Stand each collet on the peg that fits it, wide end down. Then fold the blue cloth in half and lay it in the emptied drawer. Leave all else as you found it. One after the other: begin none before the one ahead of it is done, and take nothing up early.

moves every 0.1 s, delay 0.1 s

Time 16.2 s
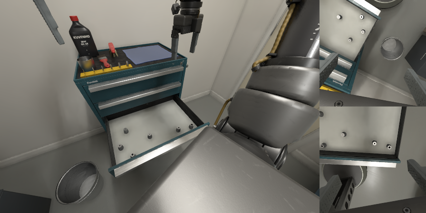C544 R526541369500600500573500568110e571476324 L435518307500600500427500432110e446470231 E457544

hold
E510500
E533500
E567500
E599500
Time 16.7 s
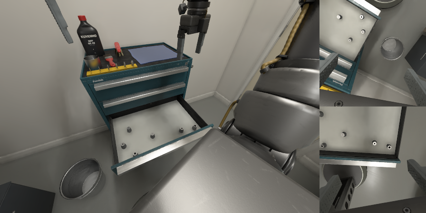C544 R535541367500600500578500563110e577476318 L440518312500600500422500437110e446470235 E461544

E621500
E628500
E618500
E594500
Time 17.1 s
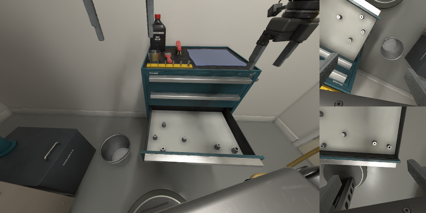C544 R596541334500600500598500518110e610476271 L487518331500600500402500482110e455470260 E490544

E558500
hold
hold
hold
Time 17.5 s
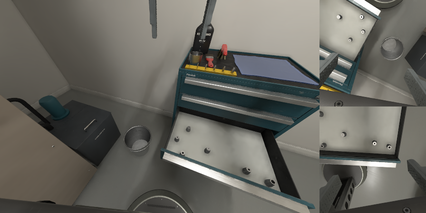C544 R620541306500600500600500492110e617476242 L513518331500600500400500508110e465470271 E505544

hold
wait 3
B500500496
B500500489
B500500481
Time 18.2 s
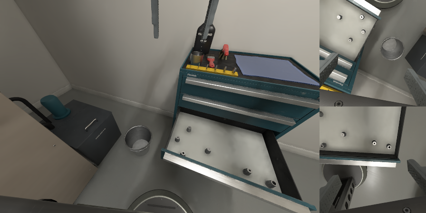C544 R620541305500600500600500492110e617476242 L514518331500600500400500508110e465470271 E505544

B500500473
R501500499 B500500466
B500500458
L501500499 B500500452
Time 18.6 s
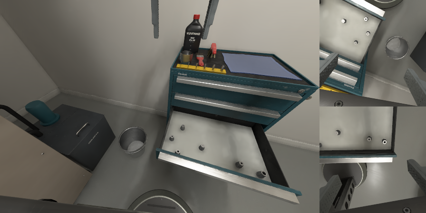C544 R620541305500600500600500492110e617476243 L514518331500600500400500508110e464470271 E505544

R500500499 B500500446
B500500441
B500500434
R501499499 B500500430
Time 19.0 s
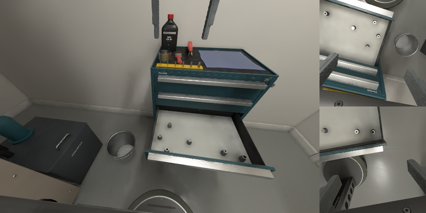C544 R620541305500600500600500492110e617476244 L514518331500600500400500508110e464470270 E505544

B500500426
B500500422
R500500499 L501499500 B500500419
B500500417
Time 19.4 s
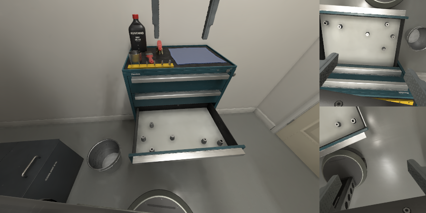C544 R621541305500600500600500492110e616476244 L514518331500600500400500508110e463470270 E505544

B500500417
B500500415
L499500499 B500500416
B500500416
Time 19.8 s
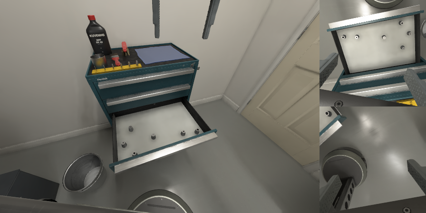C544 R621541304500600500600500492110e617476244 L514518331500600500400500508110e464470270 E505544

B500500419
B500500420
B500500422
B500500427
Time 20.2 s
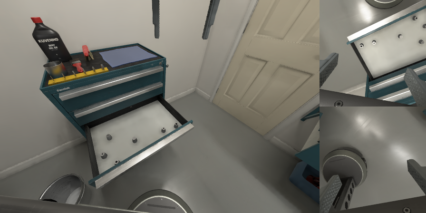C544 R621541305500600500600500492110e617476244 L514518331500600500400500508110e464470270 E505544

B500500431
L499500500 B500500437
B500500441
B500500447
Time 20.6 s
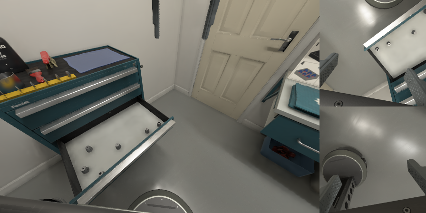C544 R621541305500600500600500492110e617476243 L514518331500600500400500508110e464470271 E505544

R499500501 B500500454
B500500461
B500500468
R498499500 L498500500 B500500475
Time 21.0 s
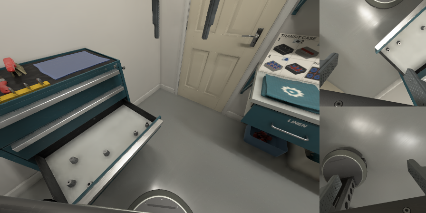C544 R620541305500600500600500492110e617476242 L514518331500600500400500508110e464470271 E505544

B500500483
R498499501 B500500491
R499500501 B503500498
L499500501 B512500501
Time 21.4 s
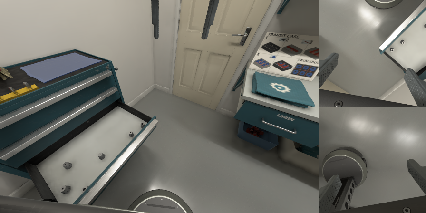C544 R620541305500600500600500492110e617476241 L514518331500600500400500508110e465470271 E505544

B525500501
B538500500
B548500500
B556500500
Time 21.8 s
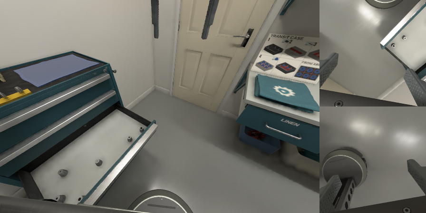C544 R620541305500600500600500492110e617476239 L514517331500600500400500508110e465470269 E505544

B562500500
B564500500
B564500500
R500500501 B560500500
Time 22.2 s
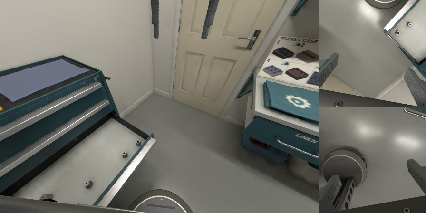C544 R620541305500600500600500492110e617476238 L514518331500600500400500508110e465470268 E505544

B554500500
B544500500
B533500500
B520500500
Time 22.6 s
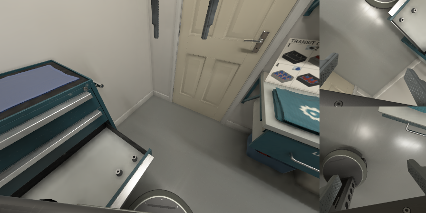C544 R620542305500600499600500492110e617476239 L514518331500600499400500508110e465470269 E505544

B508500501
B501500507
B499500516
B499500527
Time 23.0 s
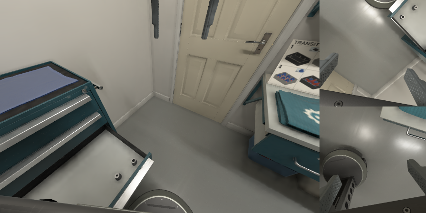C544 R620541305500600500600500492110e617476241 L514518331500600500400500508110e465470272 E505544

R498500503 L498501502 B500500537
B501500547
L498500501 B500500555
B500500563
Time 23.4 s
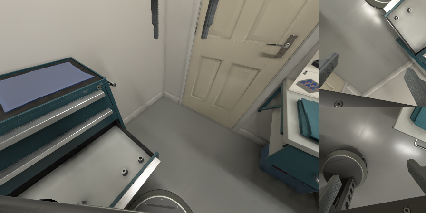C544 R620541305500600500600500492110e617476241 L513518331500600500400500508110e465470271 E505544

L498499499 B500500569
R499500501 B500500573
B500500577
B500500581
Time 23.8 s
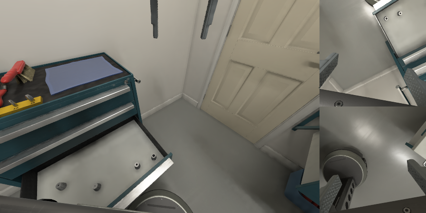C544 R620541305500600500600500492110e618476238 L513518331500600500400500508110e466470272 E505544

R499499500 L499500500 B500500581
B500500581
B500500578
B500500574
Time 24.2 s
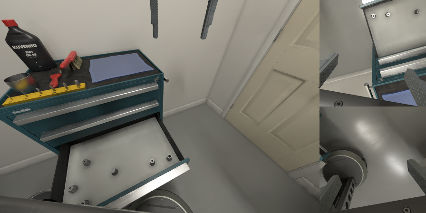C544 R620541306500600500600500492110e618476238 L513518331500600500400500508110e466470272 E505544

B500500568
B500500563
B500500557
R500500499 B500500547
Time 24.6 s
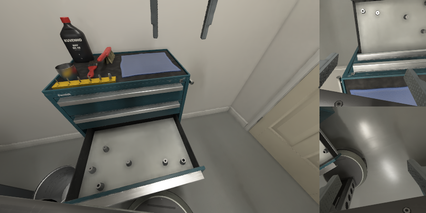C544 R620541306500600500600500492110e617476239 L513518331500600500400500508110e466470272 E505544

L501500499 B500500538
B500500528
R501500498 B500500517
R501500498 L502500500
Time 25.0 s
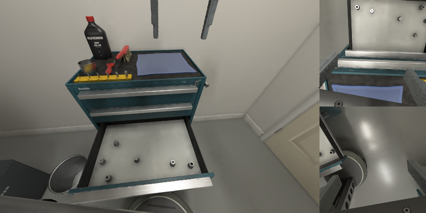C544 R620541305500600500600500492110e617476241 L513518331500600500400500508110e465470271 E505544

hold
hold
hold
hold
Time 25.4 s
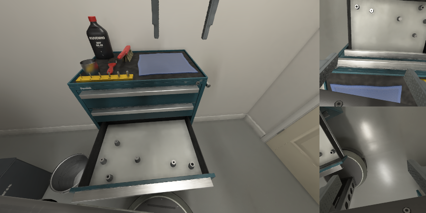C544 R620541305500600500600500492110e617476241 L514518331500600500400500508110e465470271 E505544

hold
R500498500 L500499500
R500495500e500495500 L500495500e500495500
R500489500e501489500 L500489500e500488500
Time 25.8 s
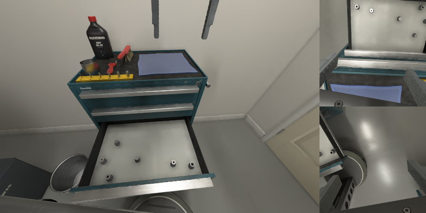C544 R620541305500600500600500492110e617476241 L514518331500600500400500508110e465470271 E505544

R500483500e501482500 L499482500e500481500
R500477499e500478500 L499477499e500478500
R499473499e497475500 L500473499e501477500
R499471500e496474500 L500471500e501477500
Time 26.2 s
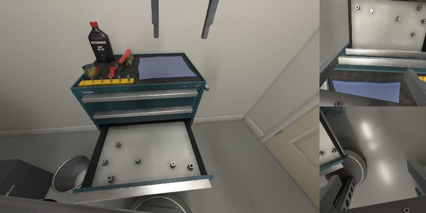C544 R620541305500600500600500492110e617476241 L514517331500600500400500508110e465470271 E505544

R500474500e497476501 L500474500e500477500
R500476500e499477501 L500477500e500478500
R500477500e500477500 L500478500e500478500
R500479500e501478500 L500479500e500477500
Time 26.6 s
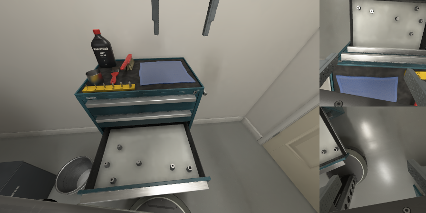C544 R620539305500600500600500492110e616476241 L514516331500600500400500508110e465471271 E505544

R500478500e501478500 L499478500e500477500
R500477500e500477500 L499477500e500477500
R499476500e499477500 L500476500e500477500
R499479500e501478500 L500478500e500478500
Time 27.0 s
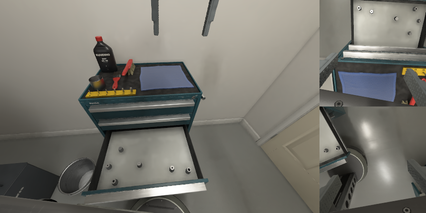C544 R620539305500600500600500492110e616476241 L514516331500600500400500508110e465471271 E505544

R500479500e501478500 L500479500e500478500
R500477500e500478500 L500478500e500478500
R500477500e500478500 L500478500e500478500
R499478500e500478500 L499478500e500478500
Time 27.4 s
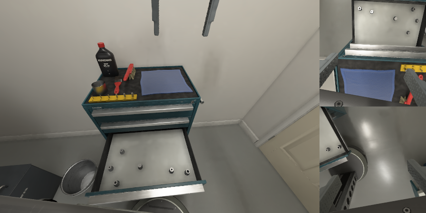C544 R620539305500600500600500492110e616476241 L514516331500600500400500508110e465471271 E505544

R500479500e500478500 L499478500e500478500
R500478500e501478500 L500478500e500478500
R500480500e502479500 L500480500e499477500
R500484500e505481500 L500484500e498477500
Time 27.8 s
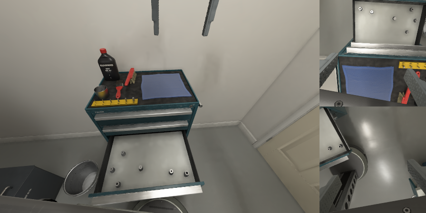C544 R620540305500600500600500492110e616476241 L514516331500600500400500508110e466471271 E505544

R500489500e504486500 L500489500e499483500
hold
hold
hold
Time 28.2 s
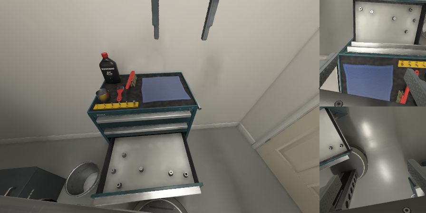C544 R620542305500600500600500492110e617476241 L514518331500600500400500508110e465470272 E505544

hold
hold
L500500499500500500460
L502509496500498500460
L505521493499496500460
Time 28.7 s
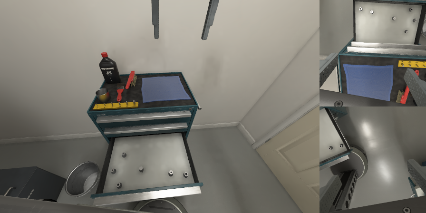C544 R620541305500600500600500492110e617476241 L514518331500600500400500508110e465470271 E505544

L508535490498493500460
L509545489498491500469
L510553489497489500500
L510555489497488500500
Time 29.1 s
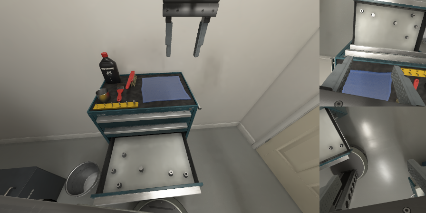C544 R620541305500600500600500492110e617476241 L516530328500600498400500500058e464470273 E505544

L510556491497488499500
L510557492497488499500e498515531
L510557494497487499500e499520537
L509557496497487499500
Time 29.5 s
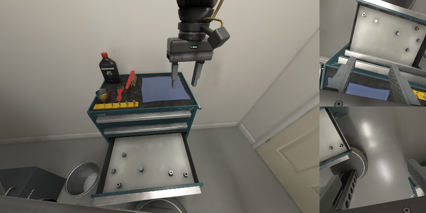C544 R620541305500600500600500492110e617476241 L521553324501600494401500484055e463474282 E505544

L509556498497487499500
L509558498497487499500
L509557497497487499500
L508557497497486498500
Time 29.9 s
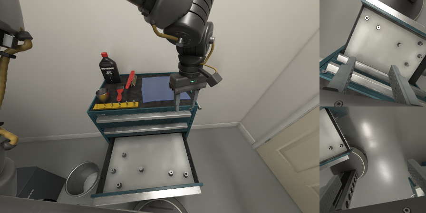C544 R620541305500600500600500492110e617476241 L524575323503599490406500466055e464484297 E505544

L508556498497485498500
L508556498497484498500
L508557497497483498500e503544534
L508557495497482497500e501548534
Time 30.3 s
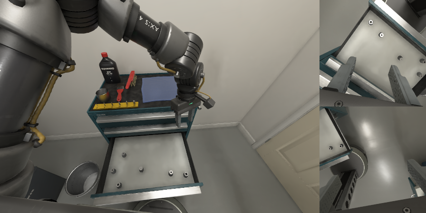C544 R620541305500600500600500492110e617476241 L528598322508599486415500448055e467498309 E505544

L508557495497481496500
L508557494497481496500
L508557492497479496500e497556526
L508557491497478496500e494559524
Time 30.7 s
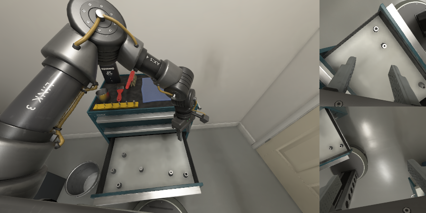C544 R620541305500600500600500492110e617476241 L531621320516598485431500428055e468517321 E505544

L508555490497478495500e494557519
L507555489497478495500e497553513
L507555487498479494500e498554509
L507555487499479494500e494564508
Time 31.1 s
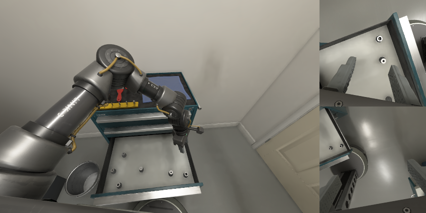C544 R620541305500600500600500492110e617476241 L534644316526596487456499410055e466540329 E505544

L507554486499480495500e492565504
L506554485499480495500e496564498
L506555484499482495500e494568493
L506555483500483495500e495567488
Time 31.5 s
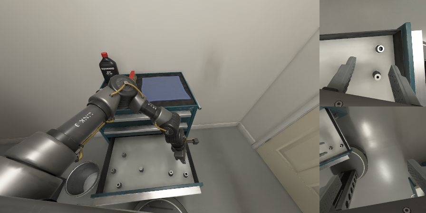C544 R620541305500600500600500492110e617476241 L537666310535593493482500402055e465565331 E505544

L506554483500485496500e493568483
L506553483501487497500e494563479
L505551484501491498500e497555477
L506545485501494498500e499546477
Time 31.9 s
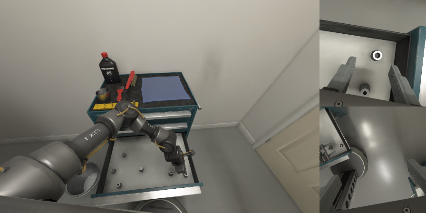C544 R620541305500600500600500492110e617476241 L540688304541591501504500400055e462591324 E505544

L505533489e497536480
L504521493e498524486
L502510499
hold
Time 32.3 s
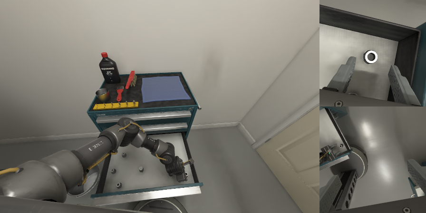C544 R620541305500600500600500492110e617476241 L541702299542591504509500400055e461606317 E505544

L500500500
hold
hold
hold
L505510502
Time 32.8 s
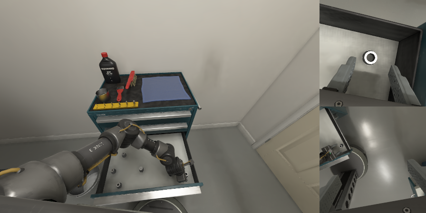C544 R620541305500600500600500492110e617476241 L542703299542591504509500400055e462607316 E505544

L509519504500500500491e508514487
L511524504e509518483
L510520503e507517484
L506512501e504511489
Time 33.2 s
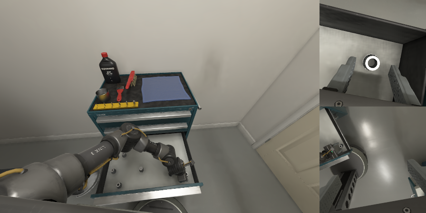C544 R620541305500600500600500492110e617476241 L544708300542591504509500400055e464611312 E505544

hold
L500500501
L500500500500500500460
L500500500500500500460
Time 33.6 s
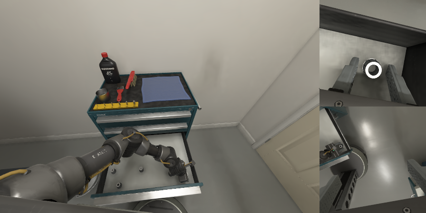C544 R620541305500600500600500492110e617476241 L546712301542591504509500400046e465614309 E505544

L500500500500500500468
hold
hold
hold
L494490502
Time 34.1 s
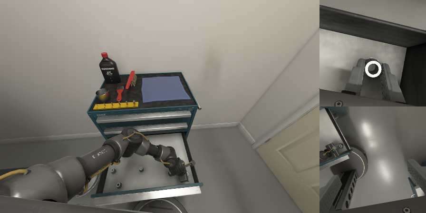C544 R620541305500600500600500492110e617476241 L546712301542591504509500400026e465614309 E505544

L488479505500499500500
L479466510500495500500
L473457513499491499500
L469452517499487499500
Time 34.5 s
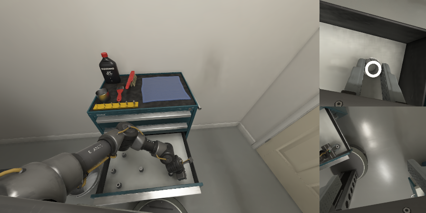C544 R620542305500600500600500492110e617476241 L540703303542591506513500401026e460610314 E505544

L468450519500485499500
L468451519500484499500
L468450520500483499500
L469450520500482500500
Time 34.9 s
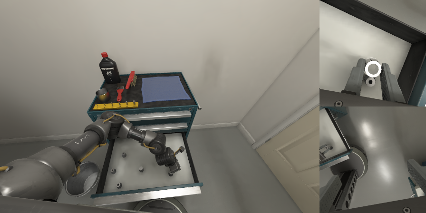C544 R620541305500600500600500492110e617476241 L528684310541590514533500405026e445601323 E505544

L470450521500481500500e485465516
L471450521500480501500
L471450521499480502500
L471449521499480503500e501449515
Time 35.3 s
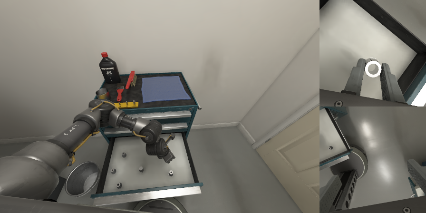C544 R620541305500600500600500492110e617476241 L516664318537590524556499417026e437588330 E505544

L471449522498480503500e504432514
L472450522498480503500e505420512
L471450523497480503500e500422506
L471451524497480503500e493426499
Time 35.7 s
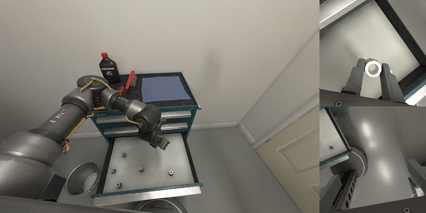C544 R620542305500600500600500492110e617476241 L506646326528591530574500432026e437563335 E505544

L471451525498479502500e486434495
L470452528499479501500e482442491
L469454529500479500500e479445487
L469456532501479500500e479450485
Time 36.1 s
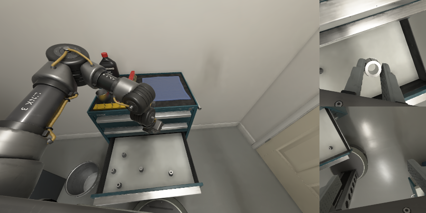C544 R620541305500600500600500492110e617476241 L493625337516593534591500458026e432537334 E505544

L468459535502479500500e478460485
L466464538503480500500
L465468541503481500500e476476487
L464473543502482500500e479477486
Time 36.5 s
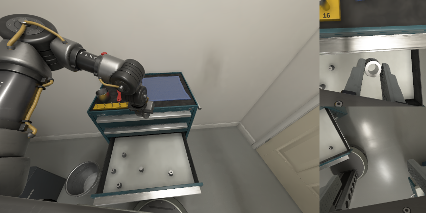C544 R620541305500600500600500492110e617476241 L480609351506592539599500485026e423521328 E505544

L464478544502484500500e482484489
L465484544502487500500e482495493
L468490541501490500500e485502497
L475498531501494500500
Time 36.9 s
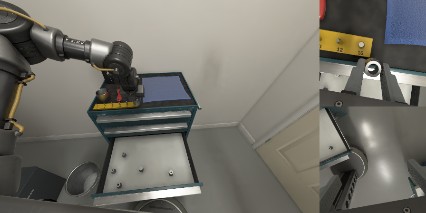C544 R620541305500600500600500492110e617476241 L466601368498591541600500505026e415515324 E505544

L484503520
L493504509
hold
hold
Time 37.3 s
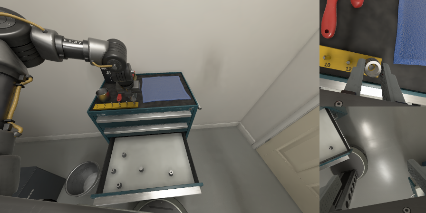C544 R620541305500600500600500492110e617476241 L460602375496591542600500509026e411517323 E505544

hold
hold
hold
L501500499
L502502498
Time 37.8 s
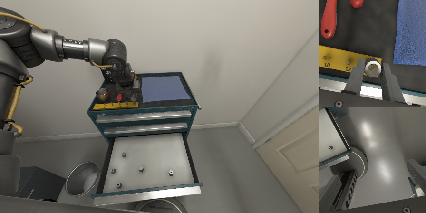C544 R620541305500600500600500492110e617476241 L460602375496591542600500509026e411517324 E505544

L501504498
L500506499
L500506500
L500506500
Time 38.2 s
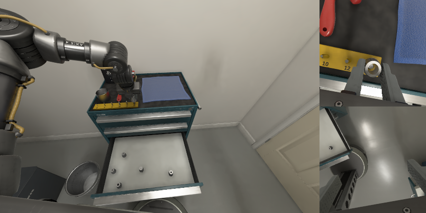C544 R620541305500600500600500492110e617476241 L461604375496591542600500509026e411518324 E505544

L500505500
L500505500
L500506500
L500506500
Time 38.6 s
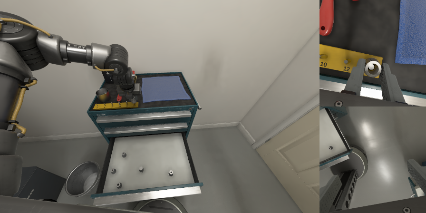C544 R620541305500600500600500492110e617476241 L461606375496591542600500509026e412520325 E505544

L500506500
L500506500
L500506499
L500506499500500500510
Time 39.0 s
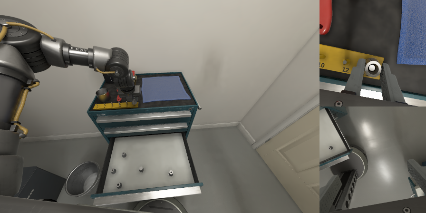C544 R620541305500600500600500492110e617476241 L461609375496591542600500509026e412521325 E505544

L500504500500500500509
hold
L500500500
hold
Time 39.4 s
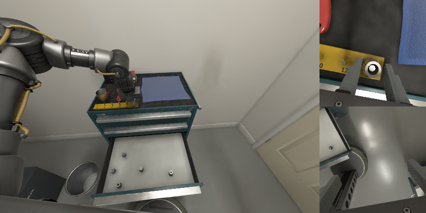C544 R620541305500600500600500492110e617476241 L461610375496591542600500509035e412522326 E505544

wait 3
L501496490
L501492478
L501495461497500500500e496488494
L500503450494500500520e496490495
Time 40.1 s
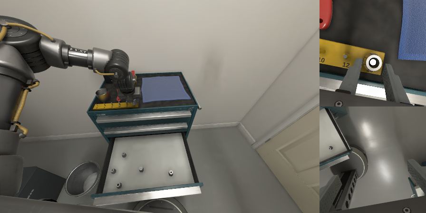C544 R620541305500600500600500492110e617476241 L461609371496591542600500509035e411521325 E505544

L498513443490500499500e495497497
L496521442488500499500
L492529444485500499500
L490536448483500499500
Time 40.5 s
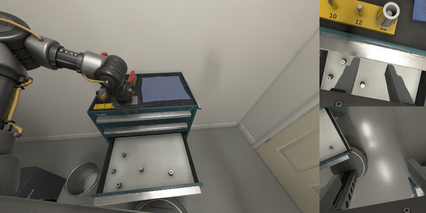C544 R620541305500600500600500492110e617476241 L461612354497594534600500509043e409519324 E505544

L487541452481500499500
L486545457480500498500
L484547462481500498500e482537503
L483549465483500498500e483539502
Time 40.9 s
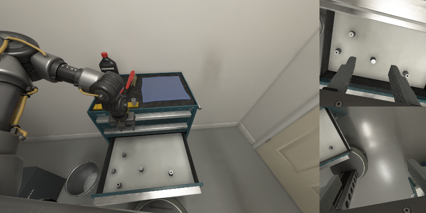C544 R620541305500600500600500492110e617476241 L456628331499600509600500509055e403530326 E505544

L482550468486499499500e484541501
L482550471489499499500e484543499
L482551472492499499500e485543497
L483550473495500499500e487543495
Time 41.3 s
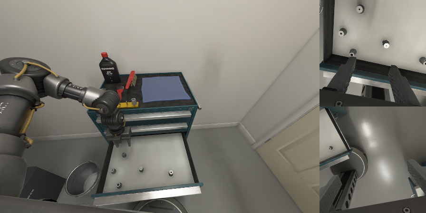C544 R620541305500600500600500492110e617476241 L450645320501600490600500510055e397547326 E505544

L483551472496500500500e484551491
L484549473497500500500
L484550471497500500500
L486550470497501499500
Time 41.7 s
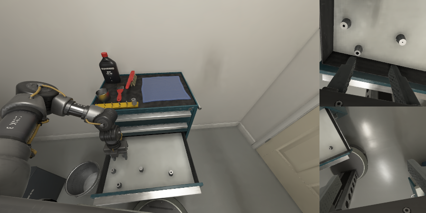C544 R620541305500600500600500492110e617476241 L443668308502598482599500510055e391566323 E505544

L487549468497501499500e488546481
L488547469496500499500e489545479
L490545470496500500500
L492542472497500500500
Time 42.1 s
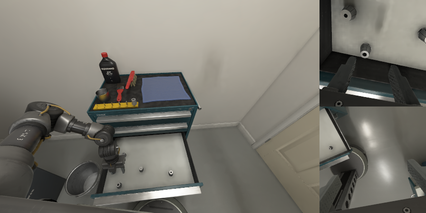C544 R620541305500600500600500492110e617476241 L438685297502598478600500509055e387583316 E505544

L495533479
L497522487
L499511495
L500504498
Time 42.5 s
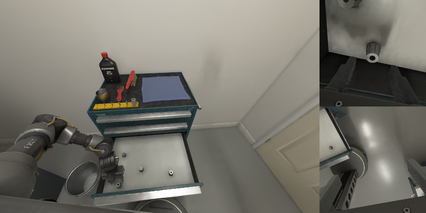C544 R620541305500600500600500492110e617476241 L435701287502597474600500509055e387594312 E505544

hold
hold
hold
L500510499
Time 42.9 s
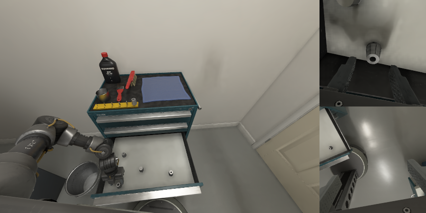C544 R620541305500600500600500492110e617476241 L435702286502597475600500509055e387595311 E505544

L500521498499500500491
L500525496
L500522496
L500513497
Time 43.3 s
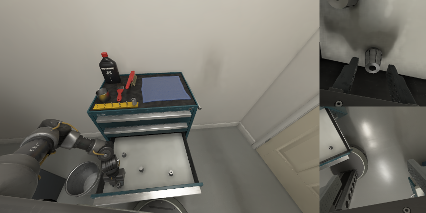C544 R620541305500600500600500492110e617476241 L435710285502596474600500509046e389599310 E505544

hold
hold
L500500500501500500460
L500500500500500500460
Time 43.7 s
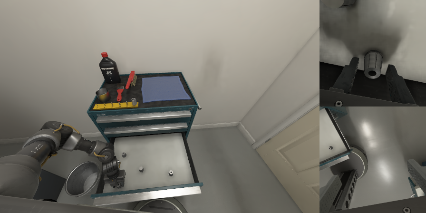C544 R620541305500600500600500492110e617476241 L435712285502596474600500509046e390601309 E505544

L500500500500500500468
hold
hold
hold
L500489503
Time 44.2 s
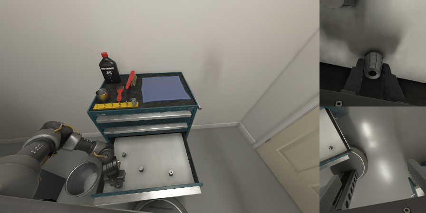C544 R620541305500600500600500492110e617476241 L435712285502597474600500509028e390601309 E505544

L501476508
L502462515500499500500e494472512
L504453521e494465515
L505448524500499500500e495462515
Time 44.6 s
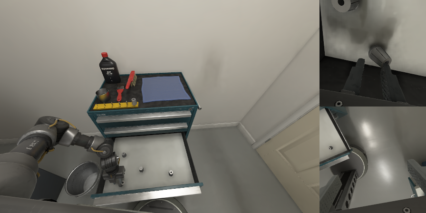C544 R620541305500600500600500492110e617476241 L436702289503597475600500510028e388596311 E505544

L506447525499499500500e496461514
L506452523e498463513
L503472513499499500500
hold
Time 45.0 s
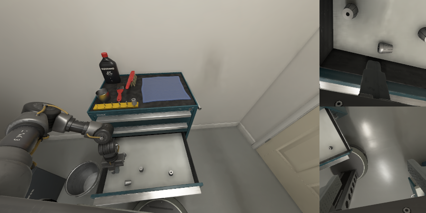C544 R620541305500600500600500492110e617476241 L438682298503597474599500511000e386581317 E505544

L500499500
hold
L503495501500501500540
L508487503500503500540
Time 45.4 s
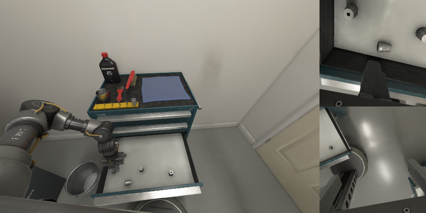C544 R620541305500600500600500492110e617476241 L438681299503596474599500511000e386579317 E505544

L514481505498507500540
L518481505496513500540
L519485505495518500540
L518488504495520500529
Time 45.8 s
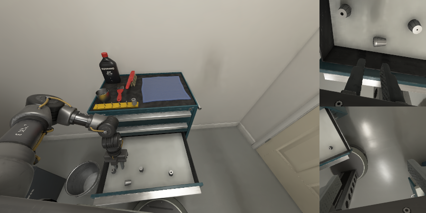C544 R620541305500600500600500492110e617476241 L443674300500596471600500499034e391575321 E505544

L517492503495520501500
L516495502495520501500
L516498502495521502500
L515500502495520502500
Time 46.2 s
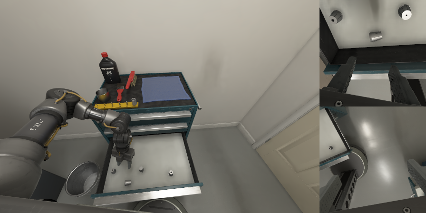C544 R620541305500600500600500492110e617476241 L450671302490593465596499471055e405573328 E505544

L515503502495520502500
L516506501495520503500e547501509
L516510500495520503500e549506506
L517513500496520503500
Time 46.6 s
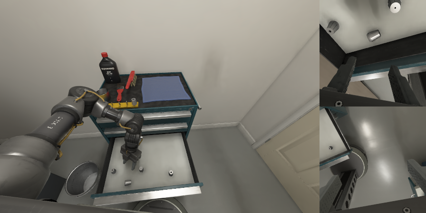C544 R620541305500600500600500492110e617476241 L455673302479591464586500449055e422574332 E505544

L516519497496520503500
L514524495497520504500
L510529492497521504500
L505529490498521503500
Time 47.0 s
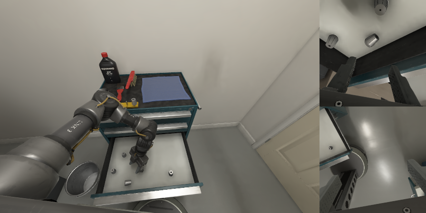C544 R620541305500600500600500492110e617476241 L461680301465587466569500427055e441580332 E505544

L501529488498521503500
L497527488499520503500
L494526488499520503500
L491525488499519503500
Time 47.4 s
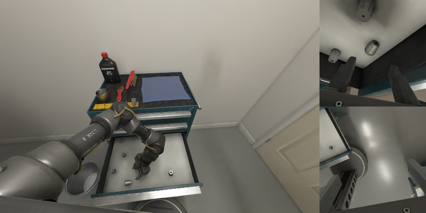C544 R620541305500600500600500492110e617476241 L462692297451584477543500410055e456589327 E505544

L490523489499516503500
L490520491500510502500
L493514494500505501500
L496507497
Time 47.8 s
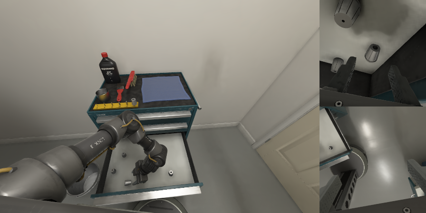C544 R620541305500600500600500492110e617476241 L458701292445582486525500403055e462598321 E505544

L499502499
hold
hold
L495508498500502500500
L490515497500503500500
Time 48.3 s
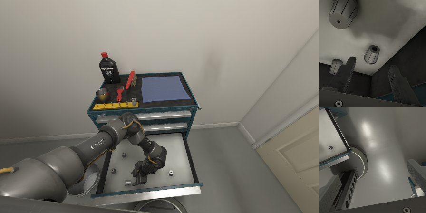C544 R620541305500600500600500492110e617476241 L458702292444582486524500403055e463599320 E505544

L487520496500504500500e490519492
L487519496500503500500e489519492
L488518496500502500500
L490515498
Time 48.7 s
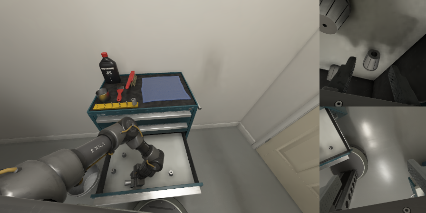C544 R620541305500600500600500492110e617476241 L453709291444582488520500402055e460606317 E505544

L491514499
L491512498e491511494
L494508499e492508496
hold
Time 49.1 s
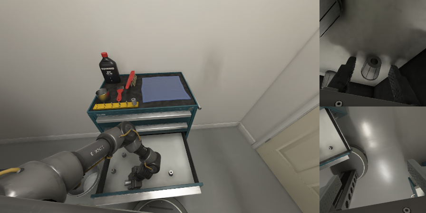C544 R620541305500600500600500492110e617476241 L450715290443582489519500402055e457610315 E505544

hold
L501499500500500500460
L500499500500500500460
L500500500500500500460
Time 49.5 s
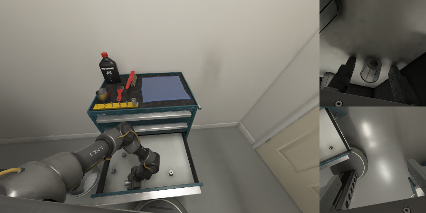C544 R620541305500600500600500492110e617476241 L449716290444582489519500402055e456611315 E505544

L500500500501500500460
L500500500500500500470
hold
L500500500500500500500
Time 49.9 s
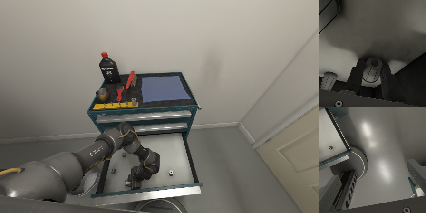C544 R620541305500600500600500492110e617476241 L449716290444582489519500402027e457611315 E505544

hold
hold
L503491505
L507480511500500499500
L512469521501497496500
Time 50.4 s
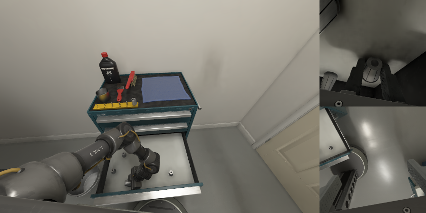C544 R620541305500600500600500492110e617476241 L449715290444582489519500402027e457610315 E505544

L515462528502493492500
L516458533503489488500
L516456533503487486500
L516457531504487486500
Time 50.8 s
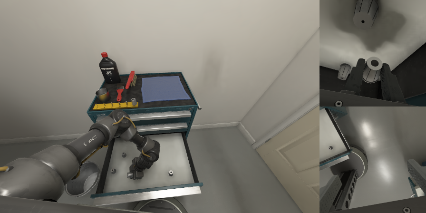C544 R620541305500600500600500492110e617476241 L455701300453587488527501404027e450596325 E505544

L515457530505486486500
L515458527506486486500
L514458526506486487500
L514457526507486488500
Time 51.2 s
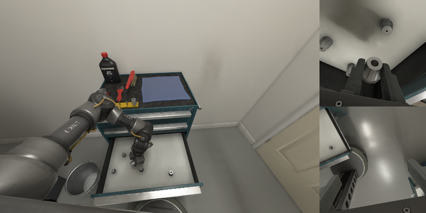C544 R620541305500600500600500492110e617476241 L461684312473595487544500410027e434579332 E505544

L513455526508486488500
L513452526509486488500e469462501
L513450526509486488500e473462499
L512449525509486489500e475462498
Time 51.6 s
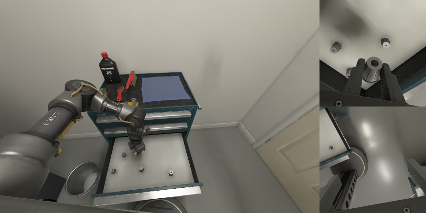C544 R620541305500600500600500492110e617476241 L466666322492600494561500421027e421565333 E505544

L511449525510487489500
L511450525511488489500
L510451525513488489500
L508454523513489489500
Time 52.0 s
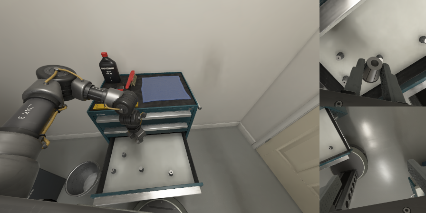C544 R620541305500600500600500492110e617476241 L471645332507599508574500433027e411551332 E505544

L506456522514489489500
L505459521514489490500
L504460521515489491500
L503462521515489491500e495477494
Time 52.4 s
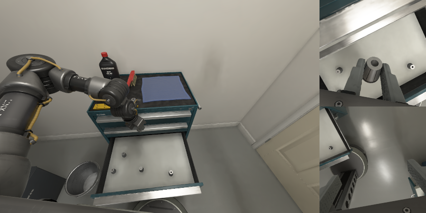C544 R620541305500600500600500492110e617476241 L474628341519594528584500445027e404542329 E505544

L501463520515489492500
L499464520515489493500
L498463521515489493500
L496463523516489493500e505474494
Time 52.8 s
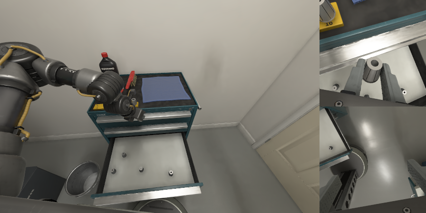C544 R620541305500600500600500492110e617476241 L474614349523584550591500458027e403533327 E505544

L492464523516489494500e509467492
L485466525516489496500e507468491
L478469528517488496500e503473491
L467479530517488497500e493488493
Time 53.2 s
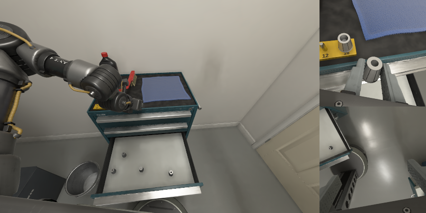C544 R620541305500600500600500492110e617476241 L471599359520569570596500473027e405522324 E505544

L459490532516488497500e483505495
L456505528514490498500e474522498
L460517522511492498500e468537499
L472520513e471538499
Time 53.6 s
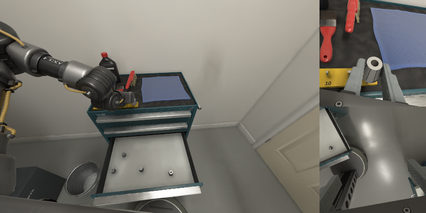C544 R620541305500600500600500492110e617476241 L457594371510551585599500488027e399522321 E505544

L485517506502498500500
L495509502
hold
hold
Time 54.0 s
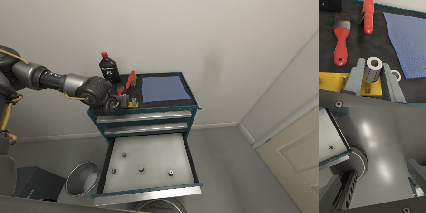C544 R620541305500600500600500492110e618476241 L449601374507547588600500492027e390534320 E505544

hold
hold
L500500499
L500501499
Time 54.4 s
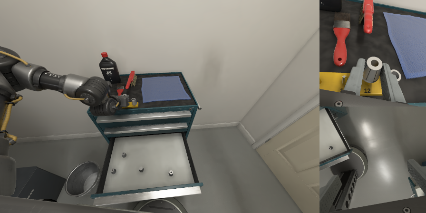C544 R620541305500600500600500492110e617476241 L449601374507547588600500492027e390534320 E505544

L501502499
L500504500
L500505500
L500506500501500500500
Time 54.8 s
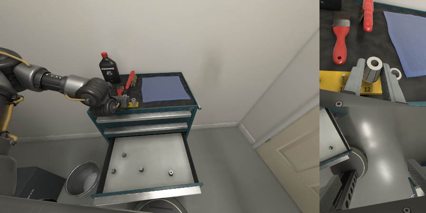C544 R620541305500600500600500492110e617476241 L449602374507547588600500492027e390535321 E505544

L500506499
L500506499
L500505500
L499506500
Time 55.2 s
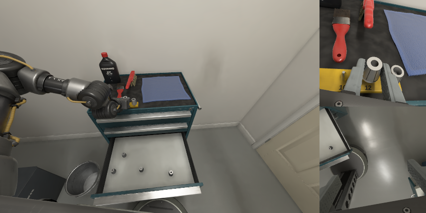C544 R620541305500600500600500492110e617476241 L449605374507546588600500492027e389538321 E505544

L499506499
L500506499
L500506500
L500506500
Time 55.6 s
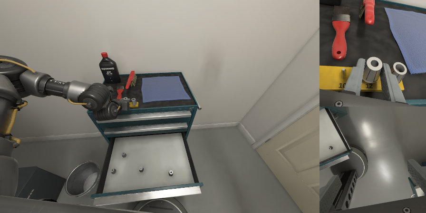C544 R620541305500600500600500492110e617476241 L449608374507546588600500492027e388541321 E505544

L500506499
L500505499500500500510
L500503500500500500508
hold
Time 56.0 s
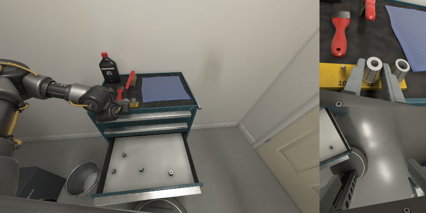C544 R620541305500600500600500492110e617476241 L449610374507546588600500492027e388543321 E505544

hold
hold
hold
hold
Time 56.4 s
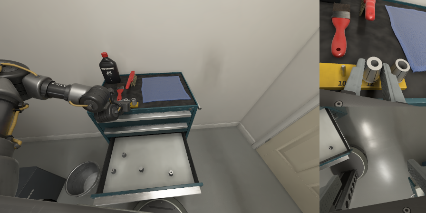C544 R620541305500600500600500492110e617476241 L449610374507546588600500492034e387543321 E505544

hold
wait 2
L501489499
L503477498499500500500
L508465495497498500500e539447508
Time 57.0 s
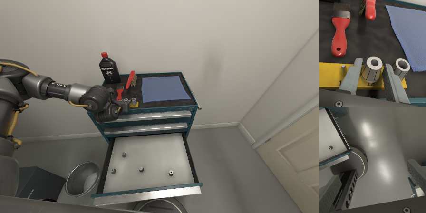C544 R620541305500600500600500492110e617476241 L449609374507546588600500492035e388542321 E505544

L511461492495494500500e559427506
L518462485493491501520e579414499
L524470474490489501500e591415486
L522490465487488501500e587435483
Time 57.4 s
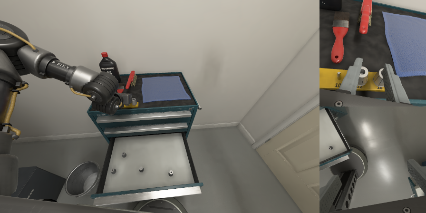C544 R620541305500600500600500492110e618476241 L453597372505550586600499495035e408518323 E505544

L513517462484487500500e566471491
L503539464482487499500
L495549469482488498500
L491552473482488497500
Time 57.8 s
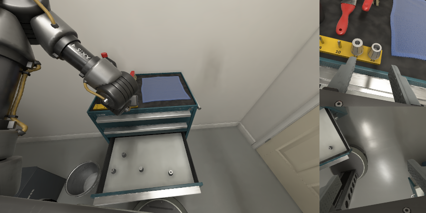C544 R620541305500600500600500492110e617476242 L460598358490567574599500513055e433503320 E505544

L490551475483488496500
L489551474483488495500
L487553473484487495500
L485555474486486495500
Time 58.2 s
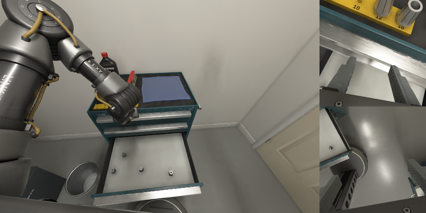C544 R620541305500600500600500492110e617476241 L457619347484583554596500529055e433515326 E505544

L483556475489484495500
L482554476493483496500
L482553476495482497500
L482553475497482498500
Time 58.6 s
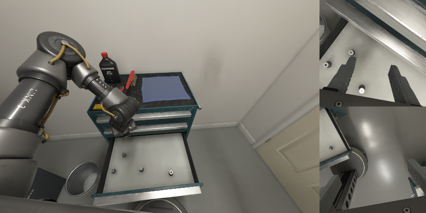C544 R620541305500600500600500492110e617476241 L450641337480591536587500549055e429533332 E505544

L480552476498482499500e490558505
L479552475498481499500e485560502
L477552474498481498500e483554498
L476551473498482497500e477551493
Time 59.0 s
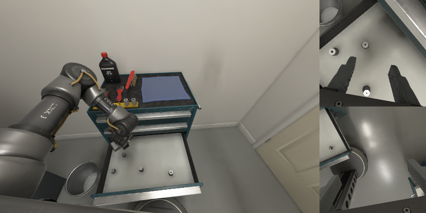C544 R620541305500600500600500492110e617476241 L442662327474593527572500570055e425555335 E505544

L476549472498483496500e463556485
L475547471497484496500e452555479
L474547471497486495500e444554470
L474546472498489495500e443550463
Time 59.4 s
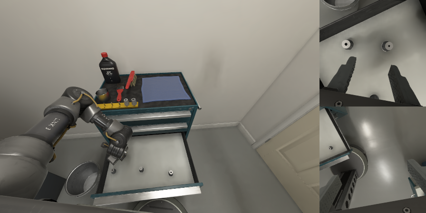C544 R620541305500600500600500492110e617476241 L433682316473595517553500585055e412577330 E505544

L474543474498492496500e446544459
L478535480499495497500e458532464
L485526488e474521475
L493515495
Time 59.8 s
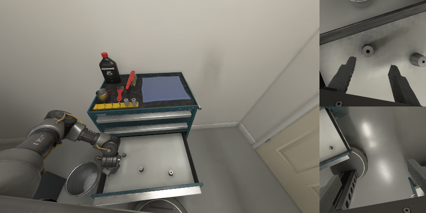C544 R620541305500600500600500492110e618476241 L423699306476596511542501591055e393594315 E505544

L498507498
hold
hold
L500499500
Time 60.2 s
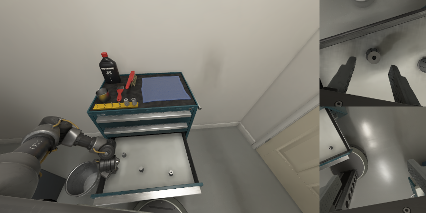C544 R620541305500600500600500492110e617476241 L421703305476597511542500591055e390597312 E505544

hold
hold
L497510502
L494520504500500500491
L492525504
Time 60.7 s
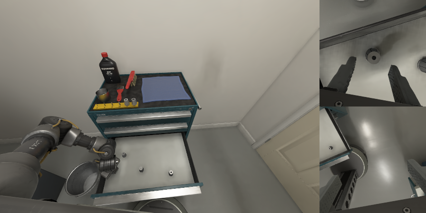C544 R620541305500600500600500492110e617476241 L421703305477597511542500591055e390597312 E505544

L493521504
L496514502
L499505501
hold
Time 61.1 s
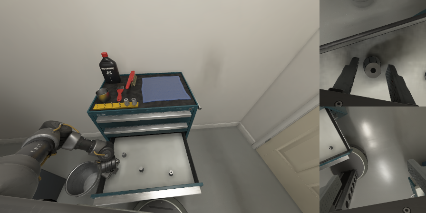C544 R620541305500600500600500492110e617476241 L418712306476597511542500591046e389601309 E505544

L500499500500500500460
L500500500500500500460
L500500500500500500460
hold
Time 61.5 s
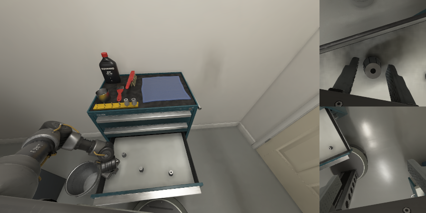C544 R620541305500600500600500492110e617476241 L418712306476597511542500591039e389601309 E505544

L500500500500500500468
hold
hold
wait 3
L502488501
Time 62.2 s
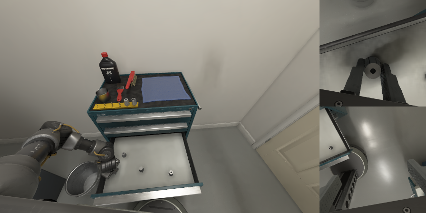C544 R620541305500600500600500492110e617476241 L418712306476597511542500591028e389601309 E505544

L504475504e498485508
L506460509500503500500e498475513
L507451514500507500500e499468516
L508445518500511500500e499464517
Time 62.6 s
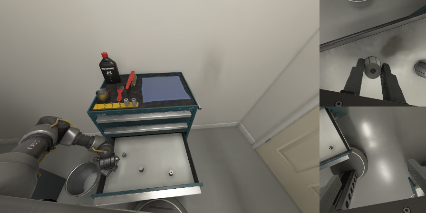C544 R620541305500600500600500492110e617476241 L420701309477597512544500590028e389596312 E505544

L508444520500513500500e498461516
L508444520499514500500
L507443520499516500500
L507443518498517499500
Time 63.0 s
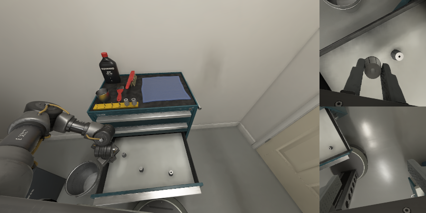C544 R620541305500600500600500492110e617476241 L423679316480597515560500580028e387580317 E505544

L507443517498517498500e491449504
L507442517497518497500e491443500
L507443517497518497500e489445496
L506443517497517498500e487452491
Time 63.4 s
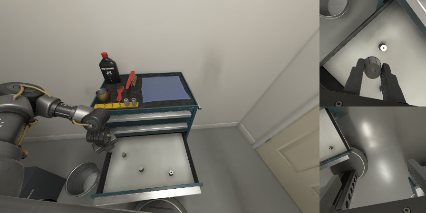C544 R620541305500600500600500492110e617476241 L426659322486598516575500566028e384561319 E505544

L505443518497516498500e490454489
L504443519498516499500e494447488
L504443522500515500500e497449488
L503445525502514501500e497459487
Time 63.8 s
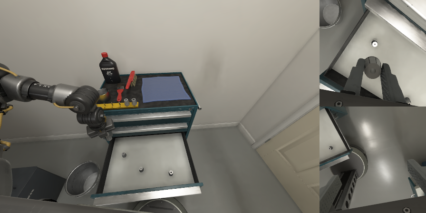C544 R620541305500600500600500492110e618476241 L428634330493599516590500544028e380541315 E505544

L502446529503514501500e500461486
L501451535504513502500e503461488
L500455541505513501500e506468490
L499462547504512501500
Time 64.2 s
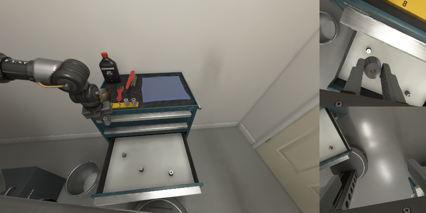C544 R620541305500600500600500492110e617476241 L429613343494598521596500527027e380525310 E505544

L498468552504511501500
L497478553503510501500
L497487550502508500500
L497495539501505500500
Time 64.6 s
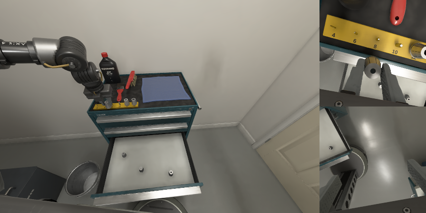C544 R620541305500600500600500492110e617476241 L428602363497597525599500512027e382519310 E505544

L498501526
L499503512
hold
hold
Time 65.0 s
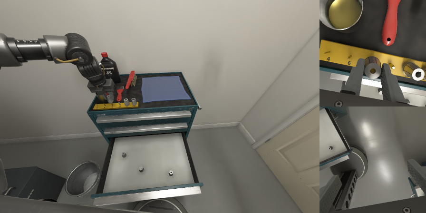C544 R620541305500600500600500492110e617476241 L427602372498597526600500509027e386520313 E505544

hold
hold
hold
L500500501
L499501500
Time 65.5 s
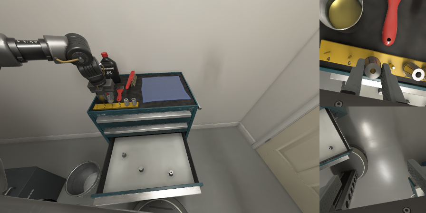C544 R620541305500600500600500492110e617476241 L427602372498597526600500509027e386520313 E505544

L499503500
L500505500
L500505500
L500506499e501500501
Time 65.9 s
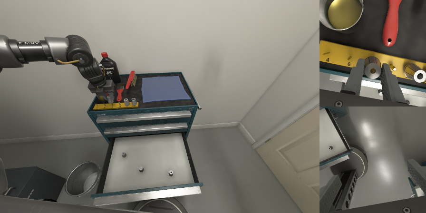C544 R620541305500600500600500492110e617476241 L427604372498597526600500509027e386521313 E505544

L500506499
L500505499
L500505500
L500506500
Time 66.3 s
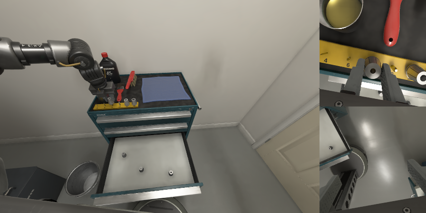C544 R620542305500600500600500492110e617476241 L427606372498597526600500509027e386522314 E505544

L500506500
L500505500
L500505499
L500506499
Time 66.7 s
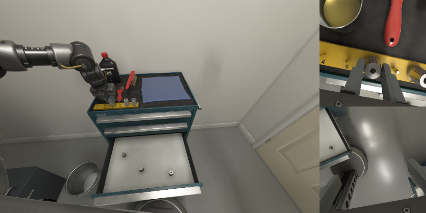C544 R620542305500600500600500492110e618476241 L427609372498597526600500509027e386523314 E505544

L500506499500500500510
L500504500500500500508
hold
L500500500
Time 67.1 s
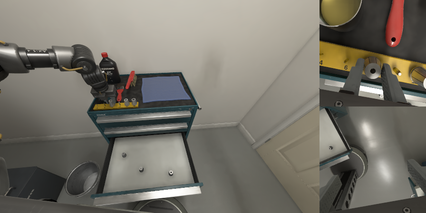C544 R620541305500600500600500492110e618476241 L427611372498597526600500510035e386525315 E505544

hold
hold
L501495491
L502492479
L506494464500502500500
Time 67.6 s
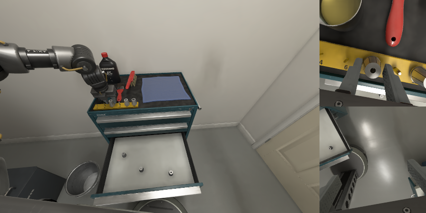C544 R620542305500600500600500492110e617476241 L427610371498597526600500510035e386524314 E505544

L510501452500503500520
L515511448499505500500e493498493
L520519449499506500500
L526527454499507500500
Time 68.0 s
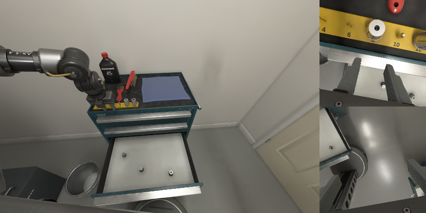C544 R620541305500600500600500492110e617476242 L431610355498596526600500506046e381523311 E505544

L531531459498508500500
L534536465498508500500
L536538470498509500500
L537540474497509500500e541524530
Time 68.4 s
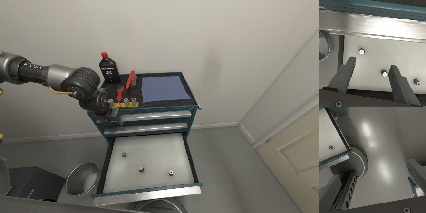C544 R620541305500600500600500492110e617476241 L442622338501597525600500496055e388527317 E505544

L538541477497509500500e545528529
L538541481497508500500e546532526
L539542482498508500500e546537522
L540542483498508500500e547538518
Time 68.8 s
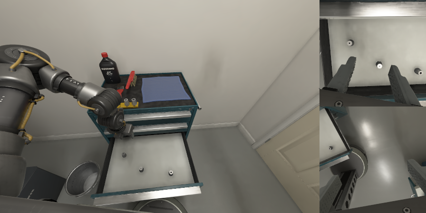C544 R620542305500600500600500492110e618476241 L457638329503598521599501484055e405538328 E505544

L539542483499507500500e548539514
L539541485500506499500e546539509
L539542484501505499500
L540541485501505499500
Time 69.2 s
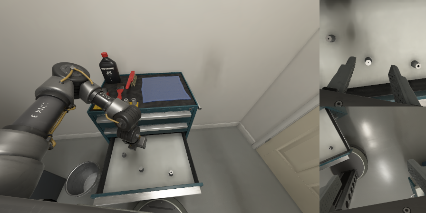C544 R620541305500600500600500492110e617476241 L471653323505598519597500475055e425554334 E505544

L541540485502505499500
L540540484503505499500
L540540482503505499500
L540539481503505499500
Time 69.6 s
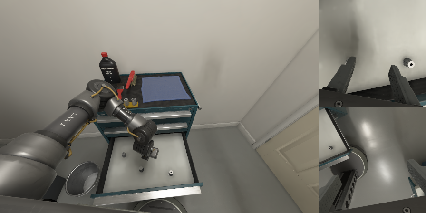C544 R620541305500600500600500492110e617476241 L488671316507598521595500468055e443570334 E505544

L541538480502504499500e542536483
L540537479502504499500e534540480
L540537478501504499500e526546476
L536536479501504499500e517550473
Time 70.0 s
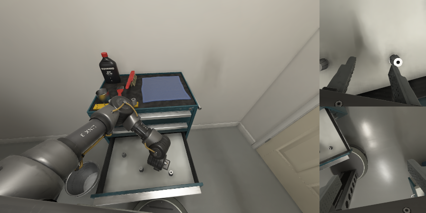C544 R620541305500600500600500492110e617476241 L505687309509597523593500462055e459586327 E505544

L532533481e512545473
L522526487e505537477
L514519493e502523484
L505510498e500510493
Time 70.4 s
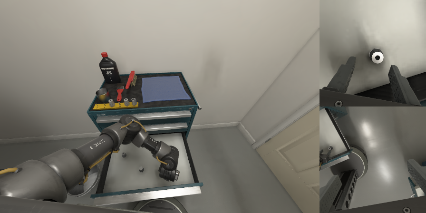C544 R620541305500600500600500492110e617476241 L517699302511597524591500459055e465604317 E505544

L502504499500501500500e500503498
hold
hold
hold
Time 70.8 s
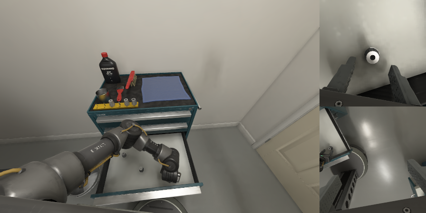C544 R620541305500600500600500492110e617476241 L519703300511597523591500458055e465607315 E505544

L500510504
L502520508500500500491
L503524509e496514492
L503521506e494516490
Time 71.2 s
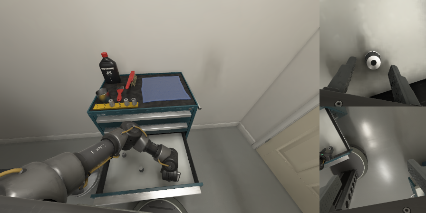C544 R620541305500600500600500492110e617476241 L519707303510597524591500458048e465608314 E505544

L501513504e494512493
L500505501
hold
L500500500500500499460
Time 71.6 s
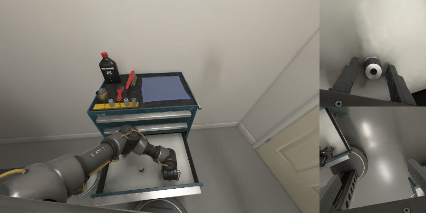C544 R620541305500600500600500492110e617476241 L520712304511597523591500458046e463612311 E505544

L500500500500500500460
L499500500500500500460
hold
L500500500500500500469
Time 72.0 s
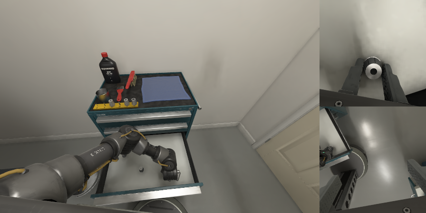C544 R620541305500600500600500492110e617476241 L520712304511597523591500458029e463612311 E505544

hold
hold
hold
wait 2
L496489502
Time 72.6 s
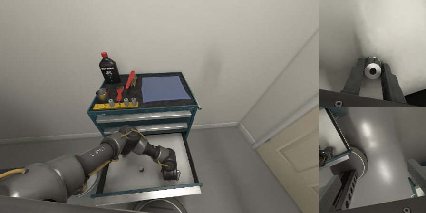C544 R620541305500600500600500492110e617476241 L520712304511597523591500458028e463612311 E505544

L490478506
L482466513500498500500
L476459518500497500500
L472454521500497500500
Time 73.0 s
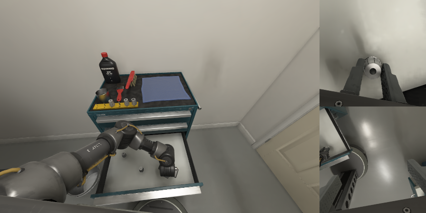C544 R620541305500600500600500492110e617476241 L516705306511597523591500459028e458609316 E505544

L470453522500497500500
L470453522500497501500e474465523
L470453521500497501500e478455524
L470452520e480445524
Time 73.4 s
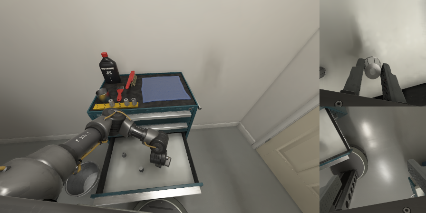C544 R620541305500600500600500492110e617476241 L504684315510597524593500463028e447597325 E505544

L469452519499498501500e481438522
L469451518498497501500e477440517
L468450517498496501500e473443512
L469450516499495501500e474442508
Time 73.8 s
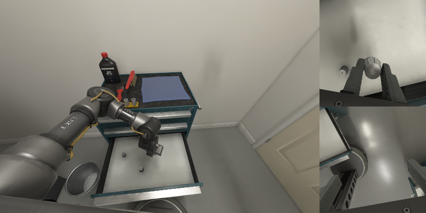C544 R620541305500600500600500492110e617476241 L491665323508597523594500466028e439575333 E505544

L469451516499494501500e473442504
Re499500500 L469451516499493500500e468447499
L469451517499492500500e462452495
L468451518499491500500e464457490
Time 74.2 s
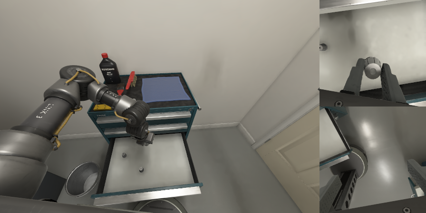C544 R620542305500600500600500492110e618476241 L479646329506597523597500474028e427553335 E505544

L469450519500490500500e466451487
L468453520500489500500e468450483
L469453522501489500500e469453480
L468456524501490500500
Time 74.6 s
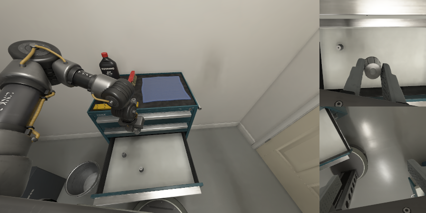C544 R620541305500600500600500492110e617476241 L467627337503597523599499488028e413534330 E505544

L468457527501490500500
L467460532501491500500
L467464536501492501500e477476480
L467470541501493501500e485477482
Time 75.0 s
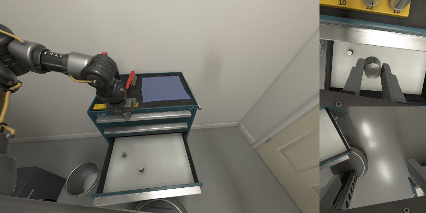C544 R620541305500600500600500492110e617476241 L454610348501597524600499500028e400522321 E505544

L469474544501494501500e489484487
L472482545501495500500e492494493
L475489542501497500500
L481498533501498500500
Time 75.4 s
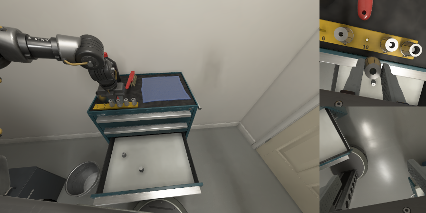C544 R620541305500600500600500492110e617476241 L442601365498597525600500508028e394516316 E505544

L488503522
L495504510
hold
L501499500
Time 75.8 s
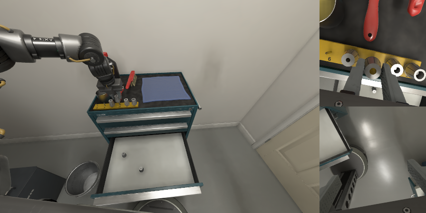C544 R620541305500600500600500492110e617476241 L438602373498597525600500509028e395518317 E505544

hold
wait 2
L502501500
L502502500
L501504500
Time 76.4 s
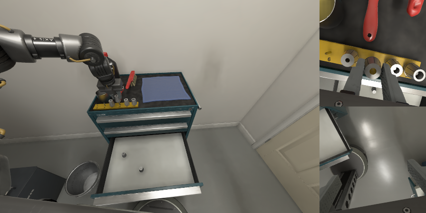C544 R620541305500600500600500492110e617476241 L438602373498597526600500509028e395518317 E505544

L500505500
L500506499
L500506499
L500505500
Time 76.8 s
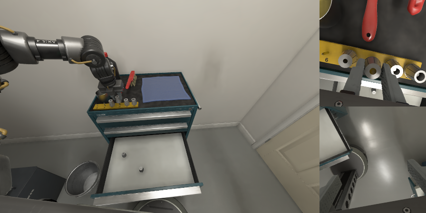C544 R620541305500600500600500492110e617476241 L438604373498597526600500509028e395519318 E505544

L500505500
L500505500
L500506499
L500506499
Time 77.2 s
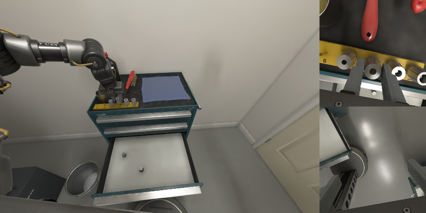C544 R620541305500600500600500492110e617476241 L438607373498597526600500509028e395521318 E505544

L500506500
L500506500
L500505500
L501505500500500500510
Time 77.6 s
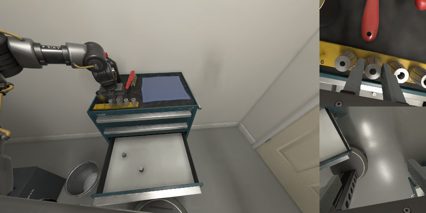C544 R620541305500600500600500492110e617476241 L438609373498597526600500509028e395522319 E505544

L500503500500500500507
hold
hold
hold
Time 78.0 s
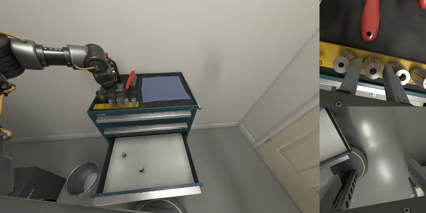C544 R620541305500600500600500492110e617476241 L438611373498597526600500509035e395523320 E505544

hold
L501495489
L502491477
L504494461e488490489
L506503450501500500520e489492490
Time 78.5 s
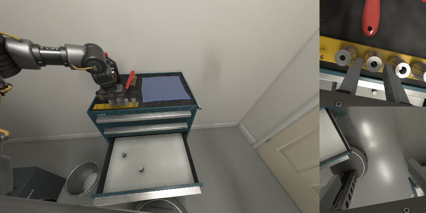C544 R620541305500600500600500492110e617476241 L439609369498597526600500509035e393522318 E505544

L509516445501501500500
L510525447501501500500
L512536454500501500500
L514542460500501500500
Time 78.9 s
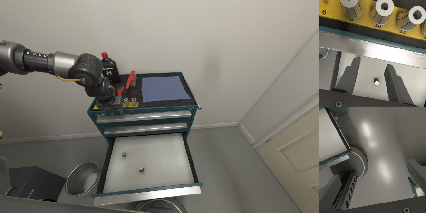C544 R620541305500600500600500492110e617476242 L442614349498596528600500509049e390522317 E505544

L516548466500501500500
L517551470e530534525
L517553474499500500500
L516554476498500500500
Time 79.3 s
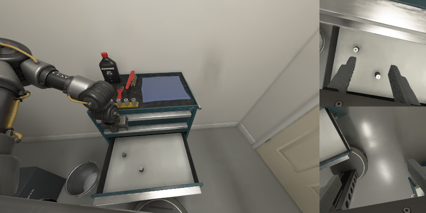C544 R620541305500600500600500492110e617476241 L448632335498596528600500508055e399533325 E505544

L516555478497499500500
L516556480
L517556480498499500500
L517555480499499500500e521562502
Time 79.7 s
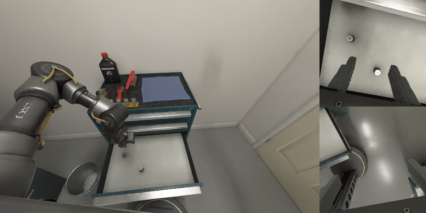C544 R620541305500600500600500492110e617476241 L454654326498597525600500509055e411552332 E505544

L517554478
L516553477501500499500
L516552476502500499500
L516553474e516561483
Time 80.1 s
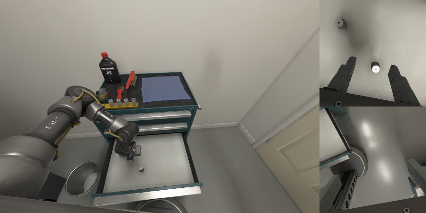C544 R620541305500600500600500492110e617476241 L460673319497597524600501510055e419576331 E505544

L516550475e513557480
L514546477
L509535484
L505525490e500523487
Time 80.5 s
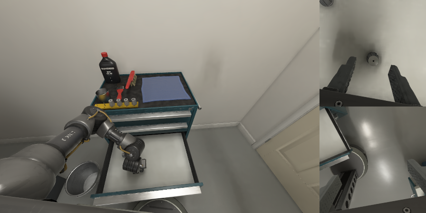C544 R620541305500600500600500492110e617476241 L467695308498597525600500510055e425597325 E505544

L502512497e495512492
Le495505496
hold
hold
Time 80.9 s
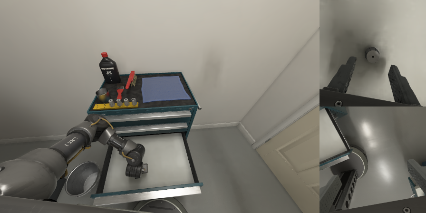C544 R620541305500600500600500492110e617476241 L468702306498597526600500510055e425604321 E505544

L499510504
L498521509500500500491
L498525510e491512491
L498521509e490514489
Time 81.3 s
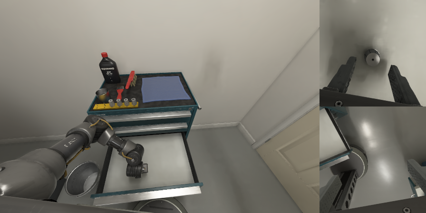C544 R620541305500600500600500492110e617476241 L468706307498597526600500510055e424605320 E505544

L499513504e492510491
Le496504496
hold
L500499500501500500460
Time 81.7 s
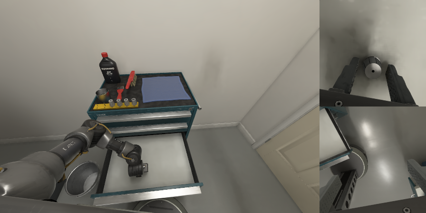C544 R620541305500600500600500492110e617476241 L468712310498597525600500510046e421609317 E505544

L500500501501500500460
L500500500500500500468
hold
hold
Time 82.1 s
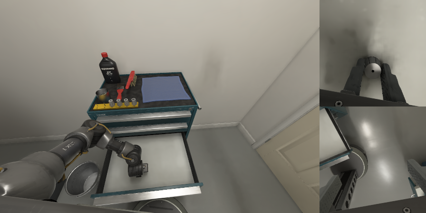C544 R620541305500600500600500492110e617476241 L468712310498597526600500510027e421609317 E505544

hold
L497489502
L494477505
L490462512
L486453516
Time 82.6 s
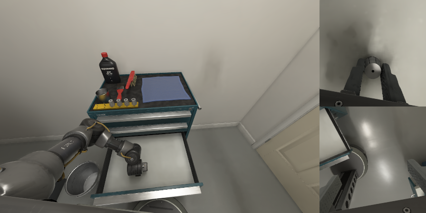C544 R620541305500600500600500492110e617476241 L467710310498597526600500510027e419607318 E505544

L483447520e483460518
L481447520e483456517
L480446519
L480445518500501501500
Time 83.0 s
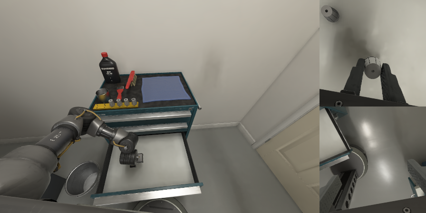C544 R620541305500600500600500492110e617476241 L461688317498597526600499509027e412592324 E505544

L480444517e480451508
L480444516e483441508
L479445514e481439504
L479444514e476442498
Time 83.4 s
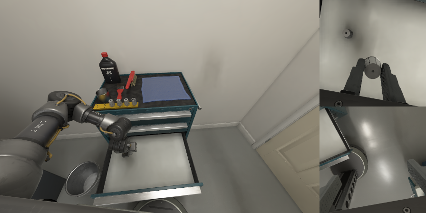C544 R620541305500600500600500492110e617476241 L454670323498597526600500509027e404573328 E505544

L478445513e473446491
L478445514500499500500e474442487
L477446514e471443481
L477447516e469450476
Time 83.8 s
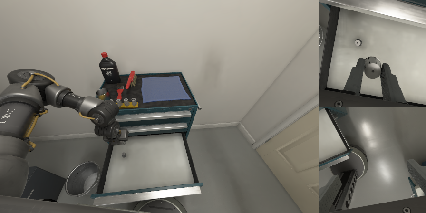C544 R620541305500600500600500492110e617476241 L444645329498597526600500509027e394550325 E505544

L475447518499500500500e465459470
L474449520e468466469
L471451523e469473468
L470454526e475472469
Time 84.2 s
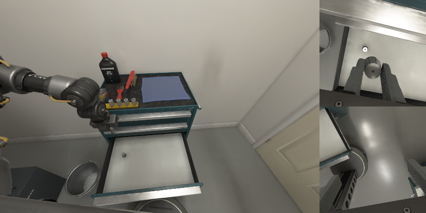C544 R620541305500600500600500492110e617476241 L436627335498597525600500509027e381533314 E505544

L468460531e482475473
L467465535e485483478
L465471540e489492485
L464477542e493497491
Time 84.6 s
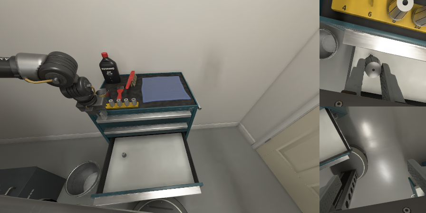C544 R620541305500600500600500492110e617476241 L422608348498597525600500509026e373524303 E505544

L465485543e499499498
L469491540
L477497531
L485501521
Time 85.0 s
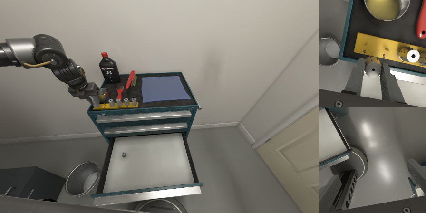C544 R620541305500600500600500492110e617476241 L409601364498597525600499509026e372523302 E505544

L493502510501500501500
L498501504
L500500500501500500500
hold
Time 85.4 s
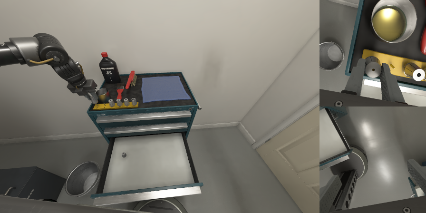C544 R620541305500600500600500492110e617476241 L404602370498597525600500509026e372524303 E505544

hold
L501500500
L501500499
L502502499
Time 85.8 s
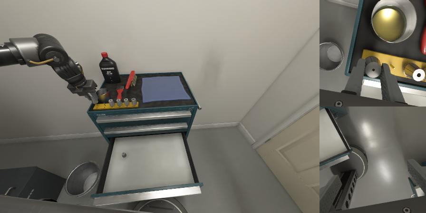C544 R620541305500600500600500492110e617476241 L404602370498597526600500509026e372524303 E505544

L501503499
L500505499
L500506499
L500507499
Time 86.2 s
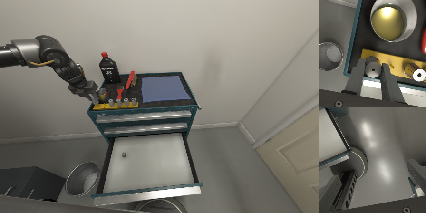C544 R620541305500600500600500492110e617476241 L405603370498596526600500509026e372525303 E505544

L500499500
hold
hold
hold
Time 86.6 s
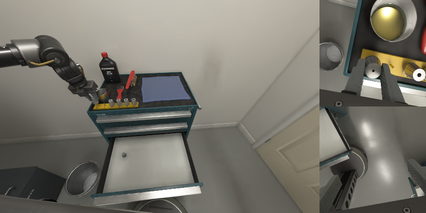C544 R620541305500600500600500492110e617476241 L405603370498597526600500509026e372525303 E505544

hold
hold
L499497499
L499495499
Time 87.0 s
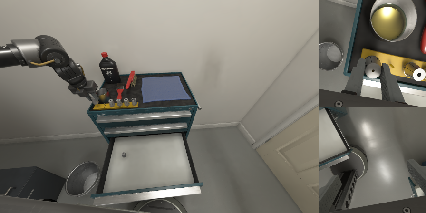C544 R620541305500600500600500492110e617476241 L405603370498597526600500509026e372525303 E505544

L499495499
hold
hold
hold
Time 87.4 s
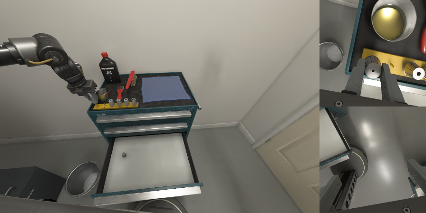C544 R620541305500600500600500492110e617476241 L404602369498597526600500509026e372524303 E505544

hold
L500499501
L500499502
hold
L501501501
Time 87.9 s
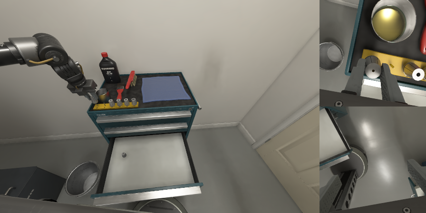C544 R620541305500600500600500492110e617476241 L404602370498597526600500509026e372524303 E505544

L501502500
L500504500
L500505499
L500506499
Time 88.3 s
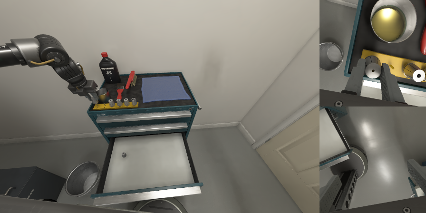C544 R620541305500600500600500492110e617476241 L404603370498597526600500509026e372525303 E505544

L500506499
L500499500
hold
hold
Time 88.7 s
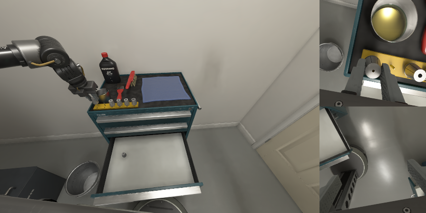C544 R620541305500600500600500492110e617476242 L404603370497596526600500509026e372525304 E505544

hold
hold
hold
hold
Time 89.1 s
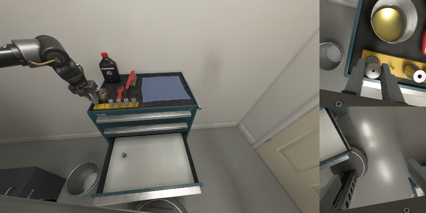C544 R620541305500600500600500492110e617476241 L404603370498597526600500509026e372525303 E505544

L500501500
hold
L500502499
hold
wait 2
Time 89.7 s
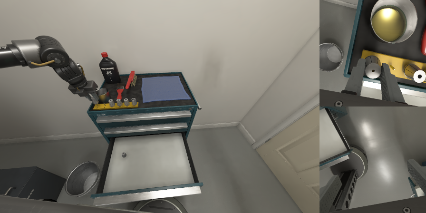C544 R620541305500600500600500492110e617476241 L404603370498596526600500509026e372525303 E505544

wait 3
L500501499
L499501499
L498502500
L499502500
L499501501
hold
L500502502
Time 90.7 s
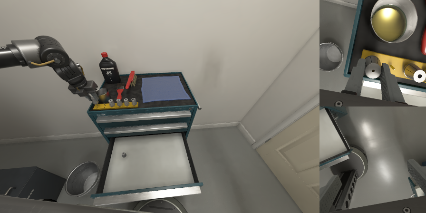C544 R620541305500600500600500492110e617476241 L404603370498597526600500509026e372525303 E505544

L501502501
L502502500
L502501499
hold
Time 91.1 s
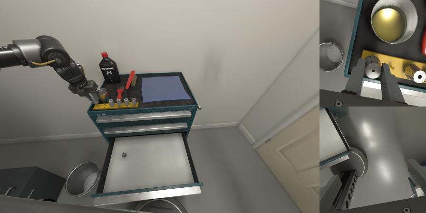C544 R620541305500600500600500492110e617476241 L404603371497597526600500510026e372525304 E505544

L501502499
L501501498
L500501498
L498501498
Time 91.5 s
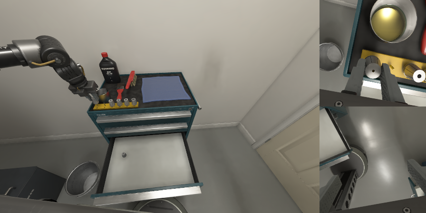C544 R620541305500600500600500492110e617476241 L405603370497596526600500509026e372525304 E505544

L499500501
L501500501
L502501501
hold
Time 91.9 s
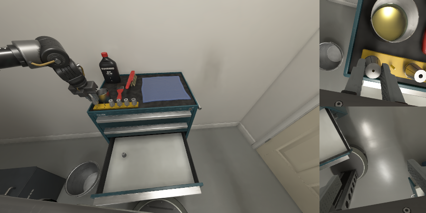C544 R620541305500600500600500492110e617476241 L405604370498597526600500509026e372526303 E505544

L501501500
L500502500
L500502500
L500502500500500500500
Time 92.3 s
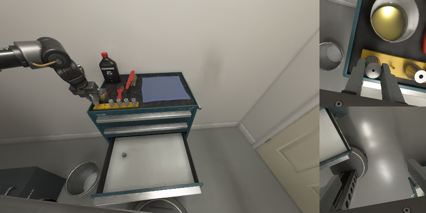C544 R620541305500600500600500492110e617476241 L405605370497597526600500509026e372526304 E505544

L500501500
L500501500
L500501500
L500502500
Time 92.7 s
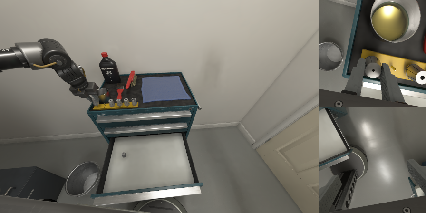C544 R620541305500600500600500492110e617476241 L405606370497597526600500509026e372526304 E505544

L500502500
L501502500
hold
L501501500
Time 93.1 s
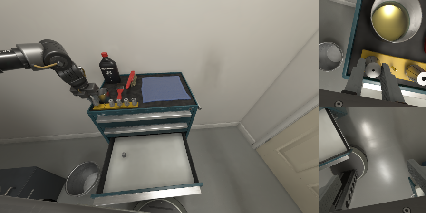C544 R620541305500600500600500492110e617476241 L405607370497597526600500509026e372527304 E505544

L500502499500500500500
L500502499
L500502500500500501500
L500502500
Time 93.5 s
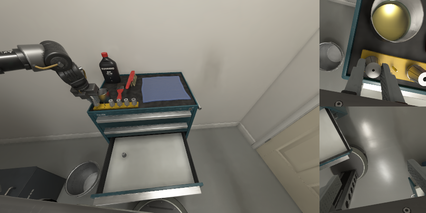C544 R620541305500600500600500492110e617476241 L405607370497597526600500509026e372527304 E505544

hold
L500502499
hold
L500502500
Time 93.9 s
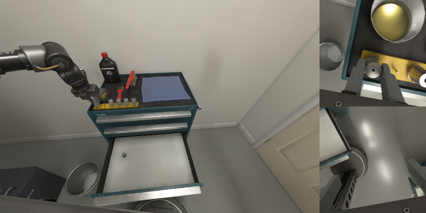C544 R620541305500600500600500492110e617476241 L405608370496597526600501510026e372528305 E505544

L500501500
L500502500
hold
L500502500
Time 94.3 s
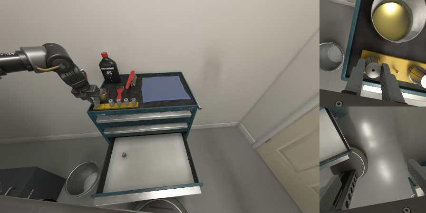C544 R620541305500600500600500492110e617476241 L405609370496597526600501509026e372528305 E505544

L500502500
L500502500
L500502500
hold
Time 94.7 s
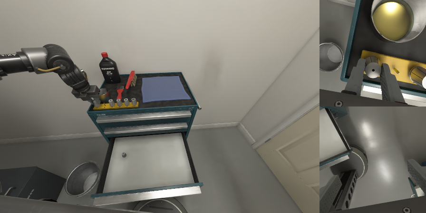C544 R620541305500600500600500492110e617476241 L405610370496597526600501509026e372529305 E505544

L500503500
hold
L500502500
hold
hold
L500500500
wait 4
L500500500500500500510
hold
hold
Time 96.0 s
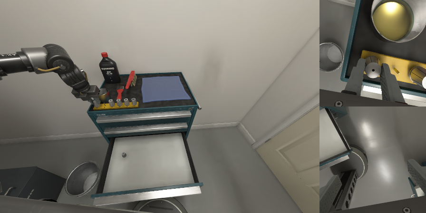C544 R620541305500600500600500492110e617476241 L405610370496597526600501509026e372529305 E505544

hold
L500500500
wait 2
L500495491
L501491480
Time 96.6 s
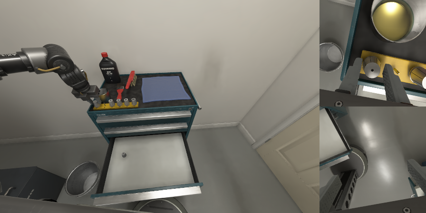C544 R620541305500600500600500492110e617476241 L405610370496597526600501510036e372529305 E505544

L503495464501500500500
L506504453501500500520
L508516450501500500500
L509527453501500500500e485513487
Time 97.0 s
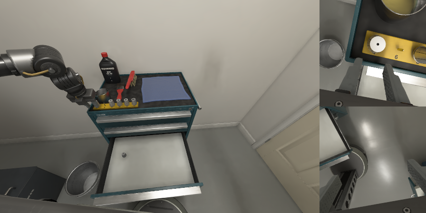C544 R620541305500600500600500492110e617476241 L406609358496596527600501510036e366529298 E505544

L512538458e492516496
L514544466e498518505
L515549472500500500500e504522513
L515552477e507525517
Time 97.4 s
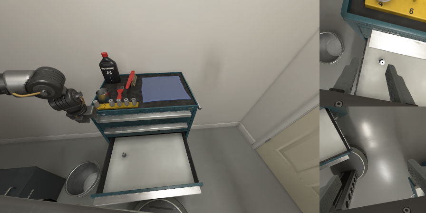C544 R620541305500600500600500492110e617476241 L410622341496596528600501510052e363535296 E505544

L515553481500500499500e509534518
L515554485501500499500e507542515
L515554488502501499500e509543515
Re501500500 L514554490503501500500
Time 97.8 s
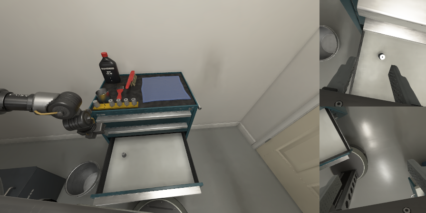C544 R620541305500600500600500492110e617476241 L416643333496596529600501510056e366548303 E505544

L515554492504500500500
L516554494506500500500
L515555495506500500500
L515555496506501500500
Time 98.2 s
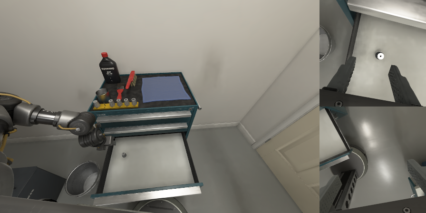C544 R620541305500600500600500492110e617476241 L422665330496594534600501510056e372564309 E505544

L514555497506500500500
L514554499505500500500e510550490
L513552501504500500500
L511548503
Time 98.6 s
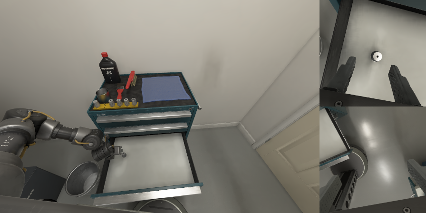C544 R620541305500600500600500492110e618476241 L428686329496591540600501510056e377584308 E505544

L508536505
L505524506
L501512505
hold
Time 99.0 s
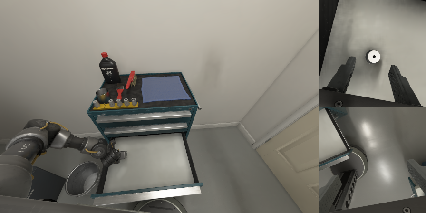C544 R620541305500600500600500492110e617476241 L431702330495591542600501510056e382595307 E505544

hold
hold
L500509505
L499518510500500500491
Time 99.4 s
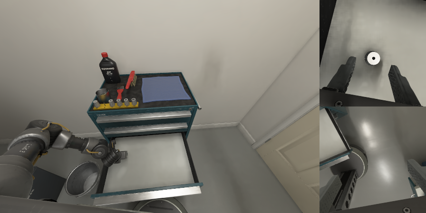C544 R620541305500600500600500492110e617476241 L431703331496591542600500509056e382596307 E505544

L499523511
L499519510
L500512505
L500504502
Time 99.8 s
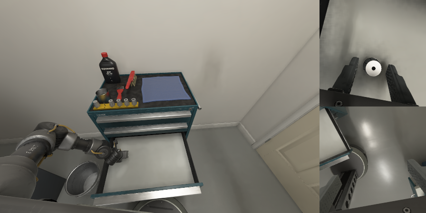C544 R620541305500600500600500492110e617476241 L431711335496591542600500509047e386600307 E505544

hold
L500499500501500500460
L500500500501500500460
L500500500500500500467
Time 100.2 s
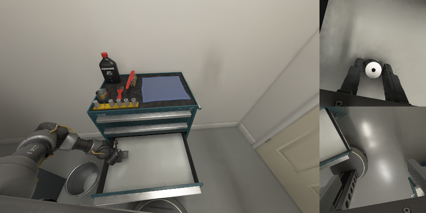C544 R620541305500600500600500492110e617476241 L431712335496590543600500509027e386601307 E505544

hold
hold
hold
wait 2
L499489499
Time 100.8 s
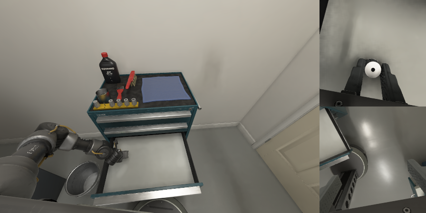C544 R620541305500600500600500492110e617476241 L431712335496591542600500509026e386601307 E505544

L499477497
L497461497e482475502
L495451496500501500500e479469501
L494445498e478466500
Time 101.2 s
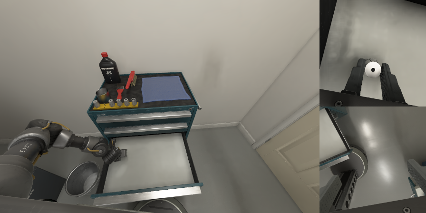C544 R620541305500600500600500492110e617476241 L430704334496591542600500509026e383596307 E505544

L494442499501502500500e479464499
L494442501501503500500e483463500
L494442502500503500500e486461502
L495442502499503500500e491459504
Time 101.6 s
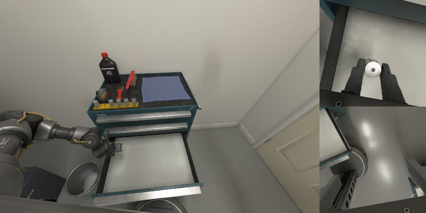C544 R620541305500600500600500492110e617476241 L428679334498590543600500506026e374582307 E505544

L496441503499503500500
L497442503498502501500
L497442503497501501500
L497442505496499501500
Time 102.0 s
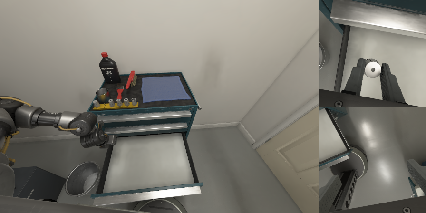C544 R620541305500600500600500492110e617476241 L427659334500591542600499503026e371566308 E505544

L497442506496498500500e501451501
L497442509497497500500
L496443511499497500500e502449494
L496444514500497501500e502451492
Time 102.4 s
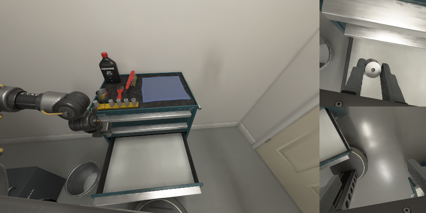C544 R620541305500600500600500492110e617476241 L425633337499593538600499505026e371547308 E505544

L495444518501497501500e501457489
L494447525502497500500e501462487
L492452531503498500500e500465486
L490460539503499500500e501475490
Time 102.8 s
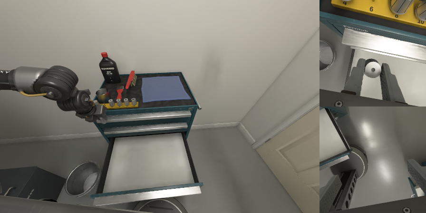C544 R620541305500600500600500492110e617476241 L423612345497592539600500509026e371530304 E505544

L488468545503500501500e502488496
L487479548e504497502
L486488546e506500506
L489497536e505503507
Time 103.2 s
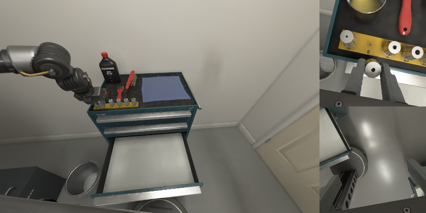C544 R620541305500600500600500492110e617476241 L418601363496591542600500509026e371523302 E505544

L493503524e504504506
L497503511
hold
hold
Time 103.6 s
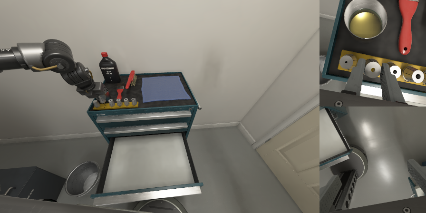C544 R620541305500600500600500492110e617476241 L416601371496591542600500509026e373524304 E505544

hold
hold
L500500500
L500501500
L500502500
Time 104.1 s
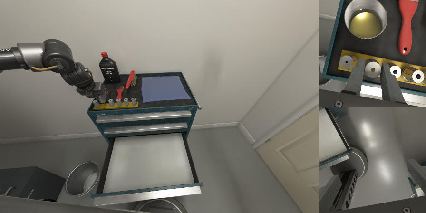C544 R620541305500600500600500492110e617476241 L416601371496591542600500509026e373524304 E505544

L500504500
L500505500
L500506500
L500506500
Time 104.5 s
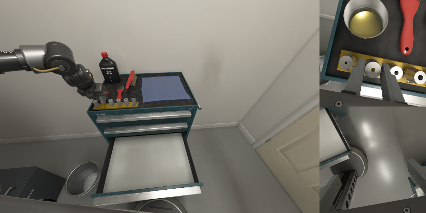C544 R620541305500600500600500492110e617476241 L416603371496591542600500509026e373525305 E505544

L500506499
L500505499
L500505499
L500506500
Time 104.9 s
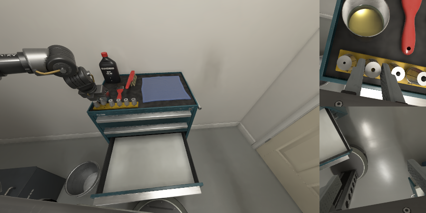C544 R620541305500600500600500492110e617476241 L416606371496591542600500509026e373527305 E505544

L500506500
L500506500
L500505500
L500506499
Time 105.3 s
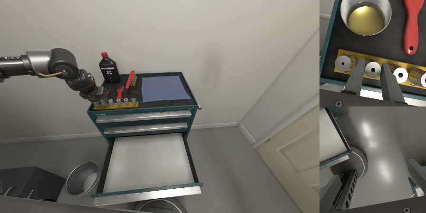C544 R620541305500600500600500492110e617476241 L416608371496591542600500509026e373528306 E505544

L500505499500500500510
L500503499500500500509
L500501500
hold
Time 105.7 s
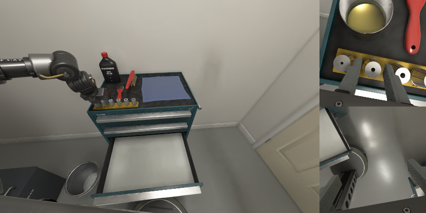C544 R620541305500600500600500492110e617476241 L416610371496591542600500509036e373529306 E505544

hold
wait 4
R501501499
R504502497501498501500
R507503494502496502500
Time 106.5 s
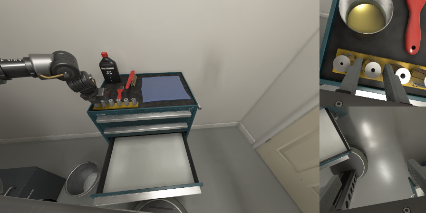C544 R620541305500600500600500492110e617476241 L416610371496591542600500509035e373529306 E505544

R510505491503494504500
R513508489503493505500e516508482
R515511487504491506500e518511478
R515515486505489506500e522516475
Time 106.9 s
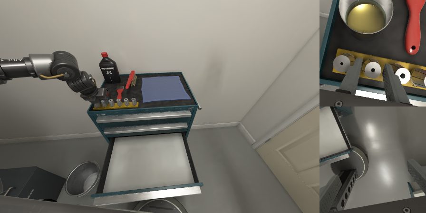C544 R624544301494600504600506500110e622479236 L416610371496591542600500509035e373530306 E505544

R513520485507486507500e526523472
R512523485508483509500e529528471
R509528486510481510500e531533471
R505532488511478511500e532539471
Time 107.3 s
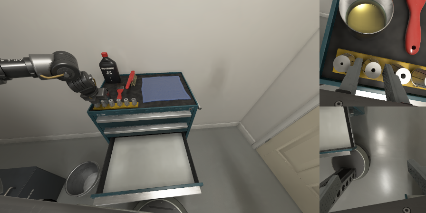C544 R630552296482598511596516521110e632487225 L416610371496591542600500509035e373530306 E505544

R498536491514475511500e533546474
R490538495516472511500e533552478
R480540500518470512500e532557484
R472539506521468512500
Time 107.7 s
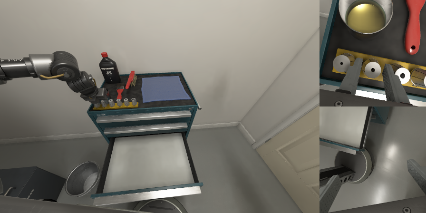C544 R628566293462590520579521557110e645505215 L416610371496591542600500509035e373530306 E505544

R465537512523468512500
R462534519525469511500e524566510
R463531527526472509500e520567521
R465529536526476508500e515566532
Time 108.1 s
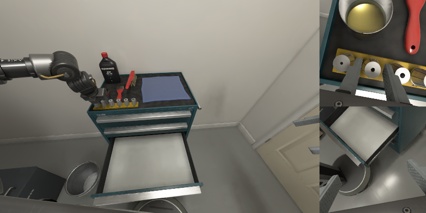C544 R614581298439575525545507589110e656530215 L416610371496591542600500509035e373530306 E505544

R464527543525478506500e511560542
R459524547525478503500e505555552
R451520548525477501500e500544560
R443514547525476498500e492535566
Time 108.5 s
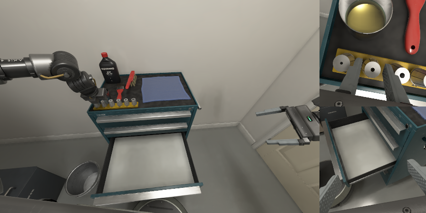C544 R599591315425561526515477596110e661555230 L416610371496591542600500509035e373530306 E505544

R437509546526474496500e486523572
R433506542526473493500e480512575
R432503538526473491500e475498574
R432501533526473488500e469489571
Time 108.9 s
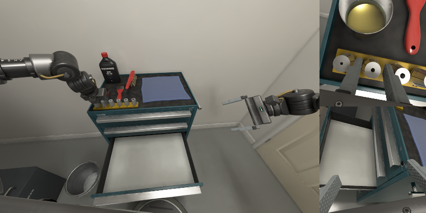C544 R577595330420557519483449584110e656565259 L416610371496591542600500509035e373529306 E505544

R435499529526473486500e464479567
R437498525527473484500e460470563
R444497521526474482500e458463556
R452498518525475481500e456456547
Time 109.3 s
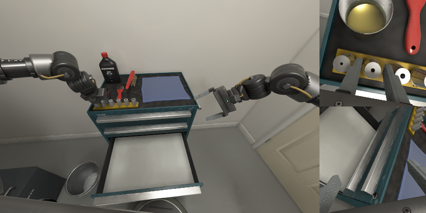C544 R548595343427567511442430542110e642558286 L416610371496591542600500509035e373530306 E505544

R462499516523477479500e456453539
R475501515520481478500e458452529
R489501514516486477500e461451520
R502501515512492478500e465453512
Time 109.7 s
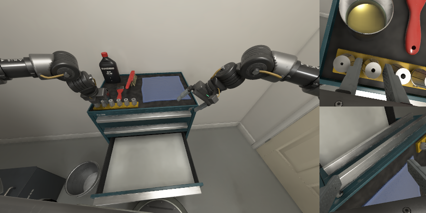C544 R534595350445583514417445501110e625540303 L416610371496591542600500509035e373529306 E505544

R512499515510495478500e468456507
R518497515508498480500e472460502
R520494515508499481500e474464500
R520492514507500483500e476468498
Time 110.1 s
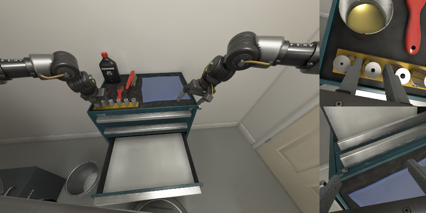C544 R539594356470593523405471490110e611522306 L416610371496591542600500509035e373530306 E505544

R519490513507500484500e478471497
R519489511506501486500e481475496
R516490508505500489500e485481496
R512492506503500492500e489485496
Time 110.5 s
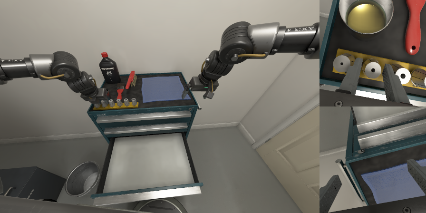C544 R546591361489594531401493488110e603511305 L416611371496591542600500509035e373530306 E505544

R509494505502501494500e492490497
R505496503e495494498
R502498501501500499500
hold
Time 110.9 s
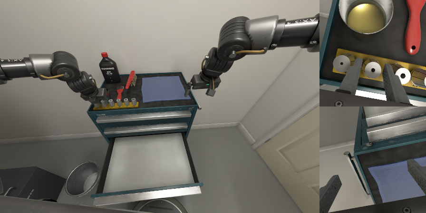C544 R549588363496594534401500488110e599506304 L416610371496591542600500509035e373530306 E505544

hold
R500502503500500500460 L501487500
R500505506500500500460 L502475500
R499507509501500500460 L511462500
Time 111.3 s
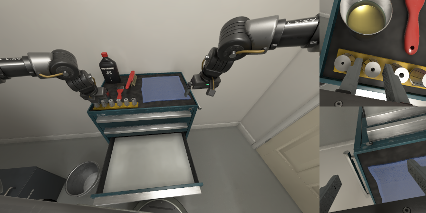C544 R549588363496594534401500488110e599506304 L416609371496591542600500509035e373529306 E505544

R499508511502500500460 L523459499500500500505e517471502
R500509513502500500460 L539466500
R500512515502501500473 L552480502499500500500
R499514517 L559493503499499500500
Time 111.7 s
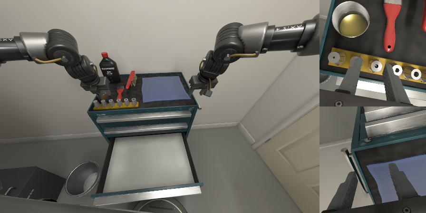C544 R549592368496593536401500488046e598509306 L426594372496591542600500509040e379519307 E505544

R498515519502500500500 L561499505500498500500
R498514519503499501500 L560504504501498500500
R498513517504500501500 L559506503502498500500e556489520
R498511515 L559509502e559488516
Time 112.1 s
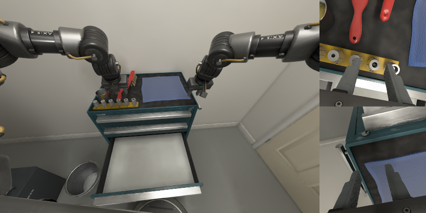C544 R548598375495592539401500488040e596514309 L450593373495591542599500511040e398515317 E505544

R498510513503500500500 L558511502e558494515
R499508512 L554516502499500500500e552505515
R499508511 L549519503e547511514
R498506508501500500500 L538517502e537511510
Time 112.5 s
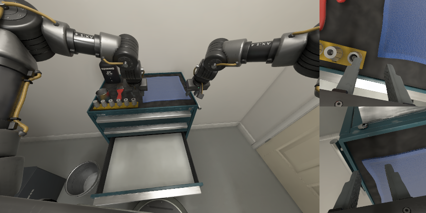C544 R547602381495591541401500488040e593518312 L472599374494590543599500512040e421513324 E505544

R498504505 L526512501
R499501502 L513506500
hold
hold
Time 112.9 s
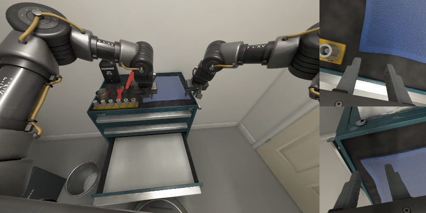C544 R547603383495591542401500488040e592520313 L482603375494590542599500512040e433517327 E505544

hold
L500500500
R500503502 L500503502
R499509507 L499509506
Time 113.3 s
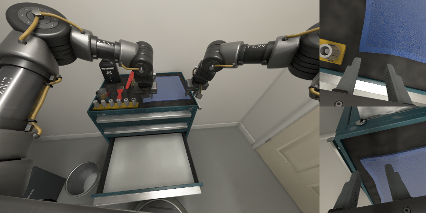C544 R547603383495591542401500488040e593520313 L482603375495590542599500512040e433517327 E505544

R497516511 L498516511
R497520514 L497520515
R497522515 L497521517
R497521516 L497522516
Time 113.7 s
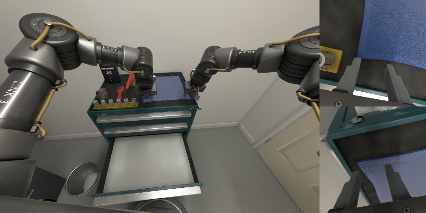C544 R546609387495591542401500488040e590524316 L481609379495590542599500512040e433521329 E505544

R498519514 L498519513
R498515510 L498515510
R499509506 L499509507
R500504503 L500504503
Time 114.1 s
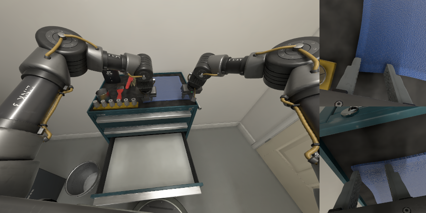C544 R545616392495591542401500488040e586531319 L480616384495590542599500512040e434527331 E505544

hold
hold
hold
hold
R500501500 L500501501
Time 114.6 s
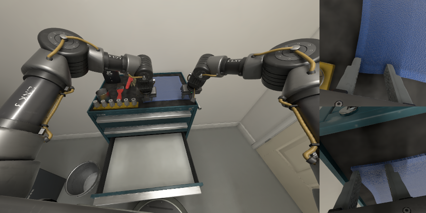C544 R545617393495591542401500488040e585532319 L480617385495590542599500512040e434528331 E505544

R499502500500500500490 L500502501500500500490
R498502501 L502503501
R496502501500500500490 L504503502500500500490
R494502500 L505502502499500500490
R493503500 L506503502499500500490
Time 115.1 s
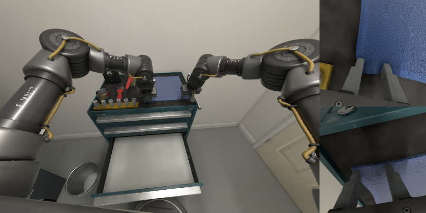C544 R545617393495590542401500488040e585532320 L481617385495590543599500512030e435529332 E505544

R493503500 L506503501500500500490
R494503500499500500490 L506503501500500500490
R494503500499500500490 L506503501500500500495
R495503500500500500490 L506503502500500500495
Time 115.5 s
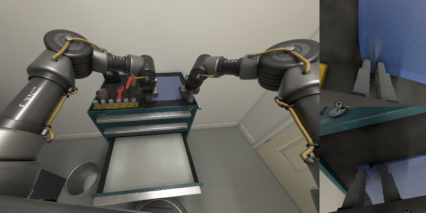C544 R542617393495590542401500488021e583532320 L483617386495590543599500512010e437529332 E505544

R496503500500500500490 L504504501
R498503500500500500494
R499503500499500500494
L501504500499501500490
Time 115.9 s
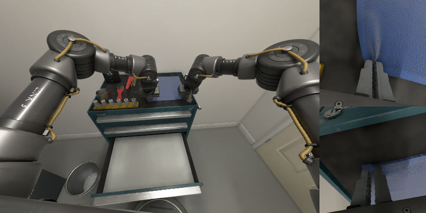C544 R541617393495590543401500488006e582532321 L484617386495590543599500512005e439529332 E505544

hold
L500504500499500500500
R500497500500500500490 L500497500
R501486498 L499486499
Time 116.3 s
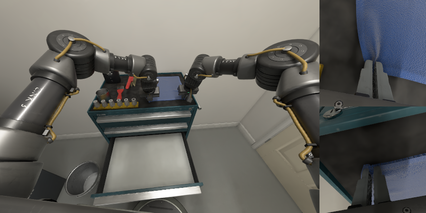C544 R541617393495591542401500488006e582532321 L484617386495590543599500511004e439529332 E505544

R502471497500501501500 L499471498500501500500
R503454494 L498455495
R503445491500501500500 L498444493500501500500
R503441491501501500500 L498441492501501500500
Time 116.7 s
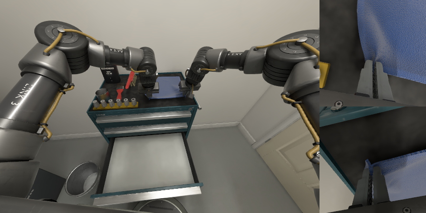C544 R541608391495591542401500489004e584526317 L484608385495590542599500511004e437523329 E505544

R503441491502502500500 L498441493502501500500e495462482
R502442491503501500500 L499442492503501501500e499458477
R502441490504501500500 L500441490505500501500e501455473
R502442488506500500500 L501442487506500501500e501459473
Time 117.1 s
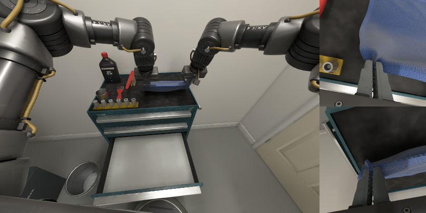C544 R542584388496589545400500490004e586512311 L483584382496589545600500509004e435508322 E505544

R502441487507500501500 L501441487507500501500e501459470
R502442487507500501500 L501442487507500501500e503461467
R502443488506501501500 L500443488507500501500e503465468
R501442488507500500500 L501442488506499501500e502470469
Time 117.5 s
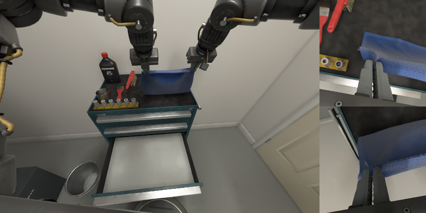C544 R543561383495585552400500490004e589500303 L484561378496585553600500509004e435492311 E505544

R500452493506500500500 L500452493506499501500e503478477
R500470503505500500500 L499470503505500501500e503490488
R499495516 L498496515e503502502
R498521526500501500500 L498520526500500500500
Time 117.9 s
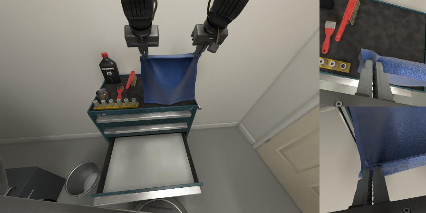C544 R543542381494580559400500490004e589491296 L484542375495580560600500509004e436483303 E505544

R497538533 L497537533
R497543536 L497544537
R497542537e485527524 L496543538
R497541538 L496542538
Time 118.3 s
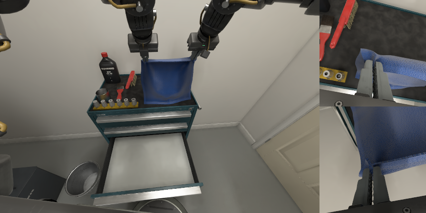C544 R542553391495581559400500491004e585498303 L483553386495581559600500509004e438490309 E505544

R497542539502500500500 L496542539502500500500
R496543541 L496543541
R496543541502500500500 L496543541502500500500
R497540539502500500500 L496540539
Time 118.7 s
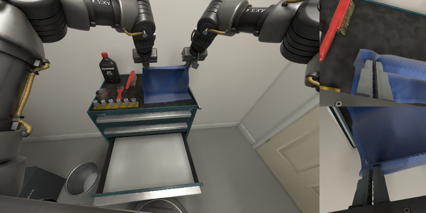C544 R541570407495580559400500491004e577511313 L482570401495580560600500509004e441503320 E505544

R497532531 L497533531
R498522522502500500500 L498523522
R499512512 L499513512
L499505504501500500500
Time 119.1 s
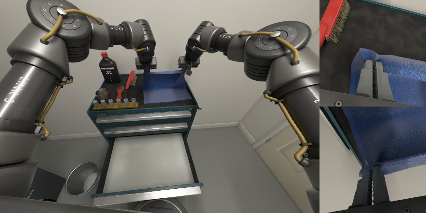C544 R540583419495579561400500491004e567525319 L481583414495579561600500509004e445515326 E505544

hold
R500500499
R500500500
hold
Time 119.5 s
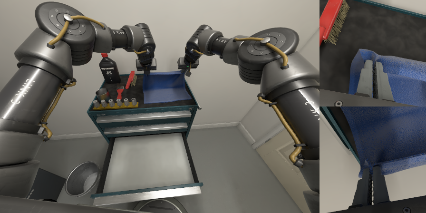C544 R540585421494579561400500491004e566527320 L480585415495579561600500509004e445517327 E505544

hold
R501505492498500500500 L501504492499499500500
R503510483496499500500 L502509482497498500500
R505517473494498500500 L504516470495498500500
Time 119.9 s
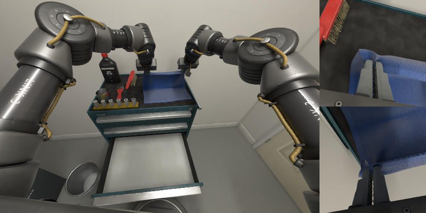C544 R540585420494579561400500490004e566527320 L480585415495579561600500509004e445517327 E505544

R507522466493497499500 L506521462493498500500
R507527463492497499500 L507526459492497499500
R506528464492498499500 L506528460491497499500
R505530467492499499500 L505530465492498499500
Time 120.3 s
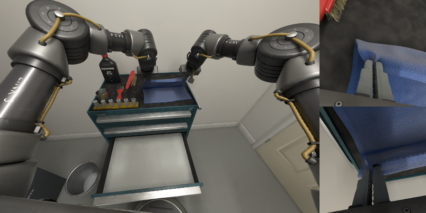C544 R542594409493584554401500487004e577525319 L483593401494584554599500512004e442516327 E505544

R504529471493499499500e515503498 L504529469493499500500
R504529474494499499500e512504499 L503529473494499500500
R504526478495500500500 L503528476495499499500
R503521483496500500500 L502522481496500499500
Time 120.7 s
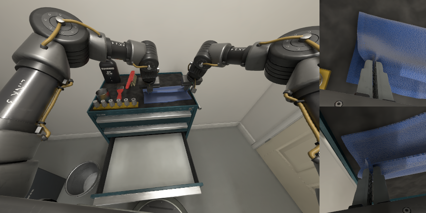C544 R543605397494589545401500486004e584526318 L484604389493589546599500514004e441519328 E505544

R502515488497500500516 L501516487497500500516
R505507494 L497508494
R508503498500500499536 L493503496499500500536
R510500501 L490500498
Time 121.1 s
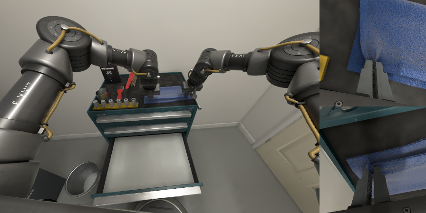C544 R545612391494591542401500486014e587528318 L485612383494590542599500514004e440523329 E505544

R508499502500500500500 L490499498e492495498
R506498501 L493498499
R503497501 L498497500
R501497500 L500497500
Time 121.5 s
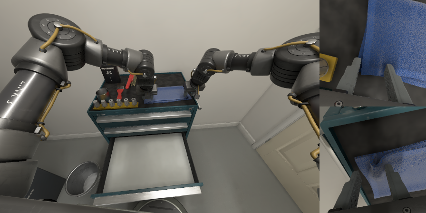C544 R548612392494591542401500486040e589528317 L481611382494591542599500514040e437521329 E505544

hold
hold
hold
hold
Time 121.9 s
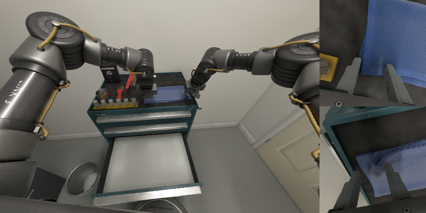C544 R548611392494591542401500486040e589528317 L481610382494591542599500514040e436521329 E505544

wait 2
R497506502 L502507503
R494512505 L503513507
R493516507 L504516508
R494514507 L503513508
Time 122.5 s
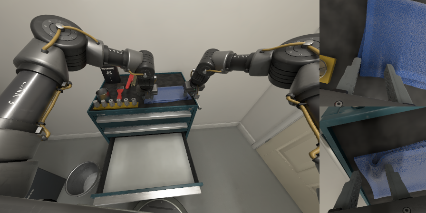C544 R547613393494591542401500486040e588529319 L482613384494591542599500514040e438523330 E505544

R497508503 L502508504
hold
hold
hold
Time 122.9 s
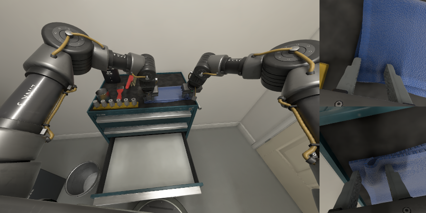C544 R546616395494591542401500486040e586532320 L483616386494591542599500514040e439526331 E505544

R500501501
R500501501 L500501500
R500501501 L500502500
R500502501
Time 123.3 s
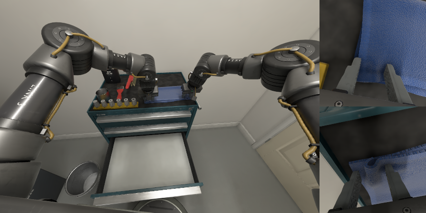C544 R546616395494591542401500486040e586532319 L483616386494591542599500514040e439526331 E505544

R500503501 L500502501
R498503501500500500490 L501502501500500500490
R496502501 L503502501
R495502500500500500490 L505503502500500500490
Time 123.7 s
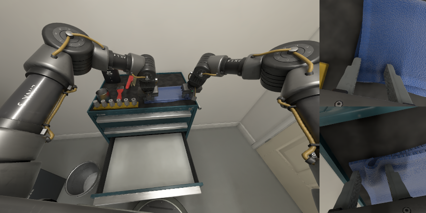C544 R546617395494591542401500486040e585533320 L483616386494590542599500514040e439526331 E505544

R495503500500500499490 L506503502499500500490
R494503500500500499490 L506503502499500500490
R494503500499500500490 L506503502500500500490
R494504500499500500490 L506503501500500500492
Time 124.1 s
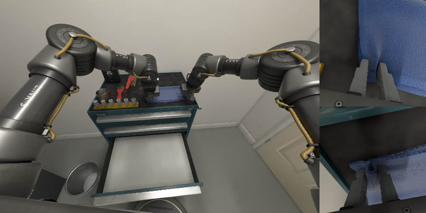C544 R544617395494590542401500486020e584533320 L484617386494591542599500514017e441526331 E505544

R495504500500500500494 L506503501500500500494
R496503500500500500495 L506503501499500500495
hold
hold
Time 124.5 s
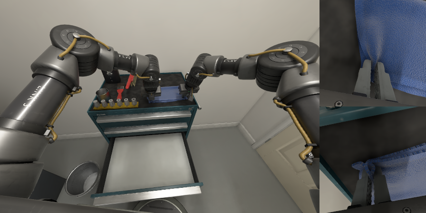C544 R542617395494590542401500486006e583533321 L487617387494590542599500514009e443527331 E505544

L500503501500500500500
hold
R499504501
hold
R499502500 L500502501
R500495499499501500500 L500495502500501500500
R500486498 L501486502500502500500
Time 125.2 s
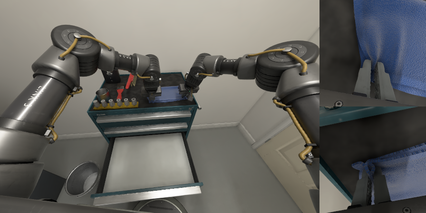C544 R541616395494590542401500486006e582533321 L487616387494590542599500514009e443527331 E505544

R500476497500503500490 L500476503500503500500
R501470496500503500500 L500470502500503500500
R501473495500503500500 L499473501500503500500
R501481497 L500481500
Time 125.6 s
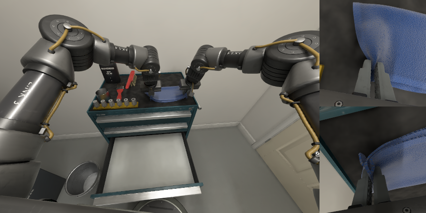C544 R542607393495591542401500489005e583528319 L487607387496590542599500511008e442522329 E505544

R500491499 L500491501
R500497501500501500500
hold
hold
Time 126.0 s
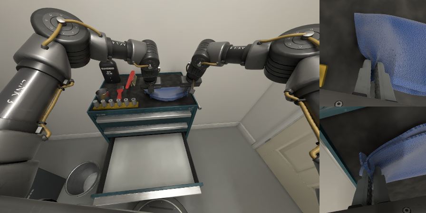C544 R542604393496591542400500491005e583525318 L487604388496591542600500510008e441519328 E505544

hold
hold
hold
R500489499 L499488499
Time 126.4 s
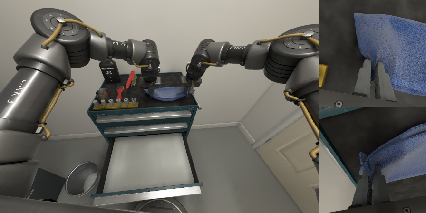C544 R542604393496591542400500491005e583525318 L487604388496591542600500510008e441519328 E505544

R499475498 L497475497
R498459492499500500500 L495459491499500500500
R497450484498500499500 L493452483498500500500e491467484
R497452470496501499500 L493452470496500500500e487464481
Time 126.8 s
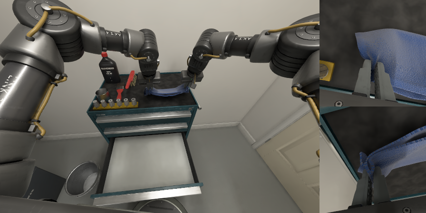C544 R541593391496591541400500490005e582520316 L486593385496591541600500509008e440514325 E505544

R497461457494501499500 L494461458494500500500e483468481
R497475447492500499500 L495475447492501500500e482474482
R497486442491500499500e514478482 L496486442491500499500e484473480
R497495439490500499500e514481484 L496496439490500499500e484478482
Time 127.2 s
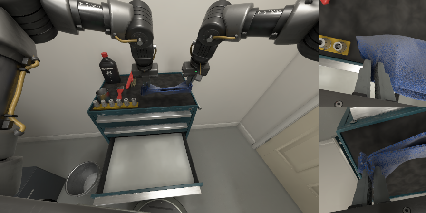C544 R540580377497593536400500491005e585508309 L484580372497593536600500509008e434501319 E505544

R497502438489500499500e511480484 L496502438490500499500
R496513440489500499500e509488489 L495513440490500500500
R494525444490500499500e507499497 L494524444490500500500
R493538454491500500500e505513507 L493538453490500499500
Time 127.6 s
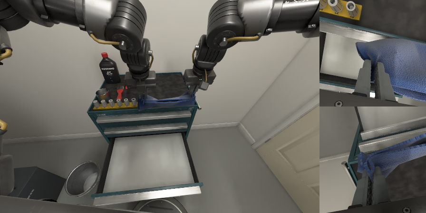C544 R538581351498598522400501491005e590500304 L482581345498597523600500509008e427495314 E505544

R493548464492500500500e501521514 L493547464492500499500
R492555474493500500500 L493554474493500499500
R492558480495500500500 L492558480495500500500
R492558484496501500500 L492559484496500500500
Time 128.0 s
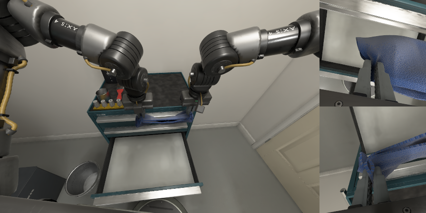C544 R536600337499599513400500491005e591507308 L479600331499599513600500509008e424503319 E505544

R493558486497501500500 L493559486497500500500
R494558488498500500500 L494558488
R494558491 L494558491
R494559493501500500500 L494559494
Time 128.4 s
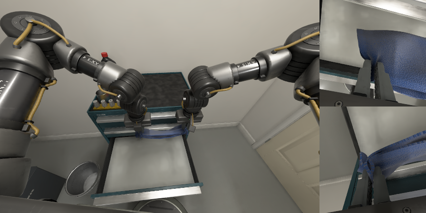C544 R533623332499600509400500491005e587523316 L476623326499600510600500510008e426520328 E505544

R494559497503500500500 L494559497502501500500
R495559500504500500500 L495558500504501500500
R496559502506500501500 L496559502506500500500
R497559505507500501500 L496559505507500500500e510551506
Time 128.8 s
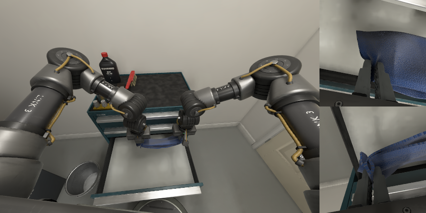C544 R531647331499599512400500491005e583542322 L474647325499599513600500509008e428540334 E505544

R497559508508500501500 L497559508508500501500e509552503
R497559509509500501500 L497559510509500501500e504558499
R497559510510500501500 L497559509509500501500e495567494
R497558509510500501500e498556492 L497559509509500500500e492566489
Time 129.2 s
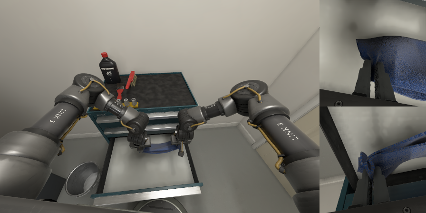C544 R530667333498598521400500491005e579562323 L473667328498598521600500509008e431562335 E505544

R497556507509500501500e504560487 L497556507509500500500e489563484
R500551499e506554485 L498550499e493553484
R501543490e503543486 L500543490503500500500
R501535481e506536485 L502535482e500533487
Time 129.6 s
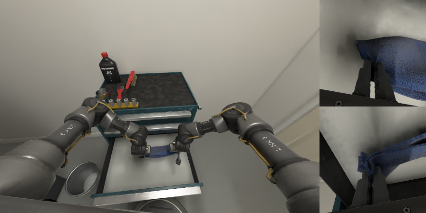C544 R529692335497595531400500491005e579584319 L472692329497595531600500509008e428586330 E505544

R502530475499501500500e507533485 L502530476498500499500e496534484
R503526473497501500500 L502526472496500499500e495531484
R503523473495500500500 L502524473495500500500
R503521474495500500500 L502521474495500500500
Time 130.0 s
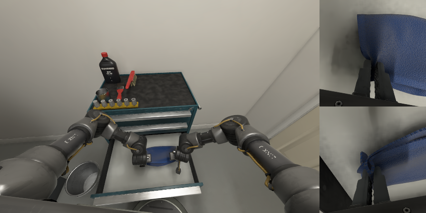C544 R530703325497596529400500491005e581597314 L473704320497596528600500509008e427599324 E505544

R503518475495500499500 L503518475495500499500
R502515477495500499500 L503514477496500499500
R501511481495500500500 L502511481496501499500
R501507488497500500500 L501507488
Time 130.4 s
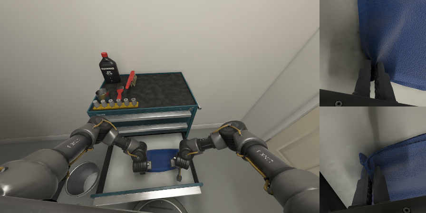C544 R530710316498597522400500491005e581602311 L474710311498597523600500510008e428606320 E505544

hold
hold
hold
R503500501500500500515 L496500500500500500512
R507500501500500500535e509502497 L492500500500500500532
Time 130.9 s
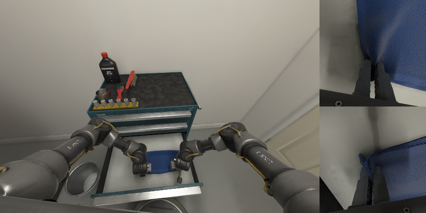C544 R531712314498598521400500491005e581604310 L474712309498598521600500509008e428608319 E505544

R510500501 L489500499
R510499500 L490499499
R507498500 L494498499
R503496500 L498495500
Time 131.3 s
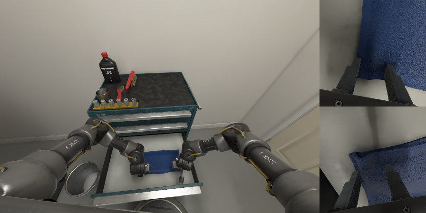C544 R534712314498598520400500491040e585604309 L470712308498598521600500509040e425607319 E505544

R501486502499500500500 L499486501499500500500
R502474503498500500500 L498474502498500500500
R502460504497500500500 L497460503496500500500e497472515
R501450505495500499500 L497449504495500500500
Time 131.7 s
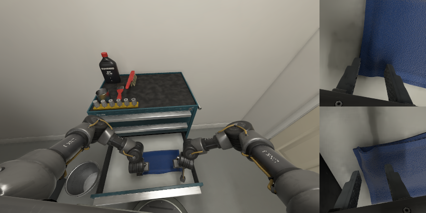C544 R535706315498598519400500491040e587600310 L470706309499598520600500509040e423604321 E505544

R500442507494500499500 L499442506494500500500
R500441507493500499500 L499442507493500500500
R500443507493500499500e501454515 L499443508493499500500
R500448507494500499500 L499448507494499500500
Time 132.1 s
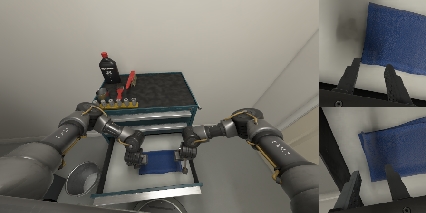C544 R535688317498599514400500490040e589586316 L469688310499599514600500509040e421589328 E505544

R499460506495500499500 L499460505495500500500
R500473504 L499473503
R500487502498500500500 L500487502
L501495501499500500500
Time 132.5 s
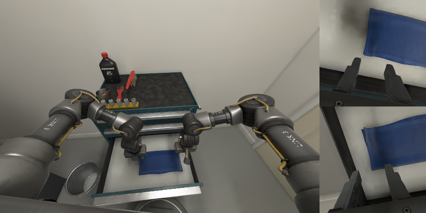C544 R535670319499600506400500490040e589573320 L468670313500600506600500509040e418575331 E505544

hold
hold
hold
hold
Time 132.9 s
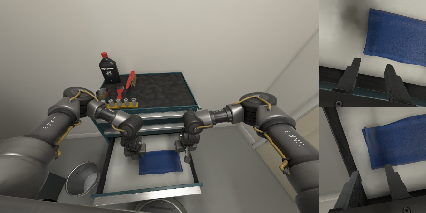C544 R535668319499600505400500490040e590572320 L469668313500600505600500509040e418574332 E505544

hold
hold
hold
hold
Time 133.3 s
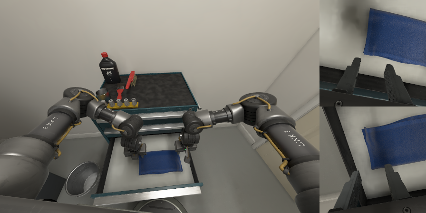C544 R535668319499600505400500490040e590572320 L469668313500600505600500509040e418574332 E505544

hold
hold
hold
hold
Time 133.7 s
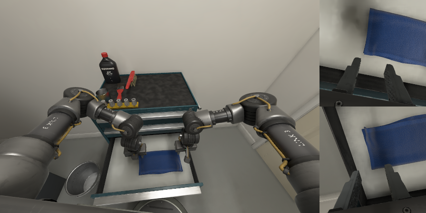C544 R535668319499600505400500490040e590572320 L469668313500600505600500509040e418574332 E505544

done
